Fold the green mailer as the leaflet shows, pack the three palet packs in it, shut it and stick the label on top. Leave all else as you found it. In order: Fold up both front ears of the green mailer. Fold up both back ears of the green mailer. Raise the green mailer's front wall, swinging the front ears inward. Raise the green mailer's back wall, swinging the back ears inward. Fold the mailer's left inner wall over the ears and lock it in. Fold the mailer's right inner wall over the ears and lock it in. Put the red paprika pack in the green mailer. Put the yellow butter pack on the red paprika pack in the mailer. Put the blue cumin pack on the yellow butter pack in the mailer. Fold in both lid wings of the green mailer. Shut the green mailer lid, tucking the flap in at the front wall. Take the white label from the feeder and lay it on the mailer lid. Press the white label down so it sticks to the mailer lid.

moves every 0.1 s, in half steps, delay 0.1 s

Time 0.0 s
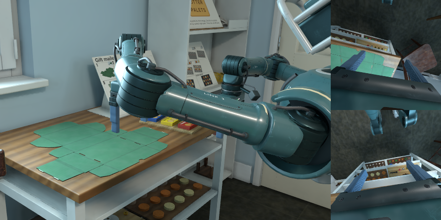C517 R556600519500600500443500418110e604555576 L481584479500600500442500419110e493539406

hold
R500494500 L500494500
R500480500e500482500 L500480500e500482500
R500464500e500464500 L500464500e500464500
R500452500e500454500 L500452500e500454500
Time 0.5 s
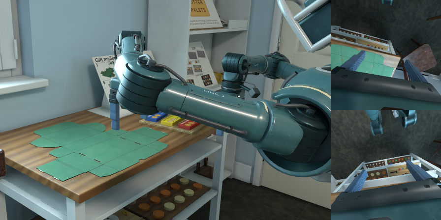C517 R556597519500600500443500418110e604553576 L481581479500600500442500419110e493538406

R500450500e500452500 L500450500e500454500
R500450500e500452500 L500450500e500454500
R500460500e500458500 L500460500e500456500
R500476500e500468500 L500476500e500466498
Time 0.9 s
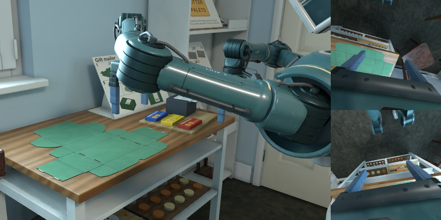C517 R556586519500600500443500418110e604543576 L481570479500600500442500419110e493528406

hold
hold
hold
hold
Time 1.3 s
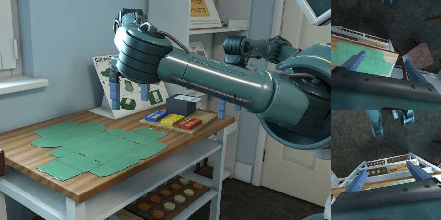C517 R556585519500600500443500418110e604539576 L481569479500600500442500419110e493524406

hold
B503500500
B512499499
B525498497
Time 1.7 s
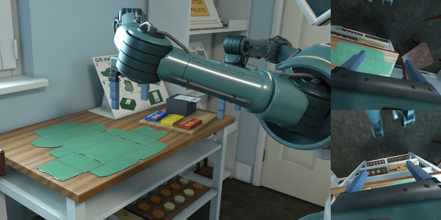C517 R556585519500600500443500418110e604539576 L480568479500600500442500419110e493524406

B539497496
B550497495
B557496495
B561496494
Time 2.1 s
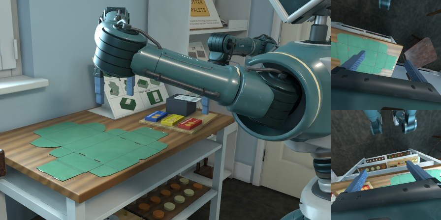C517 R543585531500600500442500418110e594539585 L467568492500600500441500419110e480524417

B561495494
B557496494
B550496495
B541497496
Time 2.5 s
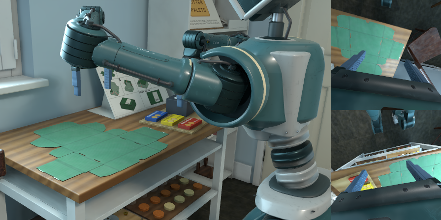C517 R524585549500600500441500419110e576539602 L448568512500600500440500420110e460524435

B529498497
B514499499
hold
hold
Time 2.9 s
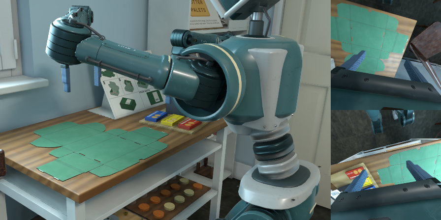C517 R517585556501600500440500420110e567539611 L440569519500600500439500421110e449524445

hold
hold
hold
hold
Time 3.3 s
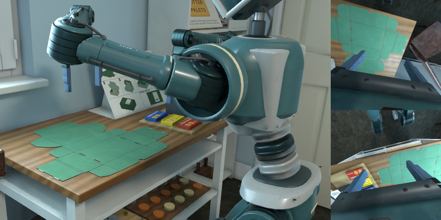C517 R517585555500600500440500420110e567539611 L441568519500600500439500421110e450524445

hold
R500500496498502500500
R500502490494504500500
R501504480488508497500
R501506470480514495500e504502502
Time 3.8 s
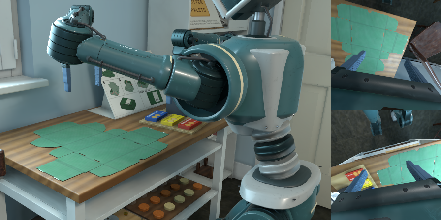C517 R517585554501600497439498421110e567539611 L440568519500600500439500421110e450524445

R502504460474520495500e506502502
R502500450468526493500e508510504
R503496440462530488500e504514502
R499490434457536486500e506514502
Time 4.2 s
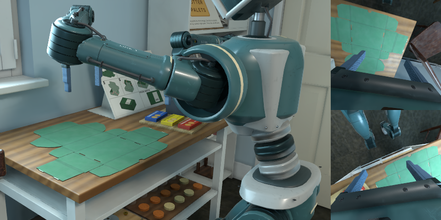C517 R518586544504597476426487434110e568541611 L440568519500600500439500421110e450524445

R495482428451542482500e510516504 Le500498498
R489472425445548476500e510520504
R481460427441554469500e510520502 Le500500502
R471448431438560463500e510518502
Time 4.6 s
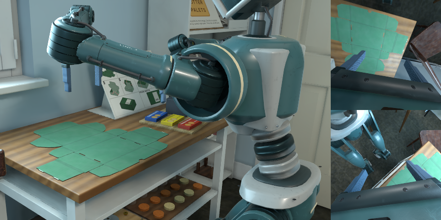C517 R516581529504581441407482468110e569544612 L440568519500600500439500421110e450523445

R461438440434564455500e512524503
R446430456430568447500e516524505
R431424475427570441500e514522503
R416426496423572433500e516528503
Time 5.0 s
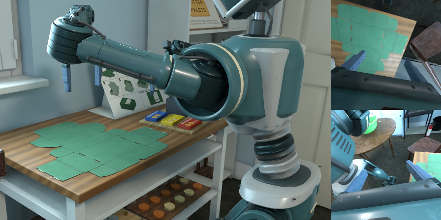C517 R507567517489544411403515519110e571548612 L440568519500600500439500421110e450523445

R403432524419574426500e518526503
R392446551415574420500e518524503
R387470577414574416500
R387496603410574414500
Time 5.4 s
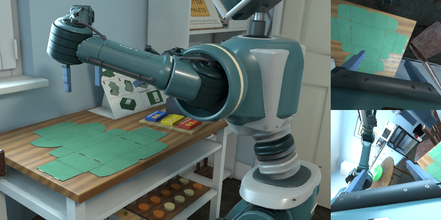C517 R485554524453505412447578533110e574553613 L440568519500600500439500421110e450524445

R396528626406574414500
R410556638406574414500
R430576635407572418500
R453584618411570424500
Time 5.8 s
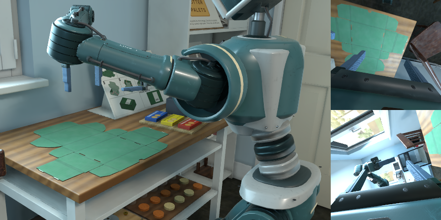C517 R464561550414501450514597478110e578558613 L440568519500600500439500421110e450524445

R474588595415566428500
R493590572419562432500
R510590550425560435500e486504495
R525586529431556437500e484496497
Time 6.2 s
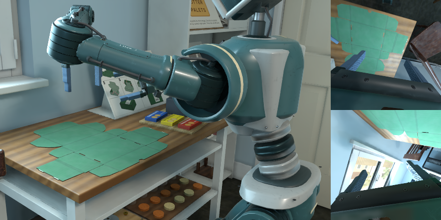C517 R460580569406531485529549418110e579562612 L440568519500600500439500421110e450524445

R539582514439554439500e484498497
R554578502447552440500e480500495
R564572495454550442500e482500495
R571562487460546444500e484500495
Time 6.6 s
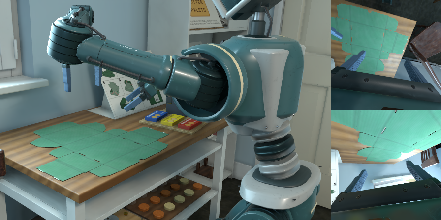C517 R469598572426567498502499400110e575562611 L440568519500600500439500421110e450524445

R575554481466542444500
R577542479472538447500
R575532479480534451500
R571524481484528457500
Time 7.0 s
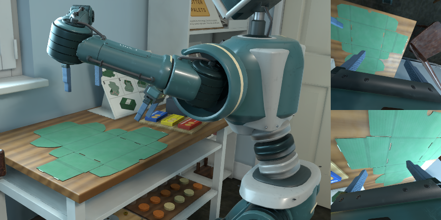C517 R485608568457590498467482407110e572562611 L440568519500600500439500421110e450523445

R567516483488524461500
R561510487492522464500
R551504488495518470500
R540502490497512476500
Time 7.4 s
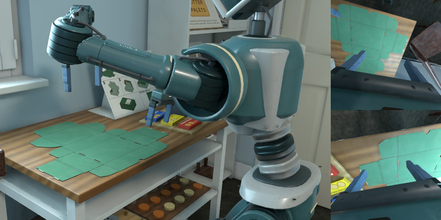C517 R499612565483599495447487416110e571562610 L440568519500600500439500421110e450523445

R532500493499508480500
R522500495499506486500
R512500497498504492500
hold
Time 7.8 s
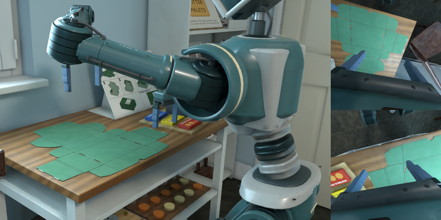C517 R506612563496600495440493420110e569562610 L440568519500600500439500421110e450523445

hold
hold
R494512494500500500487 L509530488500500500492
R489524487502500500475 L519562475502500498483
R485534485 L526586465
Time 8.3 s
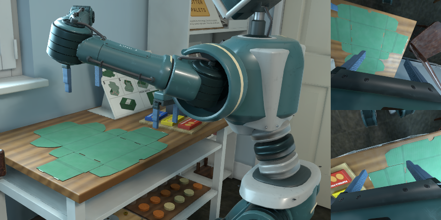C517 R505612563496600495440493420109e569562609 L441570518500600500439500421104e449524444

R485538485500500500472 L530596461502500498490
R486542489 L532600459502498498500
R490540494500500500478 L532602457502498498492e502540454
R492534498 L532602457502500498500e506534458
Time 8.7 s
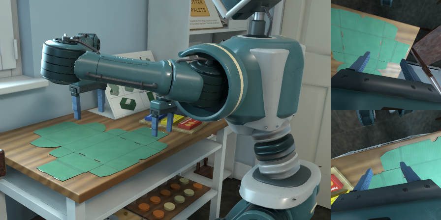C517 R502620560497600495440494420073e565566607 L447590510501600502440502420085e448534434

R494530500 L532602459502500498492
R496528500 L528602463502500498500
R498524500 L521598469502500498491
R500522500 L513588481502500498500
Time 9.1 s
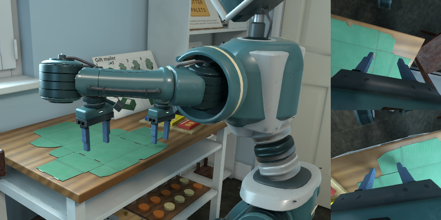C517 R501627559497600495440494420060e564570606 L454612502502600504440504420069e450542426

R500516502 L504572490
L500550498
L498532500e498504508
L498520500e500504504
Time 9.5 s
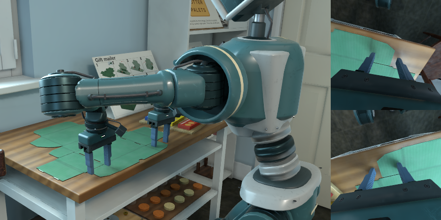C517 R501630559497600496440495420060e564571605 L456628499503600505440506420059e450549425

L498514502e500506502
L500512502e500506500
Le500504500
hold
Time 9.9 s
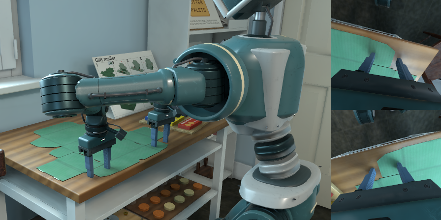C517 R501630559497600496440495420060e564571605 L455630499503600504440505420060e450549426

hold
R493506488 L510506510
R485504477 L517502521
R483502475 L517500521
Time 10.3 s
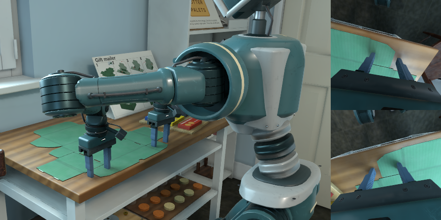C517 R501630559497600497440496420061e564570605 L456630499503600504440505420059e449549427

R491502484 L511500513
R494500490 L506498506502500498500
R494496490 L506496506
R494488490496500506500 L508486508504500496500
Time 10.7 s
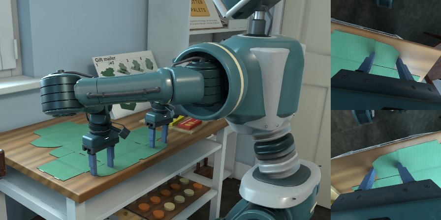C517 R499630557498600497440496420061e561571603 L458630501503600504440505420061e449549429

R494476492492500508500 L511474513508500494500
R494464492485500511500 L515464521514500491500
R492456490481500515500 L519458529521500485500
R489456485477500519500 L524456535525502481500
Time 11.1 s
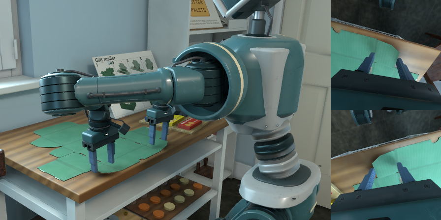C517 R499626557494600493440491421062e564570605 L458625502505600507441509420061e449548427

R485460479473498519500 L530460539527502481500
R479466471473498519500 L534468546527502479500
R474474465473500521488 L538478550529500477488e502506492
R470488461473500519500 L538494550529500477500e502512498
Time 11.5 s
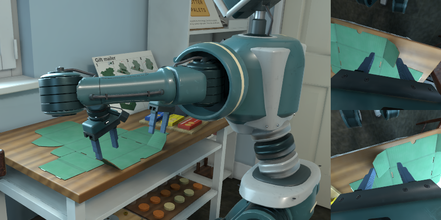C517 R497616555483596478442473423061e570569608 L462615507515596522442527423061e451547422

R468504459475498517480 L534512548525502479484e500520500
R468524457477500515500 L530532541521502481500e498524510
R470542461479500513500 L526542535519500485500
R473562467484500509500 L522536537519500489500
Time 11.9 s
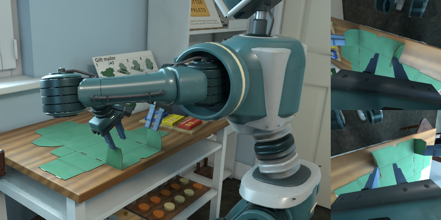C517 R492611547471588463447453429038e571572607 L469614516528589536447545429040e450549424

R475544469487500513500e501530484 L521532531514500491500
R485538475492500510500 L517536521510500494500
R489536485 L513538515506500496500
R492524494498500502500 L508526508
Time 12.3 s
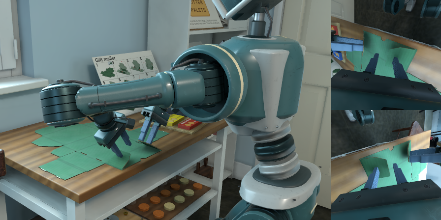C517 R487622541466583455451444434040e571579604 L473621523534583545450556434040e450554426

R496506498500500500500 L502508502498500500500
R500484502512500491500 L498486498486500509500
R506462508527500479500 L494464492473500519500
R515450521533500475500 L483452479467500525500
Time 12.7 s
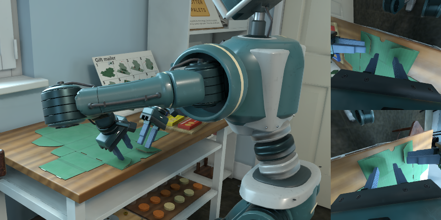C517 R487623540468585458449447432040e568579603 L474623523532585542449553432040e449554429

R521456535535502474504 L471456469465500526504
R502468556531502475500 L447468482467500525500
R477478575527500479506 L422478503473500521508
R454492592523500481500 L395492519475500517500e493478558
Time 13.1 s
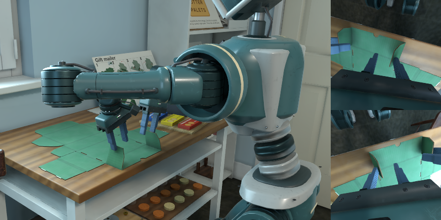C517 R489614548485597481442475423044e558569603 L467614519515597520442525423044e447545435

R439506603521500483505 L381504529477500515504e497482572
R433516609514500491500e461480482 L376516535485500511500
R431522609506500496504e467490481 L374520537496500506504
R431522609e465490474 L376520537
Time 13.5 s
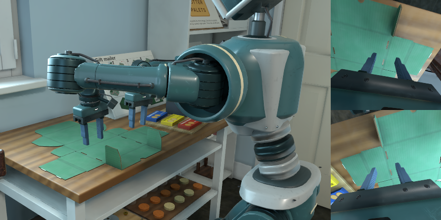C517 R477615569497600494440494420052e549562599 L443615525504600505440506420052e447542449

R436532601500500502503e457498466 L384528533502500502504
R446544580 L409544528
R462552552 L439554521
R479546525 L469546513
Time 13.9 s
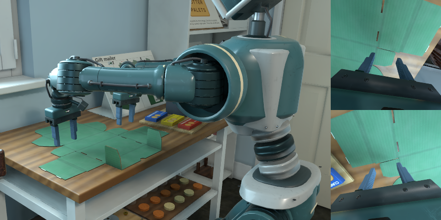C517 R464622590497600494440494421059e540561592 L420621532504600504440506420060e448548463

R494534510 L490532506
R500524500 L498522502
R500518500 L498518500
R498510500
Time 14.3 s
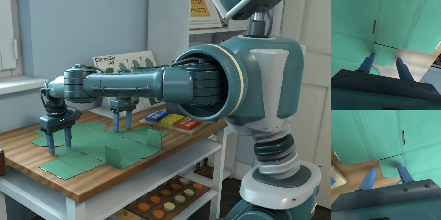C517 R461629593496600495440494420059e537564588 L416629533504600505440506420060e450553468

L500504500
hold
hold
hold
hold
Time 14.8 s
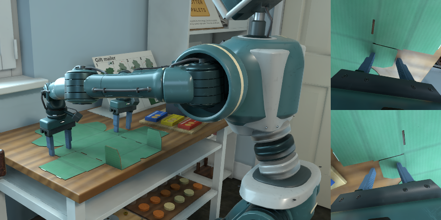C517 R461630593497600496440495420059e537564588 L416630533504600505440506420060e450554468

R487504487500498502500 L506502506
R477502477500496502500 L514502511500498500500
R477500475498496502500 L514502511
R487500485 L508500508
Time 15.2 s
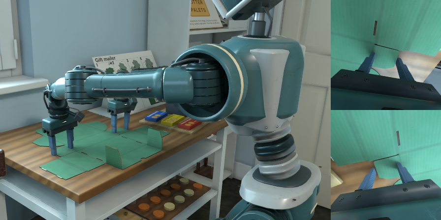C517 R459630590497600496441495420060e535564585 L418630535503600505441506420060e450554469

R492498490 L506496508
R492496490 L506494508502500498500
R492486490496500504500 L508486508504500496500
R493474488492500506500 L510476510508500494500
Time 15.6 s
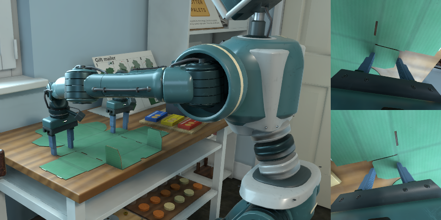C517 R458629590497600496441495420060e534564584 L418630534503600504441505419061e450554469

R491464484485500511500 L511466515514500491500
R487458479481498515500 L515460519519500487500
R483458473477498517500 L519458525523502483500
R479460469473498519500 L523460531525502481500
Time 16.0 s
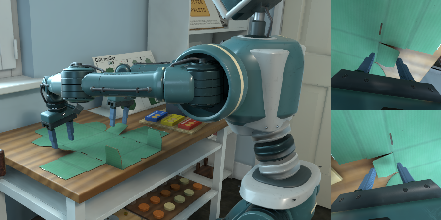C517 R457621589490599488441484420061e537563588 L419622536509599513442516420061e449552465

R474468463473500519500 L526468537527502479500
R477474471475502517491 L523474531525500481490e499502486
R477478467477500517500 L525480531523500483500
R475490469479500515485e502506498 L523490533521500487480
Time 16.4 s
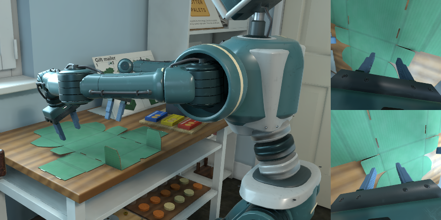C517 R452615582478593470445463425051e539563590 L424615543522593530445538425055e448552462

R473506467483500513500 L524506535519500487500
R474516465485500511500 L524518535517500489500
R477528467485500511500 L523530533512500491500
R479536471488500509500 L521536529510500492500
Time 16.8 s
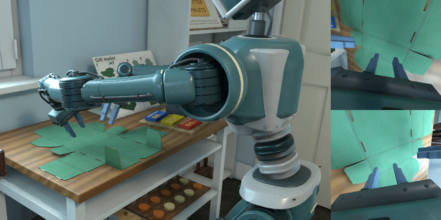C517 R447616574470586459449449431040e538566588 L429617550530586542449552431039e449556463

R485542479492500506500 L517540523508500494500
R489538483496500504500 L511538517506500496500
R494524494 L506524508
R498506498502500500500 L502504502498500502500
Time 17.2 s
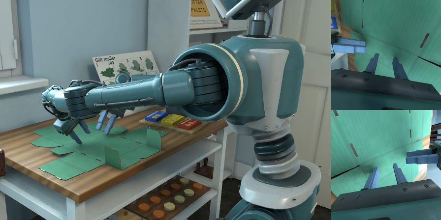C517 R444624570466582454452443434040e537571584 L432625554534582546452557434039e451563466

R504478504514500491500 L496476494486500509500
R507456512527500479500 L491456488473500519500
R515450523535500474500 L483450477467500527500
R525456531537500472500 L477458467463498528500e495436516
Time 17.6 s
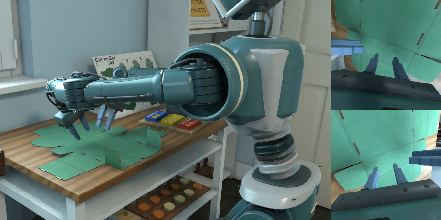C517 R445619572474590466447457427040e534567583 L431619553525590535446543427039e451558467

R530460539537500472500 L472460459461498526500e501436516
R534460538535496476514 L472460461465504524506
R549466514525466487500 L489468476477524521500
R566474491514432495525e546488558 L508478490487544513510
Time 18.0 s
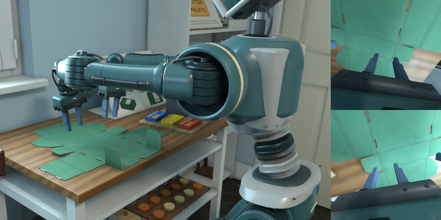C517 R452610579492599491445488417048e531556582 L425611545507599510439512422045e450545471

R579482473508414498500 L534490501498564508500
R586490452506406500521 L560502511508578506505e493498482
R589496440506402500500 L575512515512586505500
R589498436506402500518 L583514518514588505504
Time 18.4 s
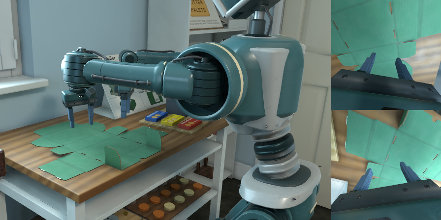C517 R469607572497600495505495400082e541555595 L435609546504600509408507461056e450543469

R589502436506402498500 L581520514514588505500e495512488
R587500436506402498500 L578528511512588505505e498510492
R579516441504420498500 L566542505512588505500e500526498
R568536451502448498500 L554558500512586505505e500536494
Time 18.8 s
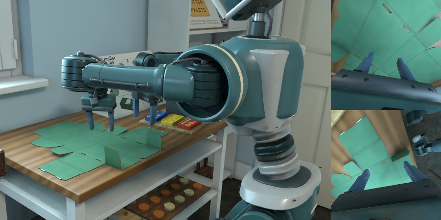C517 R488607559499600500569501428095e550556601 L452614549508599515404504527065e449545467

R546556466500474498500 L534564497510562502500e500532494
R519566485 L518558497
R502554498498498500500e504522496 L506542500
R500542500 L502538500500500500500
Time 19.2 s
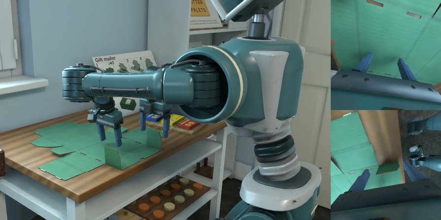C517 R495619553500600501580500440095e553562602 L458626548512598517419500559070e449552466

R500524500 L500534500
R500510500500500500500 L500530498
L500532498
hold
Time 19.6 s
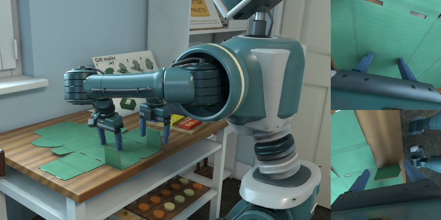C517 R496623553499600500581501441095e553563602 L458629548513598517419500559070e450554467

hold
L500532498
hold
R496502502
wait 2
R498476500 L500508498
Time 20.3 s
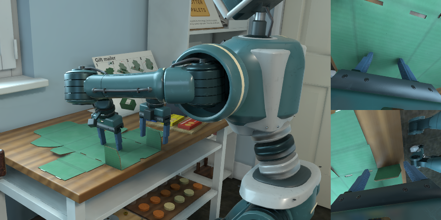C517 R495623553499600500581501441095e553564602 L458629548513598517419500559070e450554467

R496450500 L498484498500498500500
R492432506 L488462491498480498500
R485430515500504500493 L475448487496460498500
R464454540498528500500 L455454478492442496500
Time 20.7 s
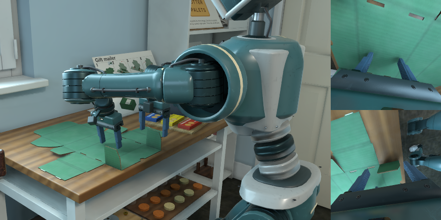C517 R495614554500600500581500441095e552560602 L457626548512598516416501554070e449553466

R445488562496554498483 L441466473492432494495
R439508571494572498500 L429476471490426494500e495480478
R439514571494582500487 L425484469490426492493e497484484
R439520573494588500500 L423490469490426494500e499488486
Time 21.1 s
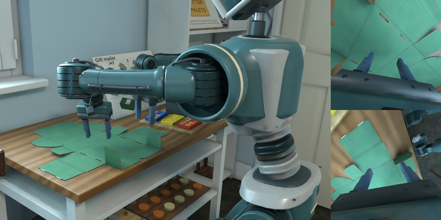C517 R484609565500600497556498417078e551557602 L446618542509598515401507509065e448548461

R437524571494590500491 L423498471490426494500
R437530569494588500500 L423504471490426494500
R439534565494588502500 L425510473490426494500
R443538562496588502500 L429518477492428494500
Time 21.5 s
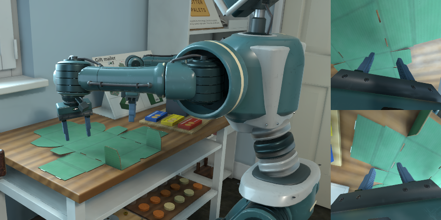C517 R471613580498600493494493400060e546559598 L429617536507599512412511455062e448547459

R450542552496582500500 L441528481492436496497
R464548534498554500500 L460536488494460498500
R479548519500522500500 L478538495498486500500
R490540510 L492534500
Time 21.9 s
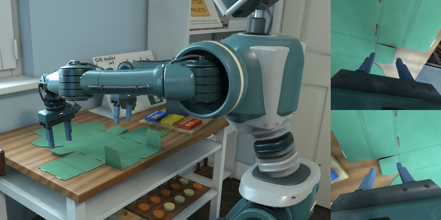C517 R461622591494599491442490419060e539562590 L416623531506599508441511420059e449551463

R496530502 L496528502
R500524500 L500524502e502508504
R500518500e502508504 L500520500e502504506
hold
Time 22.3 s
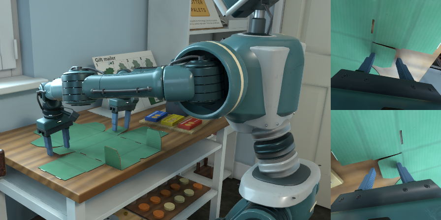C517 R459629592494599491441490420060e537565587 L415630532506599508441511420059e450554465

R500508500 L500506500
hold
hold
R488506489502500498500 L508504508496500502500
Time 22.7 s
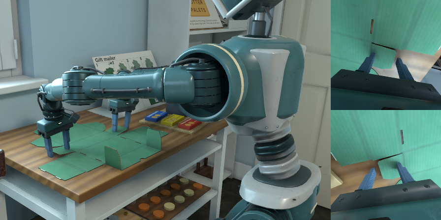C517 R460629592494600492441490420060e537564587 L415630531506599508441510420059e450554466

R481504481506500496500 L515504515494500504500
R479504479504498498500 L515502517496500504500
R489502485 L510502510
R494500492 L506500508
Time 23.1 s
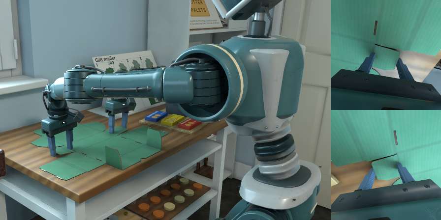C517 R457630589497600496441495420061e533564583 L417631533503600505441506419060e450554468

R494496492 L506496508
R494486492496500504500 L506488508504500496500
R492476490492500506500 L508476508508500494500
R491466488488498509500 L509466512512502491500
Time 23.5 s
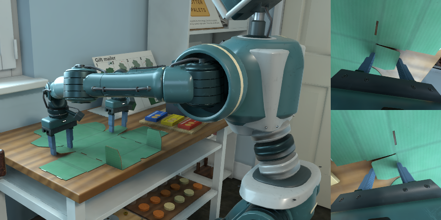C517 R457628589496600495440493420061e533563583 L418629534504600506442507419060e450553468

R489460483483498513500 L511460515519502487500
R487458479477500517500 L515460519523500483500
R483460475475500517500 L519462523523500483500
R479464471475500517500 L521466529523502483500
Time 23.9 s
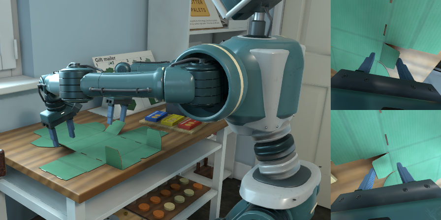C517 R455619586486597482442478422060e536562588 L420620537513597519443523421060e449552463

R477470469477500517490 L523472531523502483490
R475482469479500517500 L523482531523500483500e498506496
R475492467479500515485 L525490533521500485485
R474504465481500513500 L524504535519500487500
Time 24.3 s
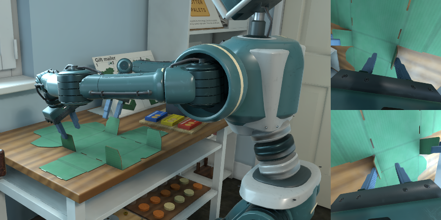C517 R450614580475591467446459427046e538564589 L425615543525591534446542427045e448553461

R474518465485500511500 L524518535517500489500
R477530469488500509500 L523530533512500491500
R479538471488500509500 L521538529510500492500
R483542479492500508500 L517542523508500494500
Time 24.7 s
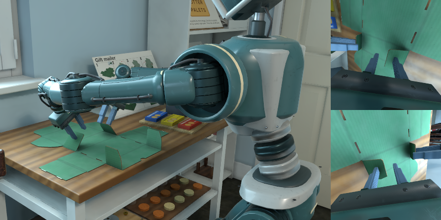C517 R445618572468585457450447432040e537568586 L430619550532584543450554432040e449558463

R489540483496500504500 L511540515506500496500
R494526494 L506526508
R498506498 L502506502498500502500
R502484502512500491500e492474504 L498486498486500509500
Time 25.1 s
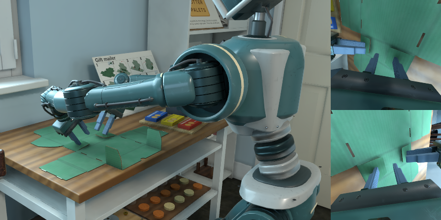C517 R443624570466582455452443433040e535571582 L432625553533582546451557434040e451563465

R508462508527500479500 L494462490473500519500
R515450523535500474500 L483450477467500525500
R525456533537500474500 L475456467463498526500
R528460539537500474500 L472460461463498526500
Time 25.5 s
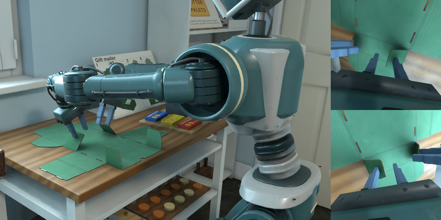C517 R445617573479594472445465424040e532563581 L429618549521594528445535425040e450554467

R534460538535496474514 L474460461465504526506e501446518
R545466516525470485500 L487468473477522521500e503460516
R558474495512442495500 L504478490489538514500e502476506
R573482479506424500516 L526488501498556508505e498490496
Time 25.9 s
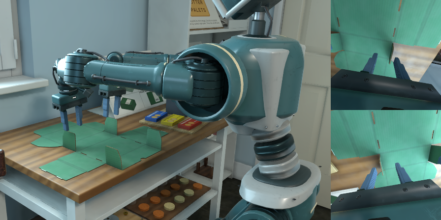C517 R453609578494600492454491412054e531555582 L425610543505600508433509426046e450544470

R582488458506410500500 L552500508506572506500e495498486
R587496442506404500519 L571510513510584504504e495500482
R589500436506402498500e544502540 L581512516512588505500
R589498436506400498518e541496534 L581516518514588505505
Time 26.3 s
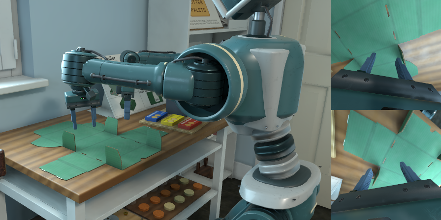C517 R471607569498600496517496402081e542556595 L437610545505599510404507473055e449543468

R587500436506402500500e535496528 L579526513514586505500
R583512440504414500500 L572540507512588505505
R572532447502440498500 L556554500512588505500
R554552460502466498500 L540562498510572502505
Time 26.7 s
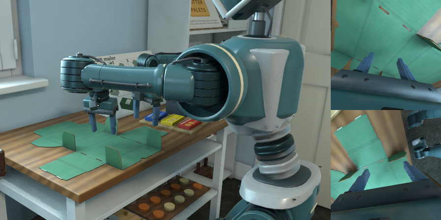C517 R489608557499600500574501433095e550556601 L454617547509598516408503538065e449546465

R525562479500486498500 L522558497506536500500
R508560494 L512550499502510500500
R500546500 L504542500
R500530500 L500534500e504512510
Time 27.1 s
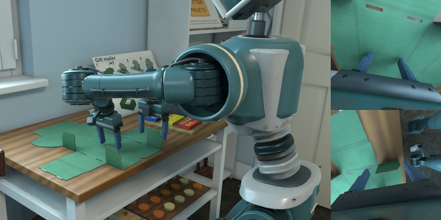C517 R494620553500600500580500440095e552562601 L458629547512598517420500559070e449554465

L500530500
L498536500
hold
hold
hold
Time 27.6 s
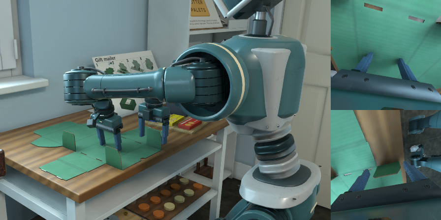C517 R495623552500600500580500440095e552564601 L458629547513598517420500559071e450554466

R489502512500498500500
R481498521500498500497
R477484521
R473470519500500500495
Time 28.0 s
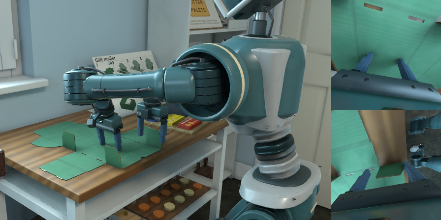C517 R493622554500600500581500441093e552563601 L458629547513598517419500559070e450554466

R498506502500500500500 L498504502500500500500
hold
hold
hold
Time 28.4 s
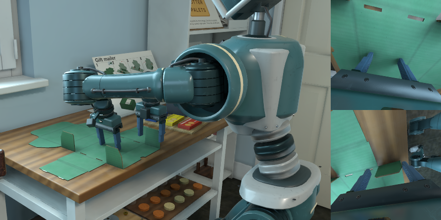C517 R492622555501600500581499441088e552563601 L458629547513598516419500559070e450554466

hold
R504502502500496500504 L500510498500500500460
R506504502500492500500 L502516496500500500460
R504506502 L500522496500500500460
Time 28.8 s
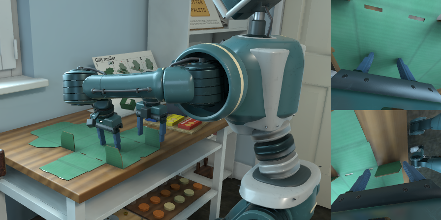C517 R493622555500600500582500443092e552563601 L458629547513598517420500560061e450554466

R500506502 L498526496500500500460
L498528496500498500460
L498528496498498500461
hold
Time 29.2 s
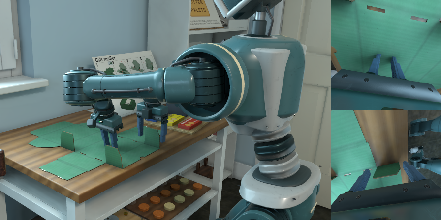C517 R493623555500600500583500444092e553563601 L458629547513598517420500559025e450555466

hold
hold
hold
hold
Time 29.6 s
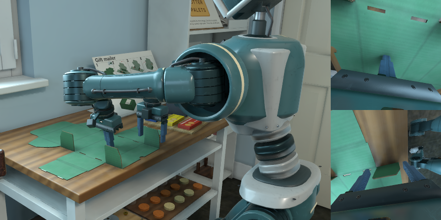C517 R493623555500600500583500444092e553563601 L458629547513598517419500559000e450555466

hold
L500518496500500500520
L500510496500500500540
L500508496498500500540
L500508496498500498540
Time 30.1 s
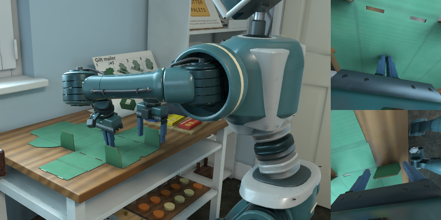C517 R493623555500600500583500444092e553563601 L458629547512598517420500560010e450554465

L502508496498500498540
L502508498498498500540
L504508498498498500537
hold
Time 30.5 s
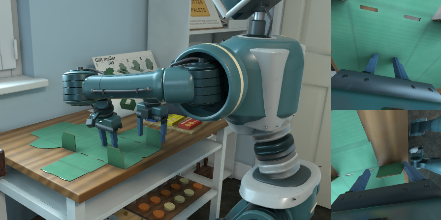C517 R493623555501600500583499444092e553563601 L457629547512598517419500559047e450554466

L504508496500500498500
hold
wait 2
L502512496
L502518496
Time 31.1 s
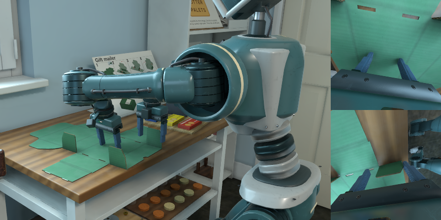C517 R493623555501600500583499444092e553563601 L458629547513598517420500559070e450555465

L504522496
L504528496
hold
hold
R494502506500494500503
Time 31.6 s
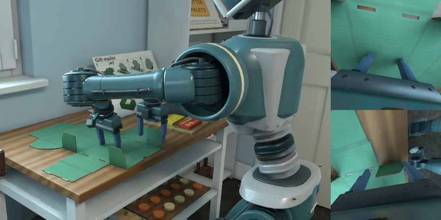C517 R493623555500600500583500444092e553563601 L458629547513598517420500559070e450555466

R489500512500492500500
R483486515500494500500
R475472517500498502493
R469466521
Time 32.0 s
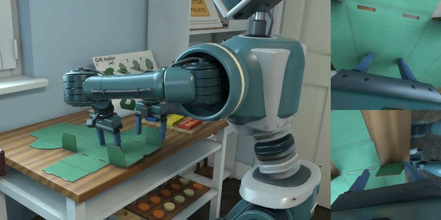C517 R492621557501600499585499448096e552563601 L458629547513598517420500559070e450555466

R465470524502502502489
R461474526
R459482526
R457490528502500504500
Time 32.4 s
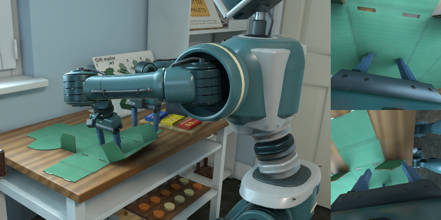C517 R486614560502600499585498448085e550559600 L457629547513598517419500559069e450555466

R455498530
R453508532
R455518532
R461522528
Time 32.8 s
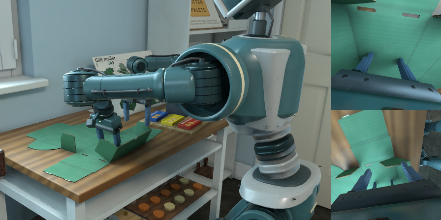C517 R477611565502600499585498448084e546557598 L457629547513598517419500559069e450555466

R469526523
R481530515
R494534508 L506524494498498500493
L508502492498492500500
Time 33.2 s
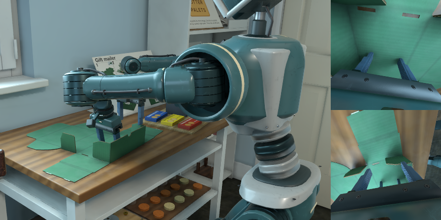C517 R472612569501600499585499447083e542557595 L457629547513598517419500559069e450555466

R504532502 L508474490500484500484
R504532500 L507434488e491460478
L507406478500494500484e489442470
Re506508504 L524412459
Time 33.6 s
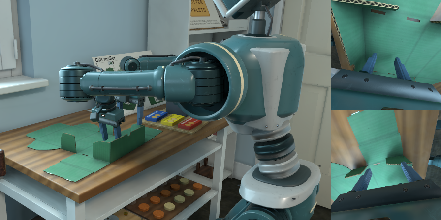C517 R472612569501600499585498447083e542557595 L459620544511598518415500553045e449551463

L544432444500500498493
L555464442
L554504448498500500490
L533544469
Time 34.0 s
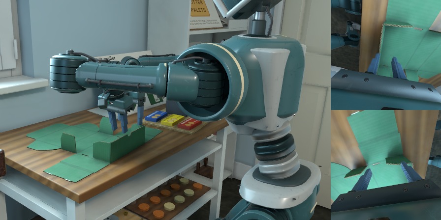C517 R472612569501600499585498447083e542556595 L469608533511598518415500553029e447542452

L510566490498500498475
L498558502
L496538504
L498520502
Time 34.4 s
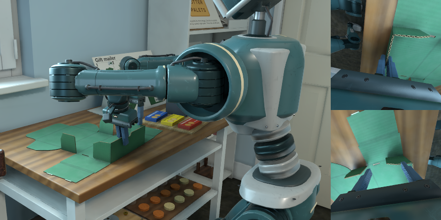C517 R472612569501600499585498447082e542556595 L471618531511598518415500552004e447547450

L500518500
L500528498
L500536498
L500538498
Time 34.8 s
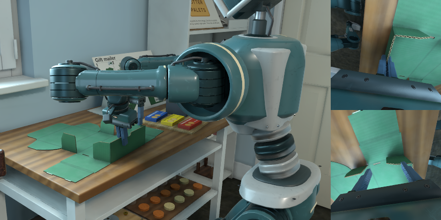C517 R472612569501600499585499448083e542556595 L471618531510598519414500551002e447548450

hold
hold
R485502511502500502508 L500532498
R465478524504498504512 L500526498
R430468543507498512500
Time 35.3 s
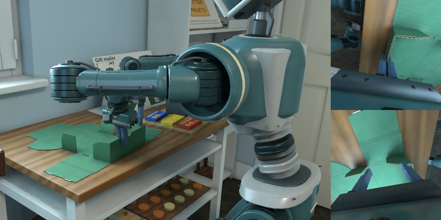C517 R471612569502600499585498448086e541556594 L471618531511598519414500551002e447548450

R412482550509496516500
R410514550509496516500
R420544545509496516500
R451566528507496512500
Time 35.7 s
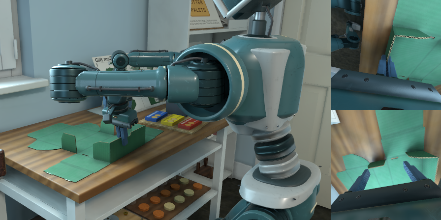C517 R455609579492600504586509450094e534553587 L471618531511598519414500551002e447548450

R479574513
R496564504
R502544498
R512524493e513506517
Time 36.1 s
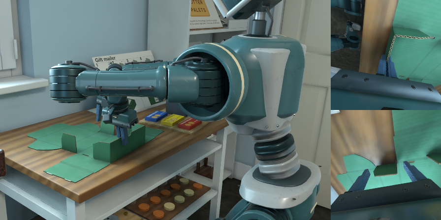C517 R449622582487599507586515452094e531560581 L471618531511598518414500551002e447548450

R523508487
R527486487
R529474483500500498497
R529468481496500494500 L498526500
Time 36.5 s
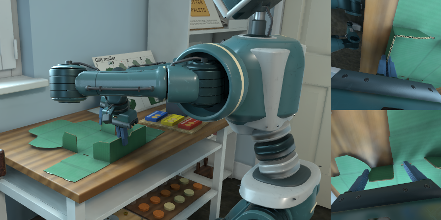C517 R453623580486599508586516452095e534560586 L471618531511598518415500552002e447548450

R533468477493498488500
R539472474491498486500
R543480472491500486500
R547490470491500486500
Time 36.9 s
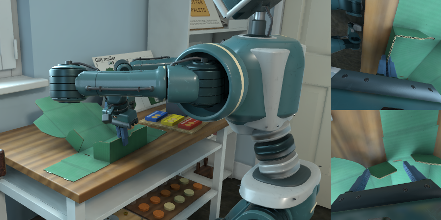C517 R459615577490599505587511451093e538557591 L472619531512598518415501553002e447548450

R549500472493498486496
R545510474493498486500
R539520478e508504508
R527526485494500490494
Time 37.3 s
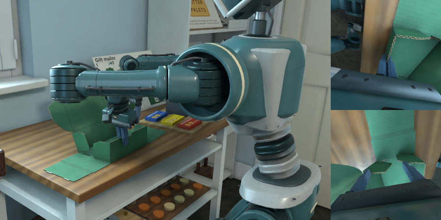C517 R468612572495600502587505451090e542556594 L472619531512598518415500553002e447548450

R516528493496500490492 L496524502498498502511
R508528496 L496520502498494502500e500496506
R506528498496500492500 L496508502498490500517
L496460500
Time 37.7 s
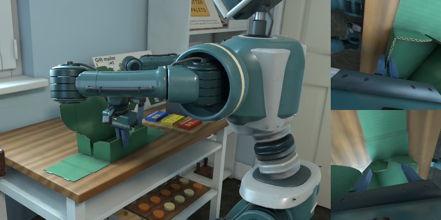C517 R471612570497600501587503451081e543556596 L471621530511598517414500552012e447548450

L491432486500494500505
L483432465498478498500
L476446445494458496506
L461462436490438494500
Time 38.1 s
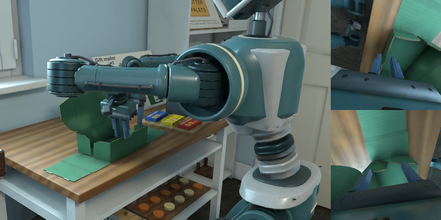C517 R471612570497600501587503451081e543556596 L470609527510598518410501543025e447543445

L443476437490426494506
L428490443488422493500e510486446
L418500448488422493506
L412510450488420493500
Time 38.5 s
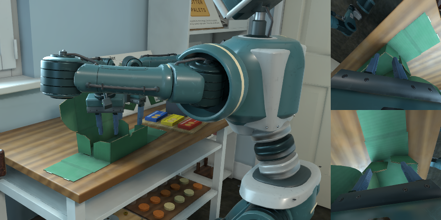C517 R471612570497600501587503451081e543556596 L459603513505599515400506493037e448540431

L410520448488422491505
L416536446490422494500
L424554447490424494506
L438570453490434496500e502516490
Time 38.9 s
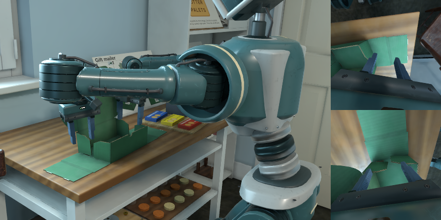C517 R471612570497600501587503451081e543556596 L440607502503599510422509438048e450541424

L452580464492448498506e498516500
L471576477496472500500
L487566487498492500500
L494548496
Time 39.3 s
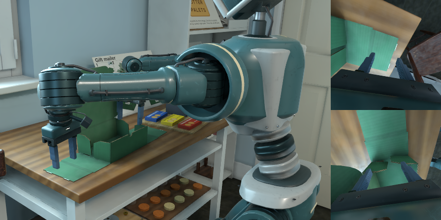C517 R471612570497600501587503451081e543556596 L430622494503600506451507413060e450545423

L498532500
L498522502
L498516502
hold
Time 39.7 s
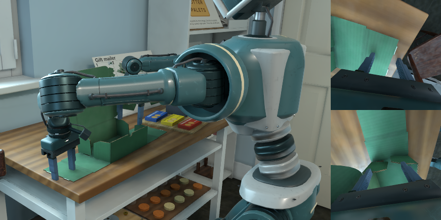C517 R471612570497600501587503451081e543556596 L430630493503600505451506413060e450548424

hold
R506528498498500494497 L501508518500504498500
R508528498 L503506534502508498500
R508526496 L502506536504510498500
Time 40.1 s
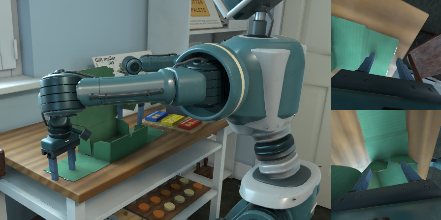C517 R471612569498600501587502451079e543556596 L430630493503600503451505413061e450548425

R508526496 L503506522
R508526496 L501504514
L502500510
L502490510506502498500
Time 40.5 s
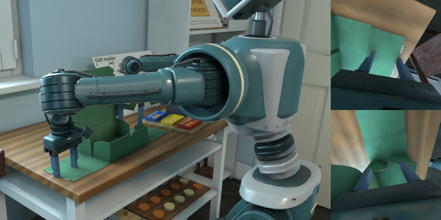C517 R472612569499600501587501451078e543556596 L430630497503600503448505415061e449549428

L503476512510502496500
L507462516514502493500
L511456521516500491500
L517454529519500489500
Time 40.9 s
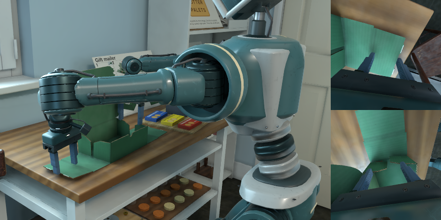C517 R472612569499600501587501451078e543556596 L430626498505600508448510415062e450548426

L521456535519502487500
L524466543519502489500e500490498
L524474539514500491484
L512482507506500496500
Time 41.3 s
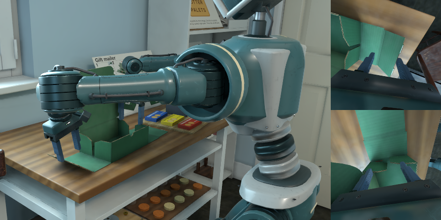C517 R472612569499600501587501451078e543556596 L433616502511598519449522417062e450546423

L497492466498502500472
L483502431490502506500
L476508417486500509476
L479528427488500505500
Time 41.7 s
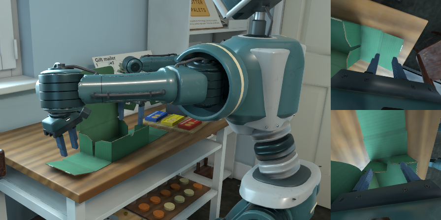C517 R472612569499600501587501451078e543556596 L433613496510598517448520417031e452544418

L482548445496500500478
L489558470508500494500
L498558494519500489500
L507544512527500483500
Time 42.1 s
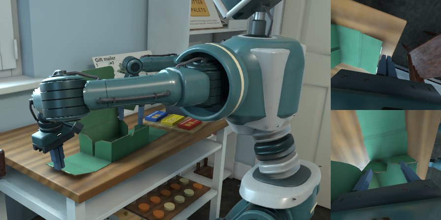C517 R472612569499600501587501451078e543556596 L429622484509599514448517416000e455547412

L511526523529500481514
L507502518521498489500e504502492
L505482514510500494528e502490494
L509466520508500496500
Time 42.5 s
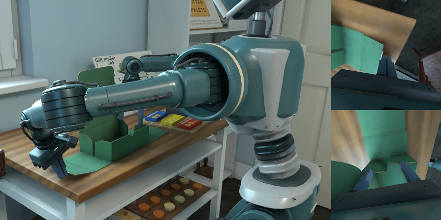C517 R472612569499600501587501451078e543556596 L431628486520593531451537421007e456550410

L515462529508500494527
L516460537508500494500
L514456541508500494522
L514460547506500494500
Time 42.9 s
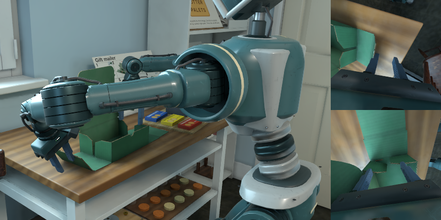C517 R472612569499600501587502451078e543556596 L433619491523590537452543423042e457548409

L514464553506500494519
L515472561508500494500
L519480567508500496518
L525494573508500496500
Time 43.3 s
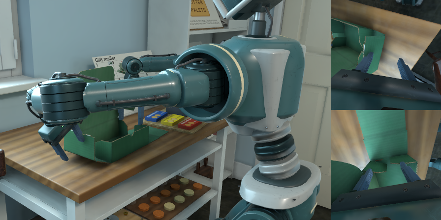C517 R472612569499600501587502451078e543556596 L437611501527587542454550426070e454548413

L529502577506498496491e482502545
L531508577496498502500e477492563
L533510573486500509473
L526508555475500515500
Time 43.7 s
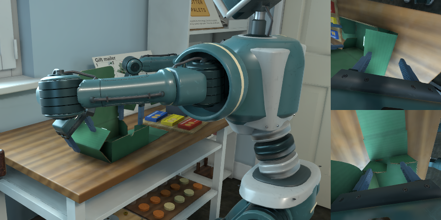C517 R472612569499600501587502451078e543556596 L443611517528585544455552427073e450547424

L517504535471498517476
L511504523471498519500
L507508516471500519490
L501512512481500521500
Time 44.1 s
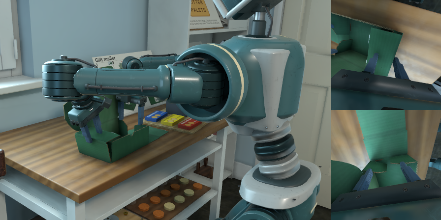C517 R472612569499600501587502451078e543556596 L448611526517595527450532419040e447543439

L494518508491500524495
L486526503499498530500
L482534501502498538488
L478536499506496542500
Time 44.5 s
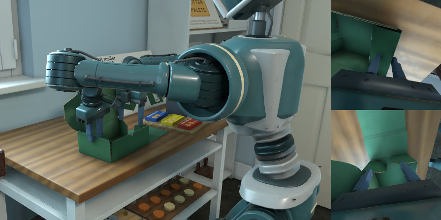C517 R472612569499600501587502451078e543556596 L447614528499598518447515417032e447540445

L472540493508496542490
L472536491508496542492e500510506
L472540489508494540491e500520510
Re500512498 L478540493505494528500e500524510
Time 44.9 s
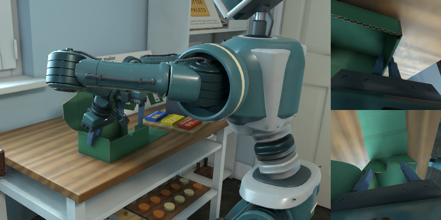C517 R472612569499600500587501451078e543556596 L444619528469591525445505416015e447540446

L484546493503496516500e498524508
L486552493e500524508
L490554492
R502518502 L492550492
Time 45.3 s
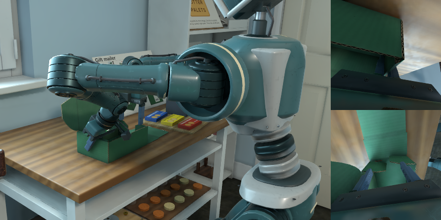C517 R472612569499600500587501451078e543556596 L442624529455584531446502416010e447544447

R502510502 L492554492
R502508502 L492550490
R500508500 L492546490
hold
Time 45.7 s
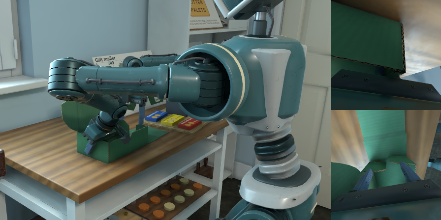C517 R473612569499600500587501451078e543556596 L442626529456585531445502416010e447546448

hold
R498496500 L492538492
R502482500498500498497 L492534492
R518472499498510500500
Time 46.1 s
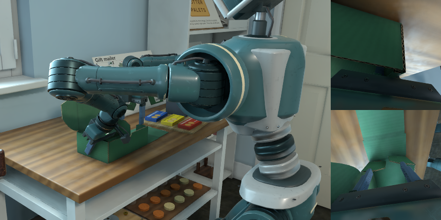C517 R473611569500600500587500451078e543556596 L442626529457585530445502416010e447545448

R538472498498524500496
R550478512498548498500
R549484530496572498497e549496534
R542496546496584498500e551498532
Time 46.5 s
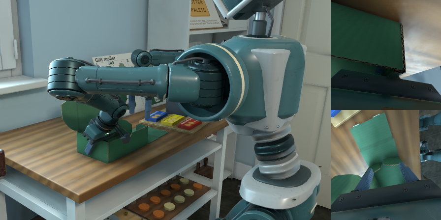C517 R482605570499600499571500430070e549554601 L442626528457585530445502416010e447545448

R532506557496584498500e549502528
R525520563496584498500e549510524
R523530567496584498495e545514520
R519542565496584498500
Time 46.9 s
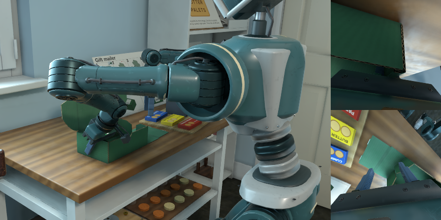C517 R489607582499600497516497401066e560555607 L442626528457585530445502416010e447545448

R513554561496584498500
R508564550496582498500
R502566540496576498495
R499560524498546500500
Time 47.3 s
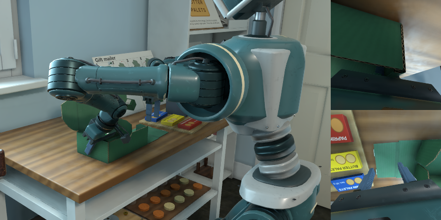C517 R492618594497600495456494410061e568560609 L442626528457585530445502416010e447545448

R498550510500516500500
R498540502
R498532502
R498524502
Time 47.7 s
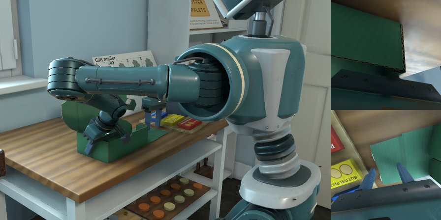C517 R493628596497600495444494417060e569565609 L442626528457585530445502416010e447545448

R498516500
R498510500
hold
hold
R498488500e502486504
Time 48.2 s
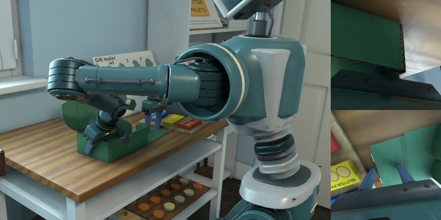C517 R493630596497600495444494417060e569567608 L442626528457585530445502416010e447545448

R496468498500500500460
R495458480502500500460
R492464460502498496460
R488470445504498496460
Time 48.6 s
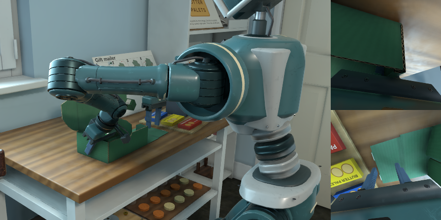C517 R493624594496600496444495417046e568563609 L442626528457585530445502416010e447545448

R485476439504500496463
R483488435504500496500
R479500435502498496500
R478506443
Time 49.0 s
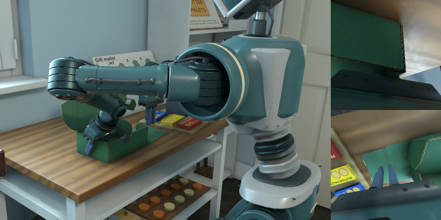C517 R490618581499600499445499417010e562562607 L442626528457585530445502416010e447545448

R478508453500500498500
R469510467
R457512474e461496476
R453508470
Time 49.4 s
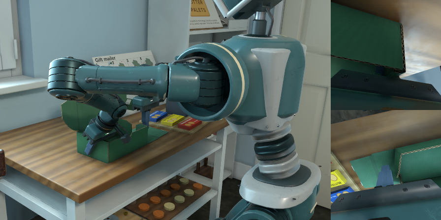C517 R485619571500600500445500417000e554564602 L442626528457585530445502416010e447545448

R456504460
R466502450
R478502445
R494502444
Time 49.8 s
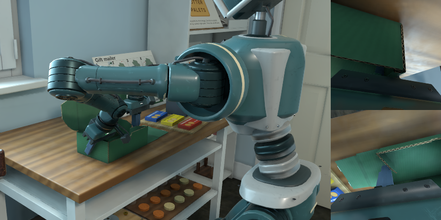C517 R477620562500600500445500416000e545563595 L442626528457585530446502416010e447545448

R506504448
R507504466
R500500492
R491484528
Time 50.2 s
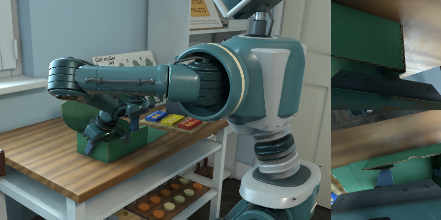C517 R478620552500600500445500417000e541565592 L442626528457585530446502416010e447545448

R486462555
R493440562
R505432558500500500525
R513448571498500500500e534466536
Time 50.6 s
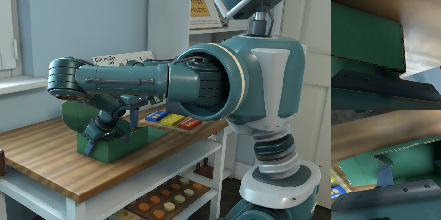C517 R476612561500600500445500416000e543560595 L442626528457585530446502416010e447545448

R520476591496500500540
R534510602496500502538
R546540600496500502539
R546570586496500502500
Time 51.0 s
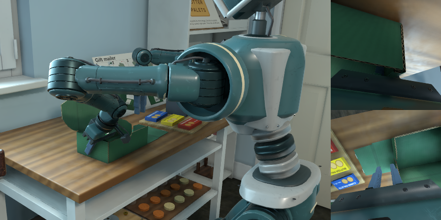C517 R482606578498600498445497416030e554557603 L442626528457585530446502416010e447545448

R539586570496500502500
R532584553
R522570539
R511550521500500500500
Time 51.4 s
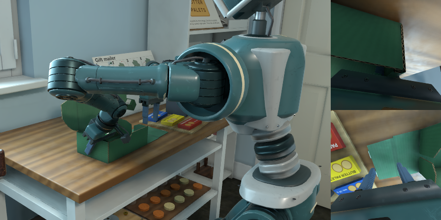C517 R491621594497600495445494417060e567564608 L442626528457585530446502416010e447545448

R502534508e506506500
R498524502
R496516500
R498510500
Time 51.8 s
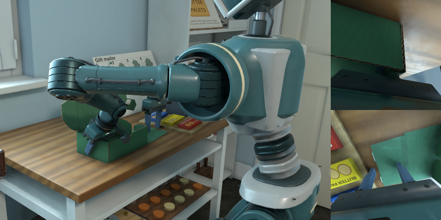C517 R493629597497600495445494417060e568566608 L442626528457585530446502416010e447545448

hold
hold
R490506494
R485504487
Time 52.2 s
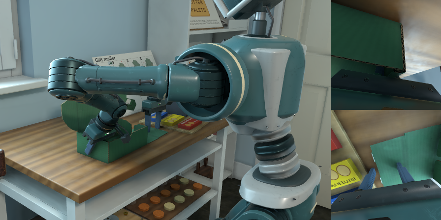C517 R493630597497600495445494417060e568566608 L442626528457585530446502416010e447545448

R485504483498498502500
R488502489
hold
R492498494
R492488494496500502500
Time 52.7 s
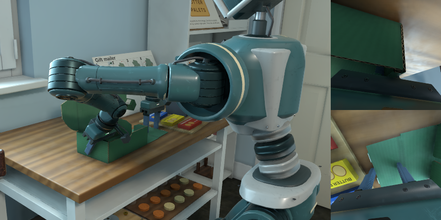C517 R491630595497600495445494416060e567567607 L442626528457585530446502416010e447545448

R492476492492500504500
R489464487488498507500
R485458481484498509500
R481456473481498511500
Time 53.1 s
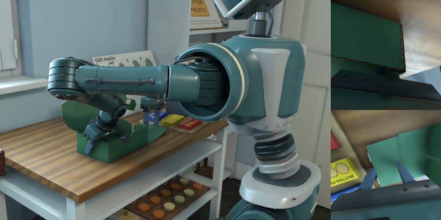C517 R491625595495600492446490417061e568565608 L442626528457585530446502416010e447545448

R477458467481500511500
R472466459483500511500
R474474463486498509485
R496480498494498502500
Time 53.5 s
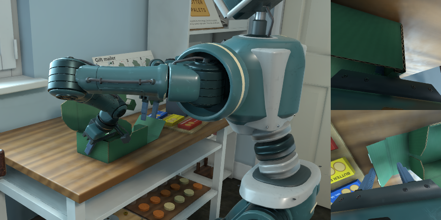C517 R487616589487597481447477419060e569564609 L442626528457585530446502416010e447545448

R520486537504500494473
R537496564514500491500e527474515
R543510572517500489476
R537530564510500492500
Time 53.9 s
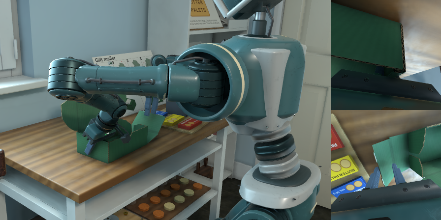C517 R491613594489598483447480418031e571561610 L442626528457585529446502416010e447545448

R528550549502500498478
R515560527492500506500
R500558506481500511500
R490546490473500515500
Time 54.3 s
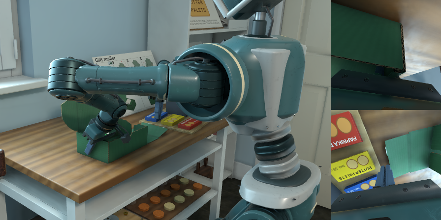C517 R497621604490598485447482417000e578563612 L442626528457585529446502416010e447545448

R485528481473500517514
R485504483481502513500
R487482483490500508527
R481468473492498506500
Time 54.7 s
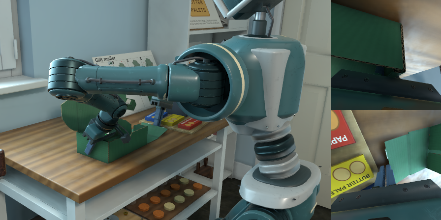C517 R496627603480593470449464422009e581569611 L442626528457585529446501416009e447545448

R483464479492500504522
R481458479492500504500
R477456471492500504519
R474460463492500506500
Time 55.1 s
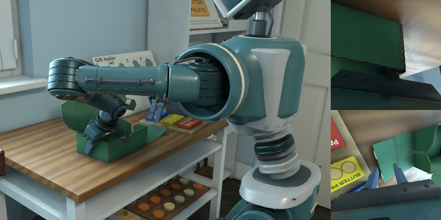C517 R493619598477590464451457424042e580567611 L442626528457585529446501416009e447545448

R470466459492500506519
R464476452492500504500e476492497
R460484446492500504518
R457494440492500506500
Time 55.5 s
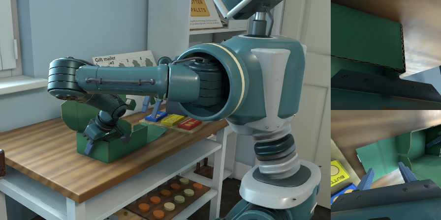C517 R487611589473587459453451427070e577566611 L442626528457585529446501416009e447545448

R455502436494500504491
R453508432502500496500
R453512434512500491478
R464508450523500485500
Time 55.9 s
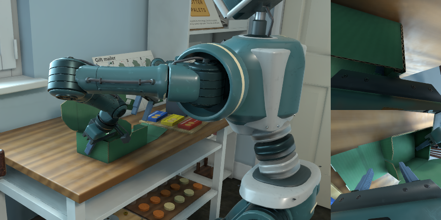C517 R478610575472586456453448428069e568568607 L442626528457585529446501416009e447545448

R475506469527500481479
R483504481529500481500
R487506485529500483491
R488510493526500493500
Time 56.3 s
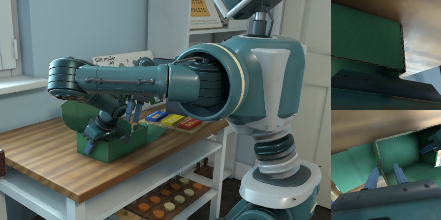C517 R473611566483595473448468420040e554563602 L442626528457585529446501416009e447545448

R488518501524502503495
R492526510528502511500e500492502
R491530514533502517489
R489534522535504524500
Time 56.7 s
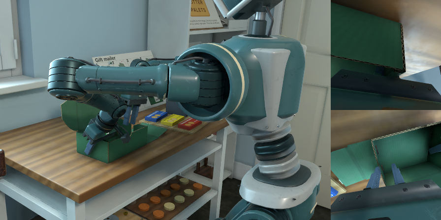C517 R471614566482598493448485416032e549561600 L442626528457585529446501416009e447545448

R489542524535504526490 L494532494
R489552528533504525500
R491556524529506523495
R493566522519504515500
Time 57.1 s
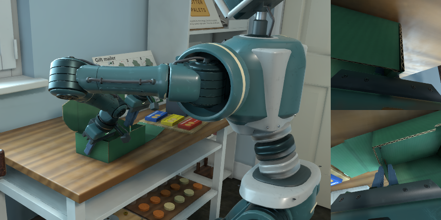C517 R469615569463591520447497415013e551560601 L442626528456586528447501415009e447545449

R489576518508502506500
R491588518
R494510506498500496500 L494508504498500498500
R494508506
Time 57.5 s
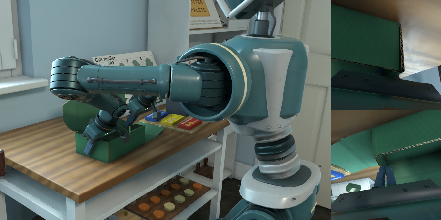C517 R469615569452582531446500416006e552562601 L442626528456586528448501415009e447546449

hold
L498506496502500504500
hold
R502498500 L498512498
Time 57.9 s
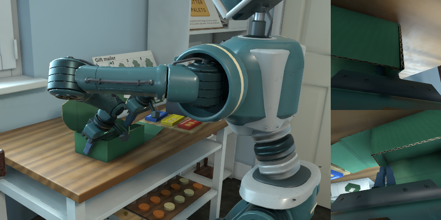C517 R468615570454584530446501416006e552562601 L441626529458587527448501415009e447545449

R502478500e500482504 L498518498
R511458519492498492525e515468517 L498524498
R530450549481496481500e541464532 L498532498
R549468578469496471540e558468539 L498536498
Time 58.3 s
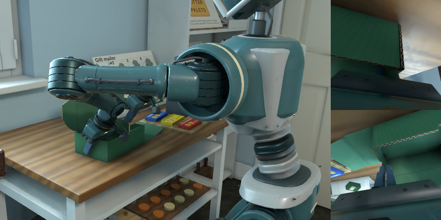C517 R470611571456585528446500416010e553559602 L441626529458587527448501415009e447545449

R560500597464494464536 L498536496
R560534599462494462532
R556566591462494460500
R541582566469494469500
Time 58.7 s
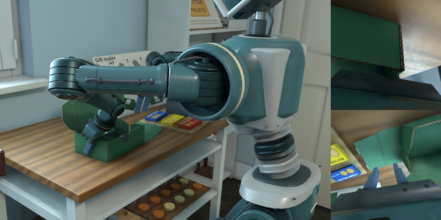C517 R482609590478597504448492415046e566555610 L441627529457586527448501415009e447545449

R522584537483496481500
R507570516492498490500
R502550506
R498536502
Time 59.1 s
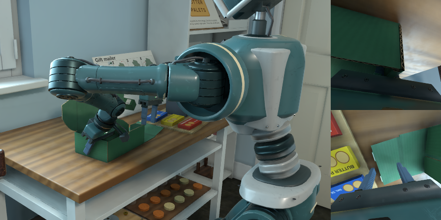C517 R488625600494599488449487415060e566562608 L441627529457586527448501415009e447545449

R498528500
R498520502
hold
hold
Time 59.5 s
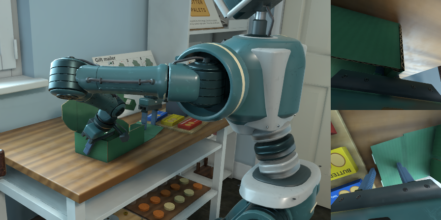C517 R488629600494599489449487415060e565564608 L441627529457586527448501415009e447545450

R492516490
R489514481
R487514477
R487512475
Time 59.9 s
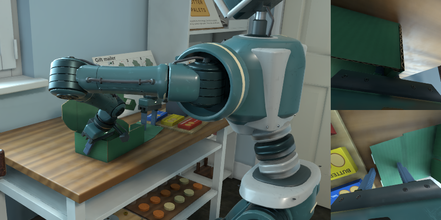C517 R488629599495599491448489415061e565564607 L441627529457586527448501415009e447545449

R489506479
R489498481494500502500e496494500
R489484483492500504500
R487468481490500506500
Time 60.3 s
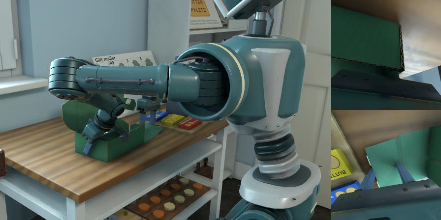C517 R487629597495599490448489415061e563564607 L441627529457586527448501415009e447545449

R483460475486498507500
R479458469484498509500
R476458463484500509500
R477460471486500507485
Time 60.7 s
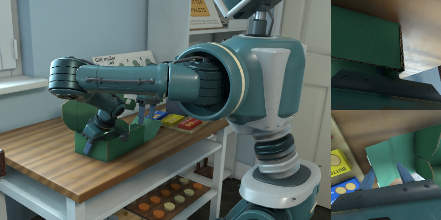C517 R485621593491598482450480416060e564561608 L441627529457586527448501415009e447545449

R498470502494500502500
R518482539506500496476
R533496564512500493500
R539510570516500491479e525484513
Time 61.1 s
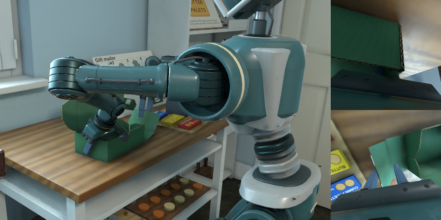C517 R485614594489597479450476417037e566559609 L441627529458586527448501415009e447545449

R537532564512500493500e524492511
R528544549e520510505
R515536527e514516501
Re504504500
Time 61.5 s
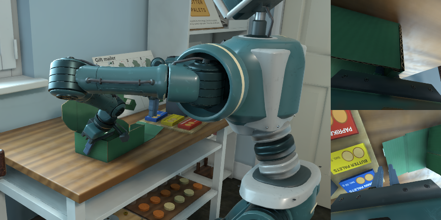C517 R492619606493599487449485415016e571559611 L441627529457586527448501415009e447545449

R496504502
hold
R498506502500500498484
R500520498498500500500
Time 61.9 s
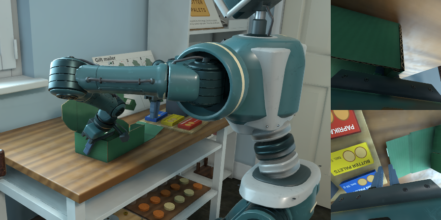C517 R493620608493599487449485415016e571559611 L441627529457586527448501415009e447545449

R502536494496500502500
R500542496
R498538498
R496532496498500500500
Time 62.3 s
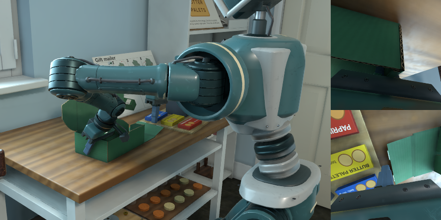C517 R494626607492599485449484415000e572562610 L441627529457586527448501415009e447545449

R496526496496500502500
R492514494496500502500
R490510492496500502500
R489508487488500505500
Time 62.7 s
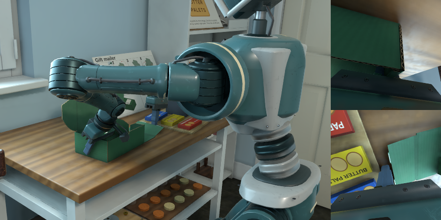C517 R494630606491598484449482416000e572564610 L441627529457586527448501415009e447545450

R485504485481500511512
R487494485479500513500
R487482487479500513528
R479468481477498513500
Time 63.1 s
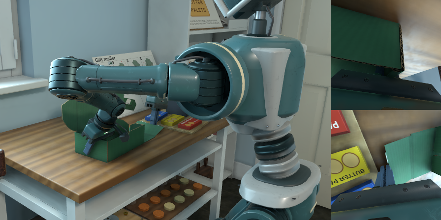C517 R493629605485596474450471419008e574566610 L441627529457586527448501415009e447545449

R473460473479498511525
R471460467486500507500
R477458471490500506500
R485472481
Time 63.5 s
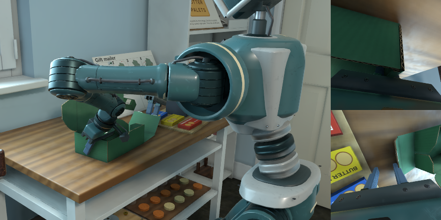C517 R489621601479590462453456423041e575565610 L441627529457586527448501415009e447545449

hold
hold
R496502500
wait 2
R492498496500500500505
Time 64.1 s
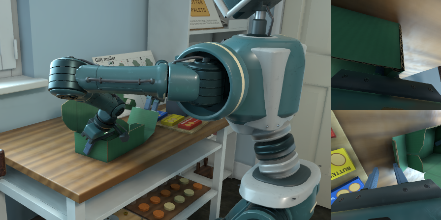C517 R487617598477589460454454424041e574565610 L441627529458586527448501415009e447545449

R488492489498500500515e496490502
R483484479496500502500
R477480471494502504518
R470480457492502504500
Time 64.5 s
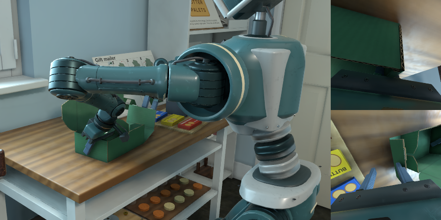C517 R486614595476588458455452425060e573563611 L441627529457586527448501415009e447545449

R464484446492500504518
R459496438492500504500
R455506434494500504491
R453510432504500496500
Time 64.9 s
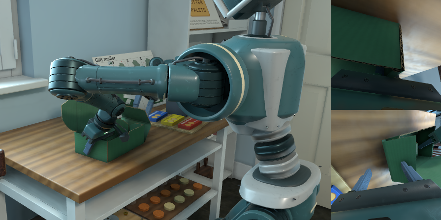C517 R478610583473584453456446428083e569564609 L441627529457586527448501415009e447545449

R455512434515500489474
R466510448525500485500e439472477
R477508467529500483477
R485506479529500481500
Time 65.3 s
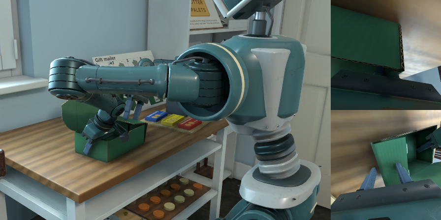C517 R471611571479591464453459422050e557563604 L441627529457586527448501415009e447545449

R487508485529500481491
R488512493526500491500
R490518502524500503495
R490528510527502513500
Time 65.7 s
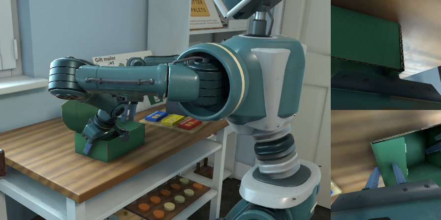C517 R469613568487598484450480416034e547557599 L441627529457586527448501415009e447545450

R487536513531502519488
R489538520533504525500
R487538519533504529490
R487540521533504529500
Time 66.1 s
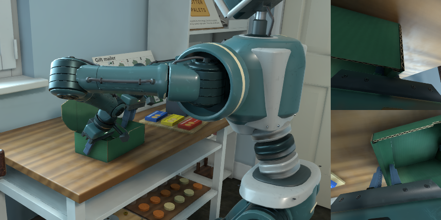C517 R467617571472596507450492414019e549557600 L441627529457586527448501415009e447545450

R489544522531506527491e508514502
R489552524521506519500
R491562524512502509500
R493574522506502502500
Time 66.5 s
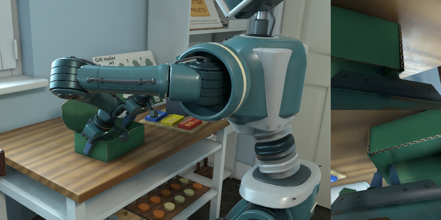C517 R466618571455586524449497414019e551558601 L441627529458586527448501414009e447546450

R493584522
R492510506498500498500 L494510504498500498500
R496504504
hold
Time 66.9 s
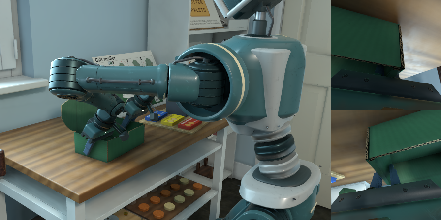C517 R465619572452584524449496414018e552559602 L441627529460588525448501414010e447545450

L498508500
R500504496
R500504496502498498513
R498502494506500494500
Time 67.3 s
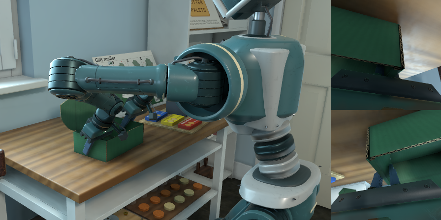C517 R465619572452584524449496414018e552559602 L440627530460588525448501414009e447545450

R496500494508500492512
R496508500506500494500
R496520502
R494530502e492508492
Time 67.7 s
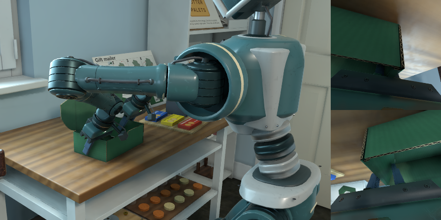C517 R464620571455585528449501414032e549559600 L440627530459588525448501414009e447545450

R494532502
R496526504500500500497
R500516504500500500490
R504510506500502500484
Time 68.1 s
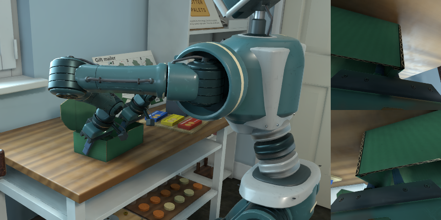C517 R463624572455585528449501414028e548561599 L440627530459588525448501414009e447545450

R506510508502502498490
R506510508502500496490
R504510506502500496491
R504512506502502496500
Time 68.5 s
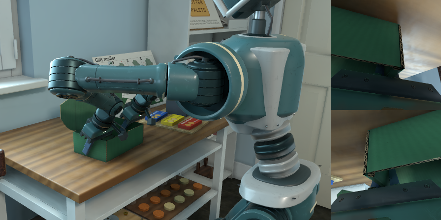C517 R464624573454585527449500414013e550561600 L440627529459588525448501414009e447545450

R502514502502502496497
R502522502
R500530500
R500538500
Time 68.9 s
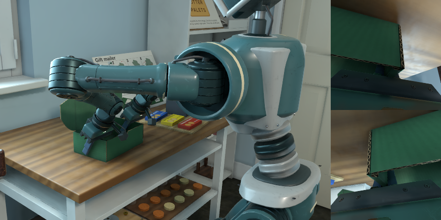C517 R464625574454585527449500414009e550561600 L440627529459588525448501414009e447545450

R502542500
R502540500
hold
hold
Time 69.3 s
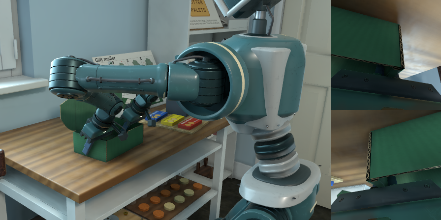C517 R464626574455585527449501414009e550562600 L440627529459588525448501414009e447545450

hold
hold
hold
R506524504 L502510504
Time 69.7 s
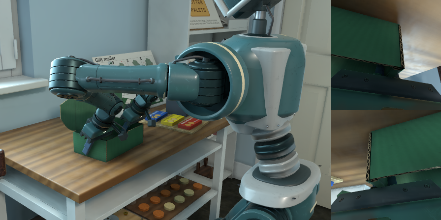C517 R464626574455585527449501414009e550562600 L440627529459588525448501414009e447545450

R514514509502504500500 L508512508502502502500
R527510517502506500500 L517510519502506502500
R537506524502508500500e525492519 L525508527502506502500
R537506524502508500500 L525508527502506502500
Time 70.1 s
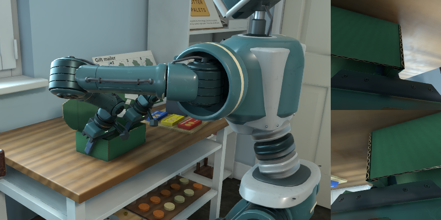C517 R468626575456585528447501415009e552562601 L442627532460588526446501416009e447545451

R533506521502508500500 L523508525502506502500
R527506517 L519508519502504502500
R519506515502504500509 L513508515502504502509
R510512508 L506512506e502502510
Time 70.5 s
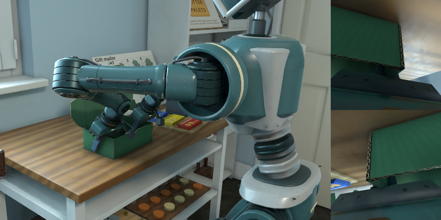C517 R474626579457585530444501417009e557561605 L447627537461588528443501418009e447546456

R504518504 L502520504
R504530504 L500532500
R504538504 L500542500
R504540504
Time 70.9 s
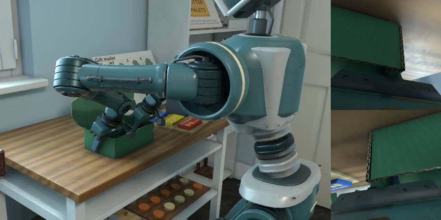C517 R475626579458585531443501418018e558561605 L447627537461587530442502419018e447546457

R502534504502500500504 L500538498500498504504
R504514504 L500518498503498512500
R504490502504500504500 L502494496505498516500
R512464495 L515470487
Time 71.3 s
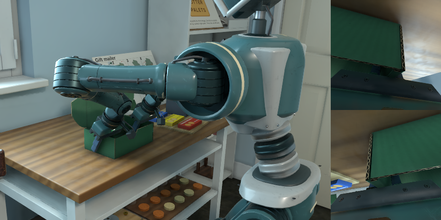C517 R475627579460587529443501418022e558561605 L447627537460587530442502419022e447546457

R521438483e511470513 L521446479504498510500e499472482
R531422473e511460513 L525428477e499456476
R539420476e515460515 L523422477500506504503e497454468
R542428500e531462519 L509420474500534502500e501452428
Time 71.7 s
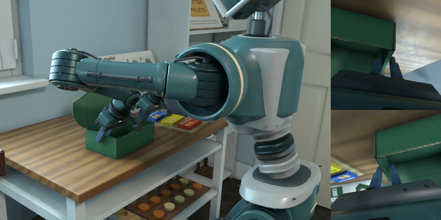C517 R481613575457585531443501418022e560556607 L452614533456584532442500419022e447541453

R541444530 L491422468500562500500e509450384
R538466548 L477434465500570498500e519454377
R538484556 L469444469502564498500e525470391
R536492558500494498514 L463450474502558500504e526482415
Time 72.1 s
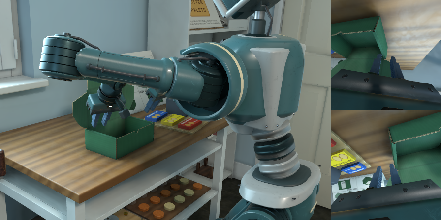C517 R490603582457585531443501418022e570549612 L450599526472584547413500450025e449531433

R536496552502474490500 L459454480502556500500
R538500548503456482500 L457456486502556500500
R540500548503448478524 L456458490502556502500
R548500546505444476500 L452458500502558502500e492534504
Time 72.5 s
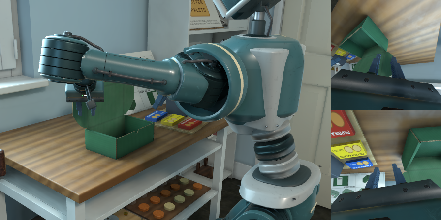C517 R498602593459588523463507407040e585546615 L441589522494583556401500489029e454529419

R556500542505440476500 L446458510502562502500e483538527
R564498539505434474520 L445464518500568502503e475528561
R573498535505430472500 L447470528502572502500e472512593
R581498532505426470500 L459486532502564502500
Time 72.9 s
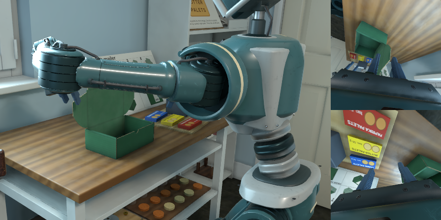C517 R510601602468594509510513401071e599543615 L429580524519582553406499535032e450535424

R587504530505422468500 L479508531502540502500
R583516526507418466500 L495520524502516502500
R569536521507418466500 L499514512500504502500
R549550514505428470500e490506502 L498504502
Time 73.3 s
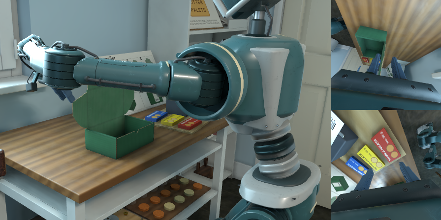C517 R528603608488599500565508424074e609542614 L425582530532582548418498558032e447537440

R526552507503452480500e484506501
R512542505502476490500e488506503
R504524502
hold
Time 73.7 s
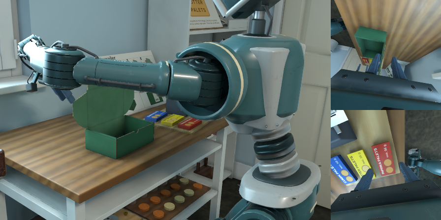C517 R533613610501600500585499448074e607544614 L425582530532582547418498558032e447537440

hold
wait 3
R500498498
hold
R502500500
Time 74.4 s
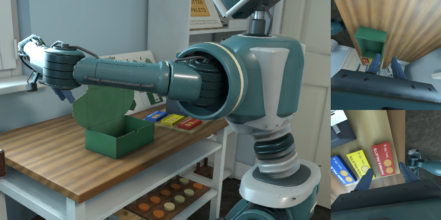C517 R533613609501600501585500448074e607544615 L425582530532582547418498558032e447537440

hold
hold
R500526502500498500500 L514524509500498500500
R500550504500496500500 L525548517500498500497
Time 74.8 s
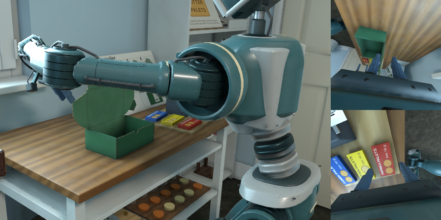C517 R533614609501600501585500448074e607544614 L425582530531582548418498557032e447537440

R500556504 L525554523500498500500
R500546500 L519544523500498500489
R500532500 L511528517
R500520500500500500470 L506514508500500500479
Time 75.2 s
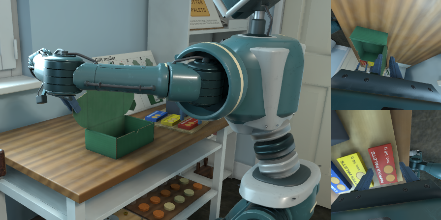C517 R533624610501600501586499449074e605547615 L430592535531582548417498556018e447541441

hold
R500504500
L500500500
hold
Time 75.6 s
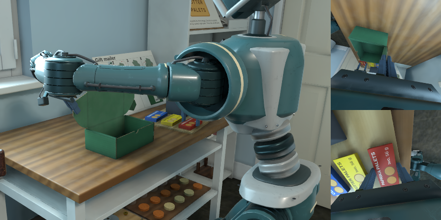C517 R533626610501600501586500449056e605548615 L431593535531582548417498556002e447542442

hold
R500468500
R500430498
R496398498e512466501
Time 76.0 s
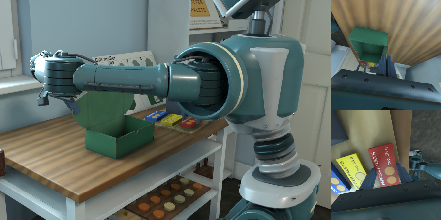C517 R533622610501600501586500449056e605548615 L431593536531582548417498556002e447542442

R488386495e500462500 Le500498502
R453406482500502500500e456464504
R417440466e416476508 Le502496500
R392476457500504498500e384486503
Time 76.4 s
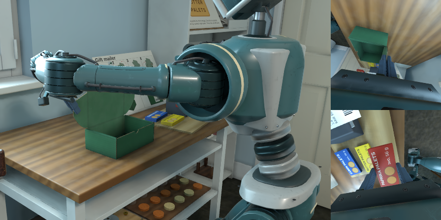C517 R527601607501600501586500448056e604540615 L431593536531582548417498556002e447542442

R382504451500504500500
R382516443500504502500
R387514435500504502500
R397512419500504502500
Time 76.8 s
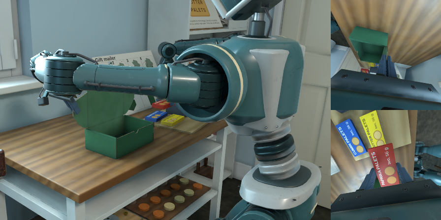C517 R502601596502600501584499446056e578539614 L431593536531582548417498556002e447541442

R410510406500504502500e398502460
R418506398e402500452
R423506395e406500444
R423508393e407506434
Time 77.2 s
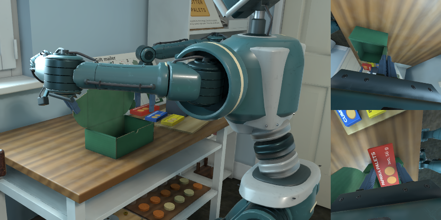C517 R483603576501600501583499444056e554540605 L431593536531582548417498556002e447541442

R426514397e413512428
R440546415e429528435
R457578440e450542446
R477592469
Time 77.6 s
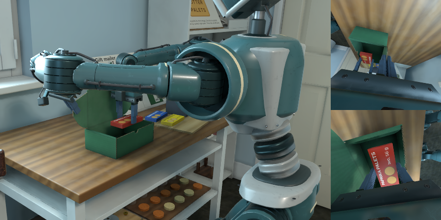C517 R469610556501600501583499444056e536543590 L431593535531582548417498556002e447541442

R492584492
R500566504
R500546504
R502528502
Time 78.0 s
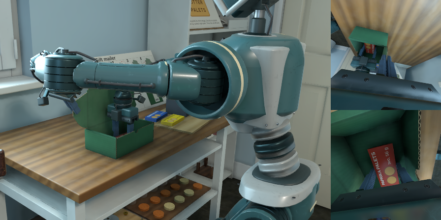C517 R467626553501600501583500444056e532553585 L431593536531582548417498556002e447540442

R502518500500500500513
hold
hold
R500500502
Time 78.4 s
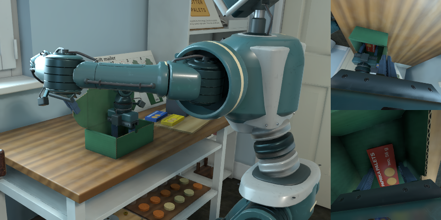C517 R467629553501600501583500444069e532555584 L431593536531582548417498556002e447540442

R500496500
R500478500
R500456500
R500430502e503458512
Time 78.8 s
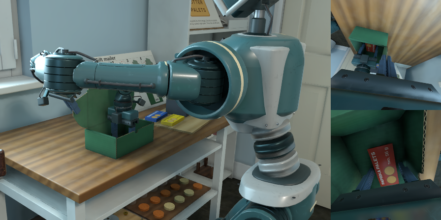C517 R467626553501600501583500444069e533554585 L431593536531582548417498556002e447540442

R504412506e507448516
R523404529e524446535
R544412558500500500503e550448554
R564444585500498500500
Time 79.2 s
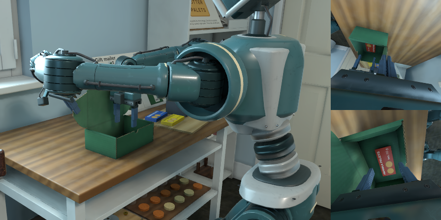C517 R470607557500600501583500444069e535544589 L431593535531582548417498556002e447541442

R576478601500496498507
R579494610500496498500
R579500610500494498504e598498558
R579500610500494498500e598494548
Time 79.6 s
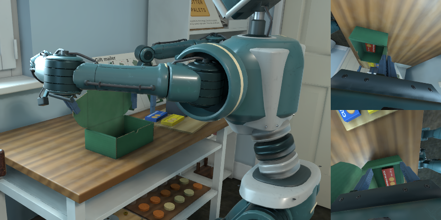C517 R486602579500600501584500446080e553540604 L431593536531582548417498556002e447541442

R577498607500496498500e594496538
R577496609500496500500e593498530
R575498609500494500500
R572512603500494500500
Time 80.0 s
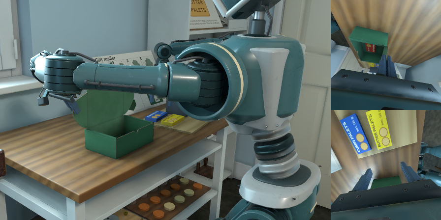C517 R503602603500600501586500450080e574539613 L431593536531582548417498556002e447541442

R564532593500496498500
R543552564
R523562531502498498500
R508542510502498500500
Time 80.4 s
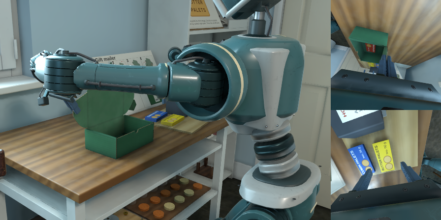C517 R514610619501600500588499452080e588543615 L431593536531582548417498556002e447541442

R502516502
hold
hold
R498524500500498500500e492502500
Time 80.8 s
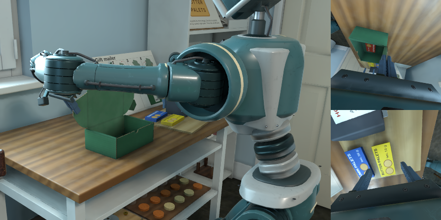C517 R515613620501600501588500453080e588545615 L431593536531582548417498556002e447541442

R496548502
R498556502500498500500
R500546500
R500530500
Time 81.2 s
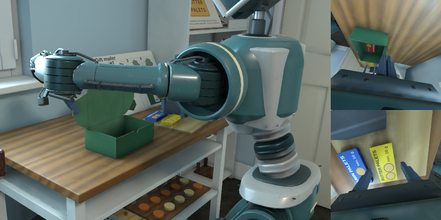C517 R514623620501600501589499454080e587548615 L431593536531582548417498556002e447541442

R500518500
R500508500
hold
hold
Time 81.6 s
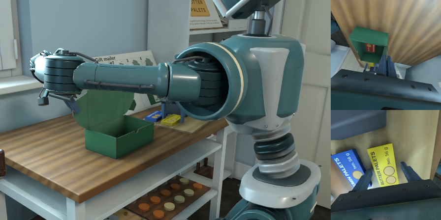C517 R514626620501600501589500454080e586550615 L431593536531582548417498556002e447541442

R500500500500500500464
R500502500
hold
hold
hold
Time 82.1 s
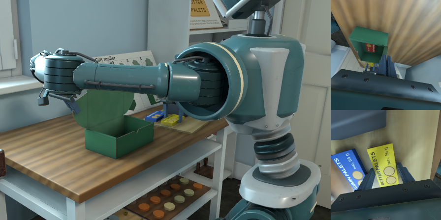C517 R514626620501600501589500454058e586550615 L431593536531582548417498556002e447541442

hold
hold
hold
R500466500
R498428500
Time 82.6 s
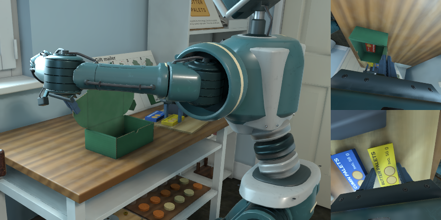C517 R514626620501600501589499454056e586550615 L431593536531582548417498556002e447541442

R496396498e510456502 Le500502500
R493386488500502500500
R470408457500504500500
R445444424500506498500
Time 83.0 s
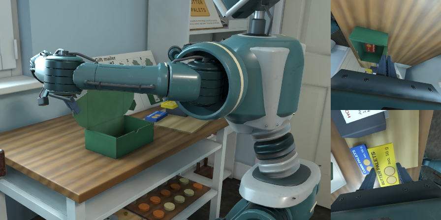C517 R513604618500600501588501453056e588542615 L431593536531582548417498556002e447541442

R428482403500508498500e421486487
R425506395498508500500e413492480
R425516393498508502500
R423514393500508500500
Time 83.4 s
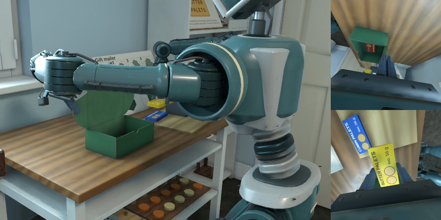C517 R498601597501600501586499448056e573539613 L431593536531582548417498556002e447541442

R421510390500506500500
R423506391500504502500
R425504393e410498442
R425508395
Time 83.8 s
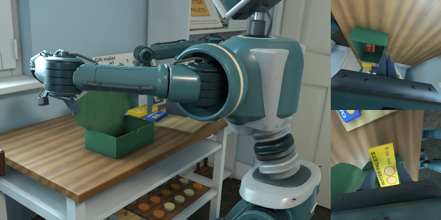C517 R481603574501600501583500445056e552541604 L431593536531582548417498556002e447542442

R430528403
R442556417
R464574450
R487578481
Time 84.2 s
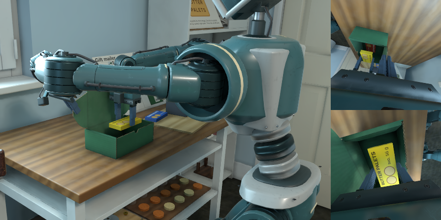C517 R468611554501600501583500445056e535544589 L431593535531582548417498556002e447542442

R498566500e496532492
R500546504e496520494
R500528502e500510498
R502518500500500500513
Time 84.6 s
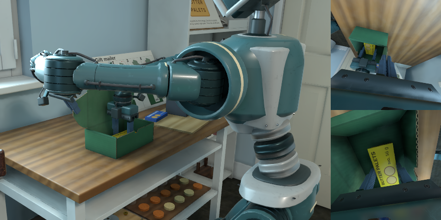C517 R467623553501600501583500445056e532551585 L431593536531582548417498556002e447541442

R500508500
hold
hold
R502496502
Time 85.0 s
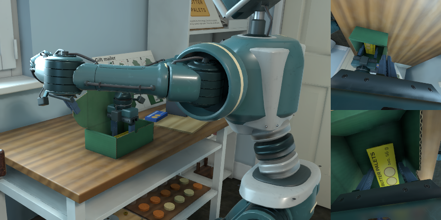C517 R467625553501600501583500445069e532553585 L431593536531582548417498556002e447541442

R500478502
R500456500
R504430504
R513414517
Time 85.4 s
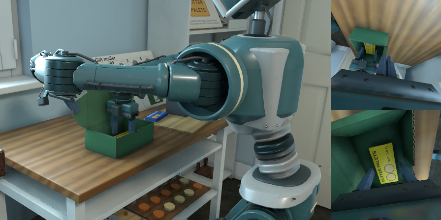C517 R467619553501600501583500445069e533550586 L431593536531582548417498556002e447541442

R534418546e538452544 Le500498500
R557436577500500498503e561460563
R572464597500498498500e581478572
R577488605500494500504e593488570
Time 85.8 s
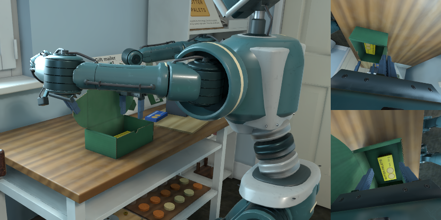C517 R476603565501600501583500445072e541541595 L431593536531582548417498556002e447541442

R577498611500492500500e597494562
R575498613500490498504e592498550
R563498617500492498500e580504538
R547498624500492498500e565502525
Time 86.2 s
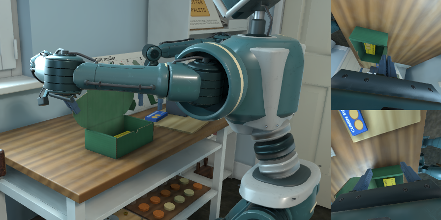C517 R492602589501600501587500450080e561540609 L431593535531582548417498556002e447541442

R524496631500492500500e537500514
R506496632500492500500
R495514626500492500500
R491536612500492500500
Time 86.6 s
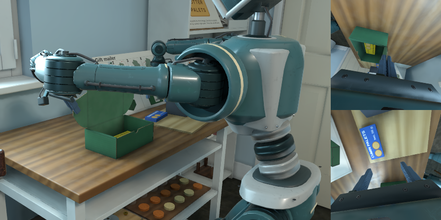C517 R496602617501600500589500455080e571540612 L431593535531582548417498556002e447541442

R493556576502494500500
R496564538
R497544514
R498516504
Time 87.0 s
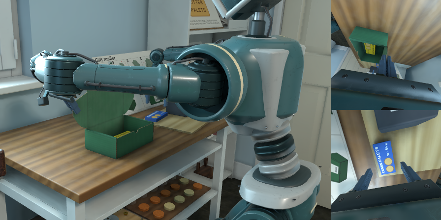C517 R495613631501600500591499458080e567546611 L431593536531582548417498556002e447541442

hold
hold
R502524500
R504548500e498518498
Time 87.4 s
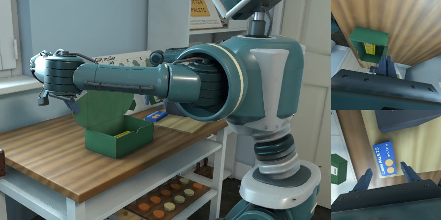C517 R495614632500600501591500458080e566547611 L431593536531582548417498556002e447541442

R504556500e490518498
R500546500
R500532500
R500518500500500500500
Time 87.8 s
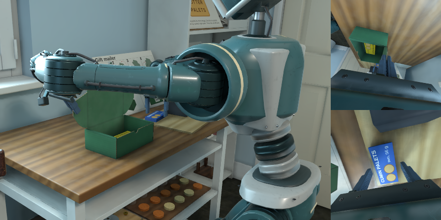C517 R495625631501600501591500458080e565551610 L431593536531582548417498556002e447541442

R500508500
hold
hold
R500500500500500500464
hold
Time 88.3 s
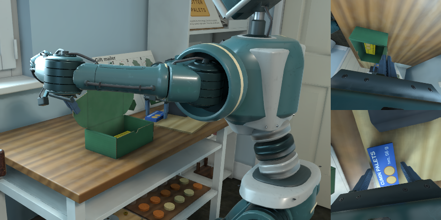C517 R495626632501600501591500458080e565553610 L431593536531582548417498556002e447541442

hold
hold
hold
hold
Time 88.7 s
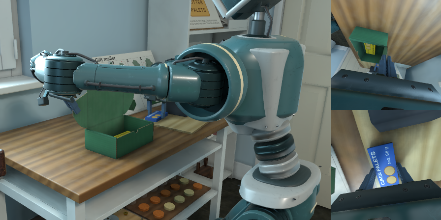C517 R495626632501600501591500458057e565553610 L431593536531582548417498556002e447541442

hold
hold
R500466500
R500428498
R498396496
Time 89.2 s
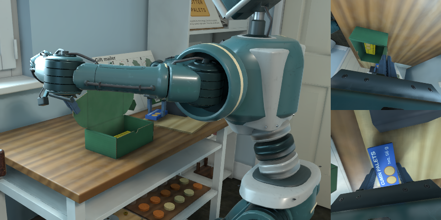C517 R495622632500600501591500458056e565552610 L431593536531582548417498556002e447541442

R499386486500502500500
R496404448500506500500e514448505
R496440408498510498500
R495480382498510498500
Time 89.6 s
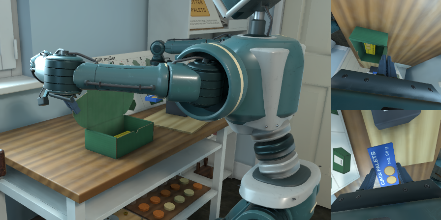C517 R495601624500600502590500456056e569541612 L431593536531582548417498556002e447541442

R494506372500510500500
R486518369500512500500
R474516371498512500500e451500482
R453512376498510500500e433498471
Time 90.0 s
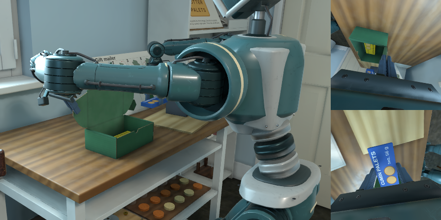C517 R493601597501600502586500448056e567540611 L431593536531582548417498556002e447541442

R437508383498506500500e416504458
R427506387e408502446
R425508391
R427518395
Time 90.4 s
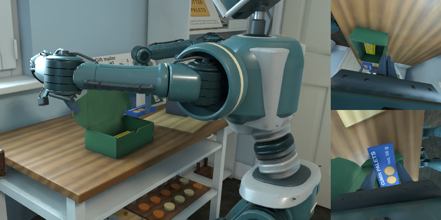C517 R479603572501600501583499445056e550540602 L431593536531582548417498556002e447541442

R434532405
R455552434
R475568467
R490562492e487528483
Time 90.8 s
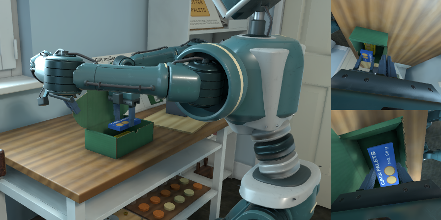C517 R467611554501600501584499445056e534545588 L431593535531582548417498556002e447541442

R498546500
R500528502
R502518500500500500513
R500508502
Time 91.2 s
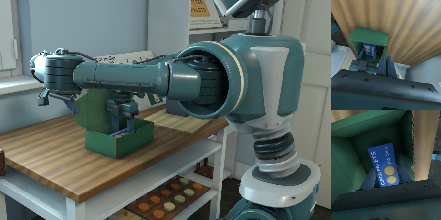C517 R467620554501600501584500445056e533550586 L431593535531582548417498556002e447541442

hold
hold
R500494500
R500478500
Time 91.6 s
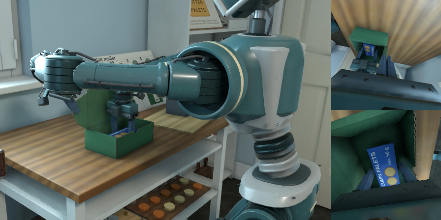C517 R467621554501600501584500445069e533551586 L431593536531582548417498556002e447541442

R500456500
R504434502
R514422511
R532420535e532452537
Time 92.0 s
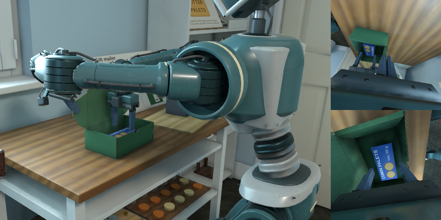C517 R467610554501600501584500445069e533546587 L431593536531582548417498556002e447541442

R549426560498500502486e560454559
R563440579486500507500e593476580
R568452587473500515474e622496589
R568458595467500521500
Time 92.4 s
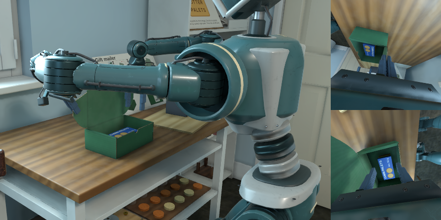C517 R478596568497600494584500445052e546538599 L431593535531582548417498556002e447541442

R560456595465500523489
R532450595465500523500
R496444598465500523500
R462444592465500523500
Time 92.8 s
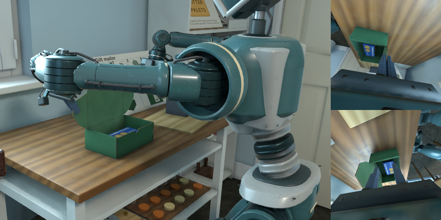C517 R488585588480593469584500445036e572541613 L431593535531582548417498556002e447541442

R443454578469500521500
R442490542481500511500
R448528506494500504497e453506484
R461548482e469514487
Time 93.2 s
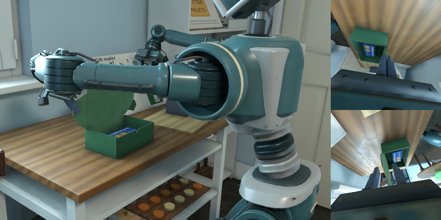C517 R477579601470582452584499445036e567544611 L431593536531582548417498556002e447541442

R475550475502502500497e484520493
R481546473
R485542475500500500488
R489530483500500500500
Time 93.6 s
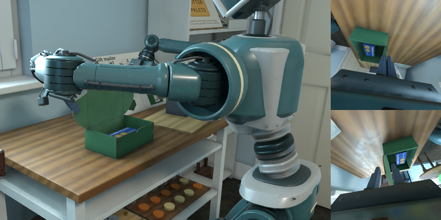C517 R471589596469583453583500445026e563548609 L431593536531582548417498556002e447541442

R494514492500500500479
hold
hold
hold
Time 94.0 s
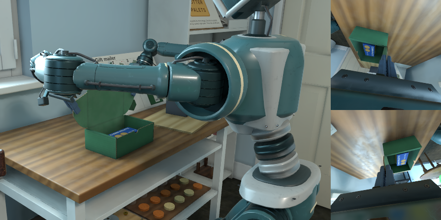C517 R470592595469582453583500445003e561550608 L431593535531582548417499556002e447541442

hold
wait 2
R506502494500520498500 L506500496502480500500
R515500489500540498500 L514502493502460500500
R519500481500554500500e565478525 L520502491502444502500e508474444
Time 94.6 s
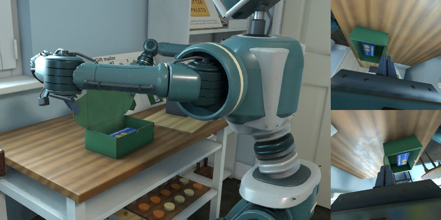C517 R470592595466582455580500440002e564550609 L431593535529582549414499552002e447541440

R517502477500562498500 L522504491502438500500e512460448
R517500475500566498500 L524504493500434500500e512460462
R513502473500562498500 L526504497500438500500e509464482
R509502472500558498500 L524506499500442500500e506466498
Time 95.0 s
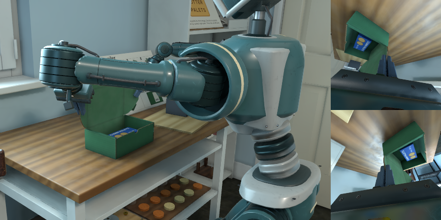C517 R474592590449582475547502412002e577545614 L436593534504581558400498510002e449534429

R507502472498556498500e494498500 L524506501500444500500e500488510
R505504472498556498500e484522497 L526508503500444500500e493514518
R503506470500560502500e468544493 L528510507502440502500e487536529
R499510466502564506500e451560484 L530514509506436506500e486554553
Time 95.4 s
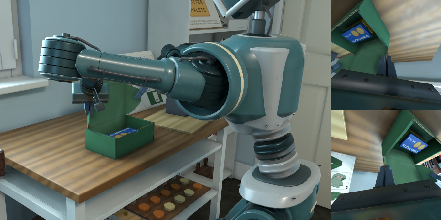C517 R476592584441581499505502400002e578544614 L442593534479580556406498467002e450531430

R498510464502568508500e433572473 L532516511508434506500e485564571
R498516462503568516500e425570465 L533520513514432511500e490564590
R500522460507566526500 L533526513521434519500
R505530466514548537500 L532534505529452529500
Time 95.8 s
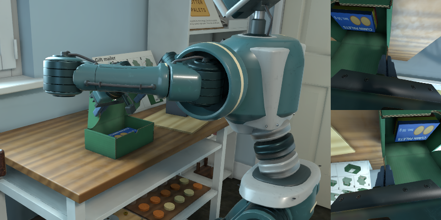C517 R476594577440574532456502410002e566558609 L448594536448572545433499425002e447543443

R513534473522524541500 L526540497530474535500
R517538481526508541500 L522544491528490539500e512560543
R515540485526502539500 L518544491524498541500e514554537
R511534488523498531500 L514540493519500535500e515548531
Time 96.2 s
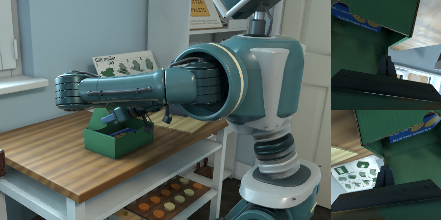C517 R479600572430545556436495424002e560571603 L454600536422544545453507412002e448556457

R506528492519498523500 L510532496513500527512
R502518494512498511500 L508522498505500516500
L510512496
R500504500500500498500 L531506479
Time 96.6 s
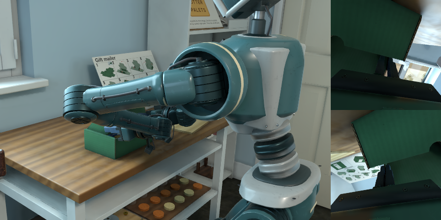C517 R480606570423522560438492422002e561577600 L457606535416521550451509413014e451564462

L562508459e515554487
L540502448490508500500e505544442
L490490446480518503500e486496397
L458464458462530504500e471426381
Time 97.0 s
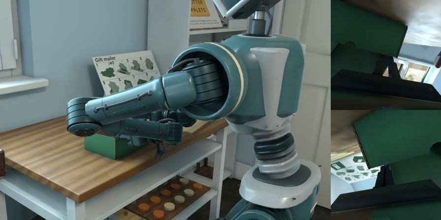C517 R480606570422522559438492422002e562577600 L465607527417522551449507414014e452572457

L453436474442542503510
L462418490436546501500
Re498502498 L472414501438544501500e508386410
L479412511442542501512
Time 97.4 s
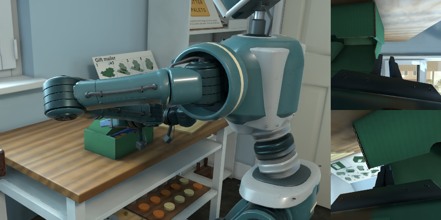C517 R480606570422522559438492422002e562577600 L456595521432540561428476435024e448549432

L487414517442542501500
L493416524442542501515
L512426545438546501500
L531440565434550501505
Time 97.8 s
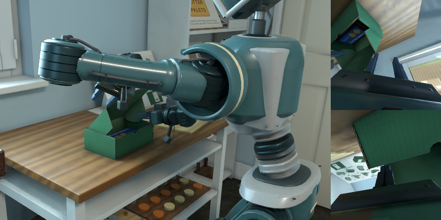C517 R480606570422522559438492422002e562577600 L453576525449565557415453477045e451529425

L551466580430550503500
L560486585430550503500e525432661
L561498581444540504500e534456650
L555502570464528502500e535478620
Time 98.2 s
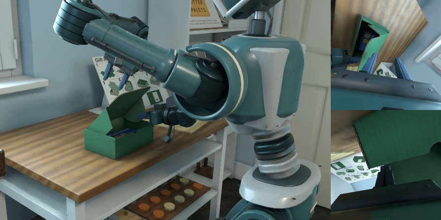C517 R480606570422522559438492422002e562577600 L462568541465587533418454533050e454511453

L546520544484514503500
L535540516498504506500
L526548495506502510500
L523546487509500514500
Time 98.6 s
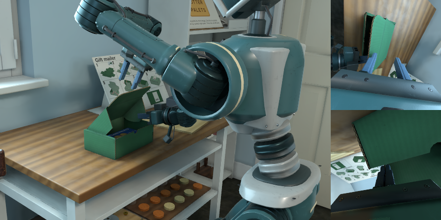C517 R480606570422522559438492422002e562577600 L473572551466591523424459551050e459509471

L517550489509500514500
L508556494507500512500
L498552500506500508500e499514516
L494544502504500506500
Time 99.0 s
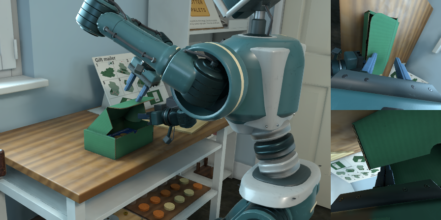C517 R481606570422521559438493422002e562578600 L476582549457586529429448548049e460511474

R500502500498502496500 L494528502
L496510500
L502484496502500500500
L508464492502500502500
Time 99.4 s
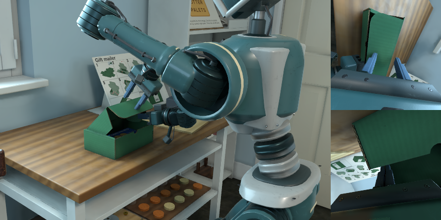C517 R480606570423521560438492422002e561578600 L476587549455584530431445547049e460512476

L506470494502500502500
L502488498
hold
L498500500
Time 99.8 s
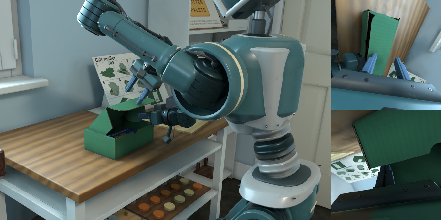C517 R480606570423521560438493422002e561578600 L477582548454583532431444547049e460510474

R500504500498502496512
R500502496
R503496486
R531498467500500500500e492508492
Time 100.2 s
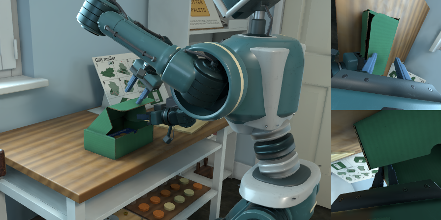C517 R481606570423523560437493423014e561578600 L477582548454583532431444547049e460510474

R564502455502498500510e502514494
R569496489512482493500e539484526
R555488534525466481517e579434568
R528488553523450469500e601390578
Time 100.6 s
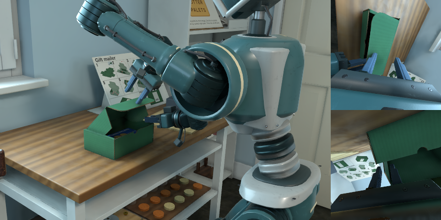C517 R491606564421523557441497419024e564578601 L477581548454583532431444547049e460510474

R502492546514440459500e609370567
R490496538508438452526e602370544
R479502525506438452500e567380523
R469504517504438452500e518382503
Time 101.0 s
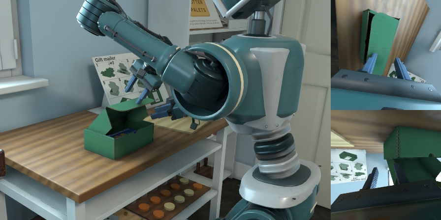C517 R493604574412541525481520404049e585553615 L477582548454583531431444547049e460510474

R468502511504446458500
R480498505501468476500e490444496
R494498502e510508502
Re522538507
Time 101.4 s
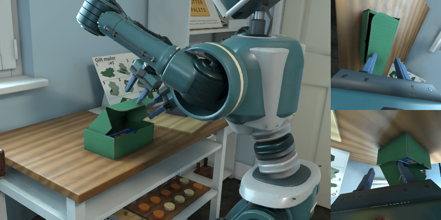C517 R488604577423564497523523405066e586533615 L477582548454583532431444547049e460510474

R500500500500500500500e522550505
R500502500e524550505
Re522548501
Re518550499
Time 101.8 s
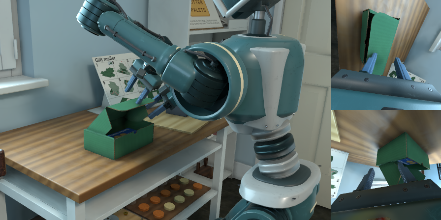C517 R488605577423564496524522405066e590542616 L477581548454583532431444547049e460510474

Re520548499
Re518546497
R500500502e516552493
Re518550493
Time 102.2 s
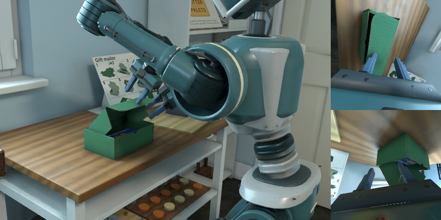C517 R488605577423564496524522405066e594553615 L477581548454583532431444547050e460510474

R502502502e514546491
Re513548489
Re513550487
Re511550484
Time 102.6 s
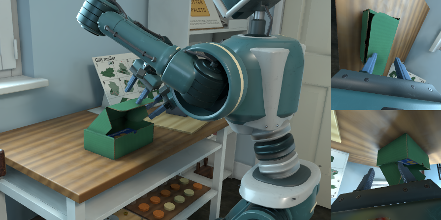C517 R488605577423564496524522405066e598563613 L477582548454583532431444547049e460510474

Re507554480
Re505554478
Re503556474
R494504500502488490527e485536483
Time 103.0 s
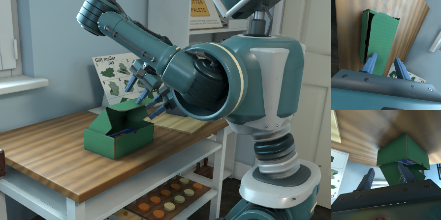C517 R488605577423564496524522405066e599574609 L477582548454583531431444547049e460510474

R480512497505464470500
R468512495506444458527
R468516491506430448500
R476520489509420438500
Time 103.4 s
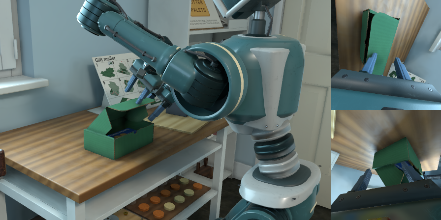C517 R484607577439577482548518414089e589575609 L477582548454583531431444547049e460510474

R486522489506434452500
R496520492503468478500
R502528498
R500532498
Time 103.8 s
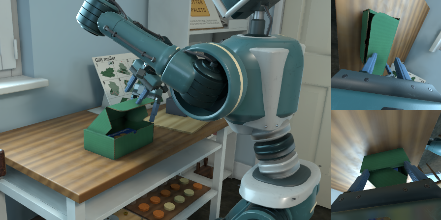C517 R481611575478592467583500444098e567570606 L477582548454583532431444547049e460510474

R500536498 L500516494502500502500
L499540486504500506500
L497552486
L492552494500500502500
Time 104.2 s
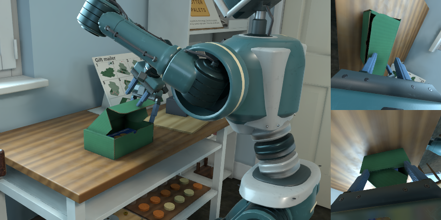C517 R481611575476591466583501444098e567570606 L478585547452581533433442545049e460511475

L488548501e497520514
L486546505
L482540509
L477538511
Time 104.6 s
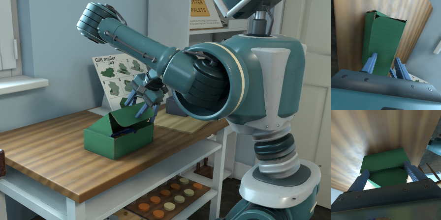C517 R481611575476591466583501444098e567570606 L477594546452581534433441545050e459516477

L476534511
L476528511
L481518511500500502500
L488510507
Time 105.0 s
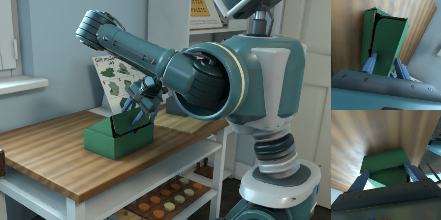C517 R481611575476591466583501444098e567570606 L474601548452581533433441545050e458520479

hold
hold
L492514502500502500500
L494522498498504498504
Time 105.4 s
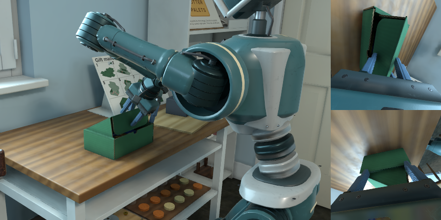C517 R480611575476591466583501444098e567570606 L473602548451581534434441546050e458521479

L496524496494502494500
L498522496491500488514
L504516494487498481500
R502532498500500498486 L510512492485498477517e496498492
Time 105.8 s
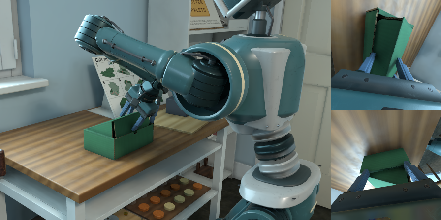C517 R480611575476591466583501444098e567570606 L474605547456584532432445549063e457523478

R508514498494502504500 L519514489481500473500
R518494501489504512483 L517516489481500473508
R539478522511508526500 L514520491485500477500
R562464545538512542483 L510524492489500483500
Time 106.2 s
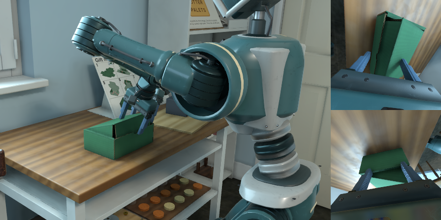C517 R482611575472588462582501443080e571572607 L476608545470593521424464554084e456524477

R583468566556514552500 L506530494
R591480576560514555475 L502534498
R583488570554512548500 L500528500
R571496559544510542500 L500518500
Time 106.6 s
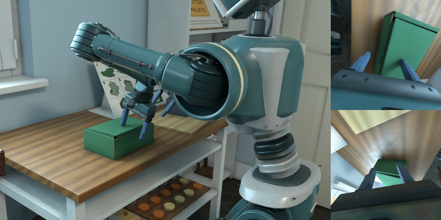C517 R498605588440580497567549444055e603567611 L478613544477596517422472556084e455528477

R564500555540508538483 L500514500
R554502548537506532500e585468472 L500514500
R542502542531506527500e561478475
R538504540527506525500e549480478
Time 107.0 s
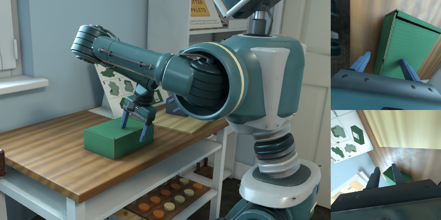C517 R513604599420556523545580461029e628559606 L478615544476596517422470556084e455529478

R538504538527506523500e537478484
R538504538527506523500 L500512500496500496500
R538502542529506525500
R540504546529506527500
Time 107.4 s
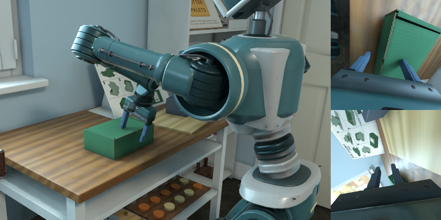C517 R521604607414535536528593476030e636554602 L478615544476595518422470555084e455529478

R540504546529506527500
R542504546527506527500
R553504564517504519500
R568508587
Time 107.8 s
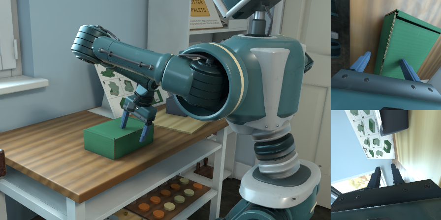C517 R531605617411510545508600495030e638553601 L478615544476595517422470555084e455529478

R572510595502500500500
R568510591
R553508572
R538506554
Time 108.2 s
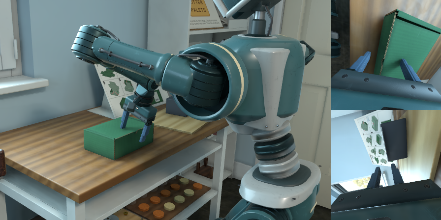C517 R546607636411505545506600499030e638543602 L478615544476595517422470555084e455529478

R519506529
R506502510
hold
hold
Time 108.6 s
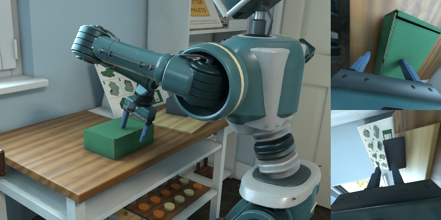C517 R551608643411505545505600499030e638542602 L478615544476595517422470555084e455529478

hold
hold
R498502502
R498504502
hold
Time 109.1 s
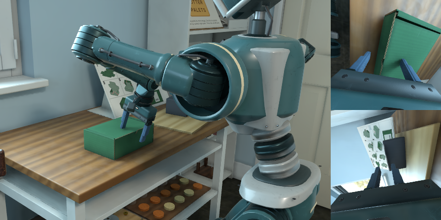C517 R551608643411506546505600499030e638542602 L478615544476595517422470555084e455529478

hold
hold
R477500513
R457502524500500500496
R455502524
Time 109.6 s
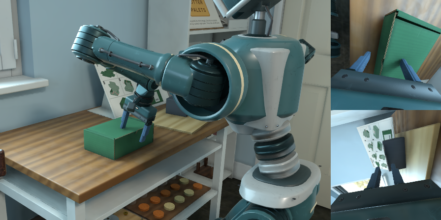C517 R549608644411505546506600499030e638544602 L478615544476595517422470555084e455529478

R465502519500500500490
R477500511
R490502506498500500483
R496502504
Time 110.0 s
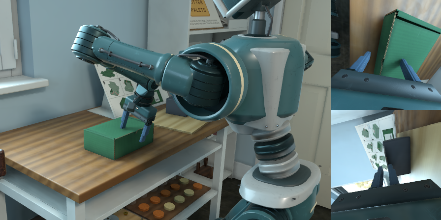C517 R541608648411505545505600499015e638551602 L478615544476595517422470555084e455529478

hold
hold
R498498502
R502490500502500498500
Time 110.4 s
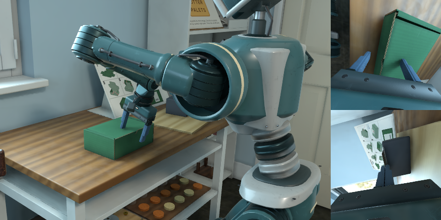C517 R541608648411505545505600498000e638551602 L478615544476595517422470555084e455529478

R504480494
R501460484
R489446470 L500510498
R465456438 L504496498
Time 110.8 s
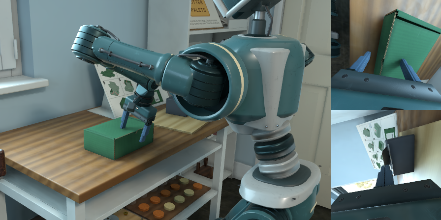C517 R542603646411506545505600499000e638545602 L478615544476595517422470555084e455529478

R444478409 L506480498496502496500e502482496
R434490395500502502500 L502462502496502494500e502476492
R433494389 L494454508494502492490e501478488
R431498389500504500500 L483454511494500490500e500484490
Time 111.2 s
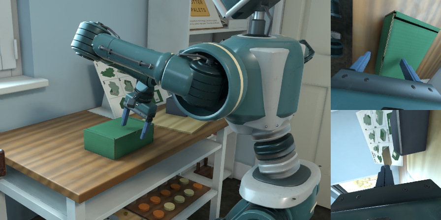C517 R531597629411505546505600498000e638545602 L478611544478596516422473557084e455526477

R431500389500506498500 L481456515494500490460
R431498389500506498500 L479462521494500492460
R431500389500504498500 L475466527494500492460
R431500389502506498500 L473472531494500492460
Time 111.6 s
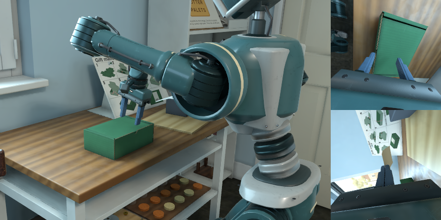C517 R516596605413506550505600497000e633571599 L474602547485598512421481558056e455523476

R431500389502506500500e406634448 L471478533494500492465
R427500389500504500500e393618437 L470480535494500494500
R423502393500504498500e385604425 L470482537494500494500
R420504396500506498500e380586415 L472484535494500492500
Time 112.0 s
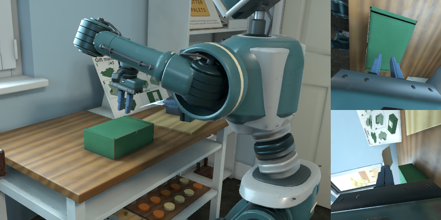C517 R501596581416506553506600498000e614600588 L468596555491599507420488559020e457524479

R418508398500506500500e382566411 L475484533494500492500
R422514407498506500500e396546413 L479486527496500494500
R430520417498504500500 L483490521496500494500
R447522436500502500500 L489494512
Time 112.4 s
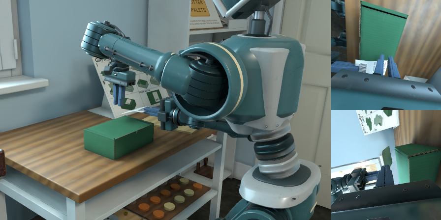C517 R484597560418507557507600497000e589615569 L463593561497600502419496559012e460527486

R466524456
R485518477
hold
hold
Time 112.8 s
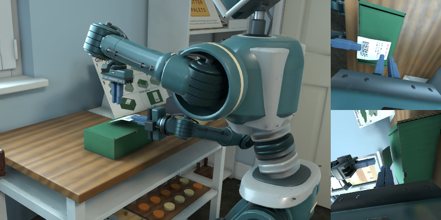C517 R476601550419507558506600497000e580617560 L461592563498600501419498559012e460527488

R500500502
hold
hold
R496514502496496496500 L496536500500498500500
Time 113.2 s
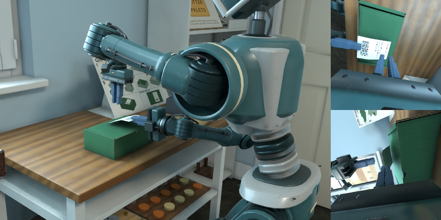C517 R476602550419507558507600497000e580617560 L461592563498600501419498559012e460527488

R492526502492492490500 L492572498502496502500e494528500
R494528500493494488500 L492582498
R498522498492498490500 L496568500
R500514498 L500552500
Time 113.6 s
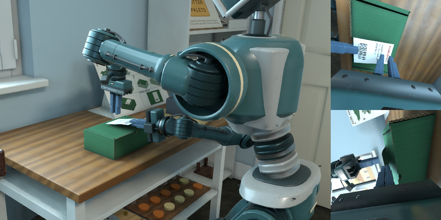C517 R475606550417514555512599494000e581617561 L460604563497600502418497558012e460532488

R500506500498500498500 L500536500
L500524500
R502500500500500500510 L500518500
L498518500
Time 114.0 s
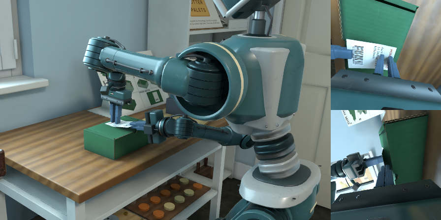C517 R475607550418517554515598491000e581617560 L460612563497600502418496558012e459537489

R508500494
R523498485 L500518500
R539494478 L500516500
R546484502 L500506500
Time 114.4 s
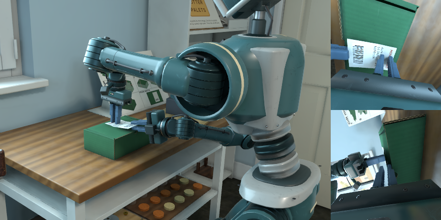C517 R477607548418517554515599491010e582618560 L460612563498600502418497558012e459537489

R551478534500502500507e542492536 L506498496
R553474560502502502500e550484554 L529496479
R553474568502502502524e557478561 L548500466e489476477
R551476574 L535510474
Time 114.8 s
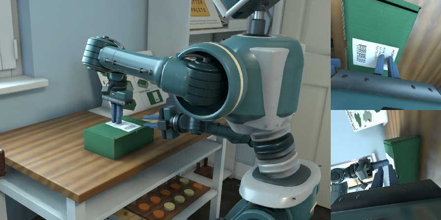C517 R488603554418517555514599492017e591616566 L463611561498600502418497558012e459536487

R544478582502502502526 L517520489
R538480584 L504520496498500500500
R537482578500502502517
R531486565500502502500 L506510496
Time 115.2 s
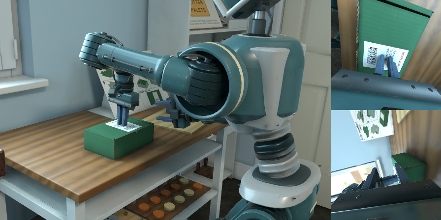C517 R498598570418515556513599493052e604609579 L467612558496600503418495557011e458534485

R522490549502502502500 L512500491
R511494526 L533498477
L548502466
L535512474
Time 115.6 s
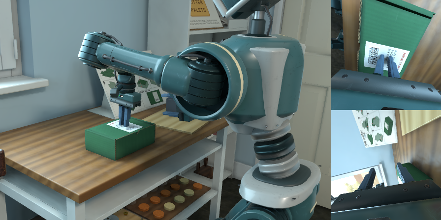C517 R503596581419514556512599493060e612602586 L470612555497600502418496558012e457533484

L513520489
L504522496
hold
L504508496
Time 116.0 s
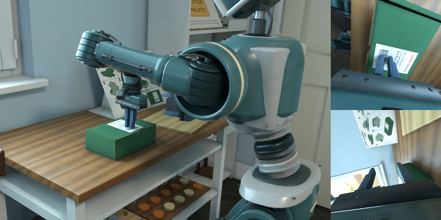C517 R503596581419514557512599493060e612602586 L475612553496600503418495557011e456532482

L504490494498500498520e502488500
L496460490500500502500
L485430485504500504538
L475418475504500506500
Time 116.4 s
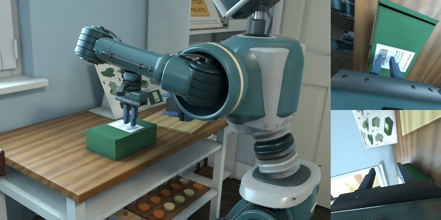C517 R503596581419514557512599493060e612602586 L474606551495600503418494558026e456529481

L465420466504500506539
L465436468504500506500e492462450
L471456473504500504500e496470460
L483476485e499484478
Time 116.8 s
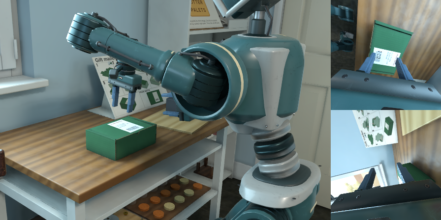C517 R503596581419514557512599493060e612602586 L467591544491599507419489557062e454521471

L494492496500500502500e500496494
hold
hold
hold
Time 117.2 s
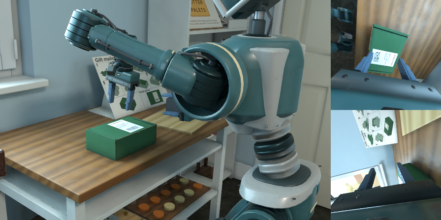C517 R503596581419514557512599493060e612602586 L466589543490599507419487557069e454519468

hold
hold
R502500500
hold
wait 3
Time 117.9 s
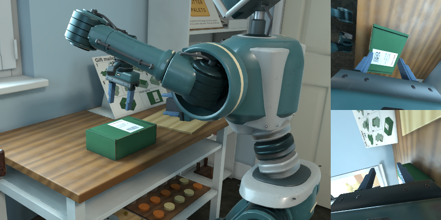C517 R503596581419514557512599493060e613602586 L466589543490599507419487557069e454519468

hold
hold
hold
hold
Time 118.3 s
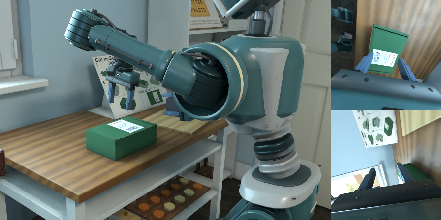C517 R503596581419514557512599493060e613602586 L466589543490599507419487557069e454519468

done
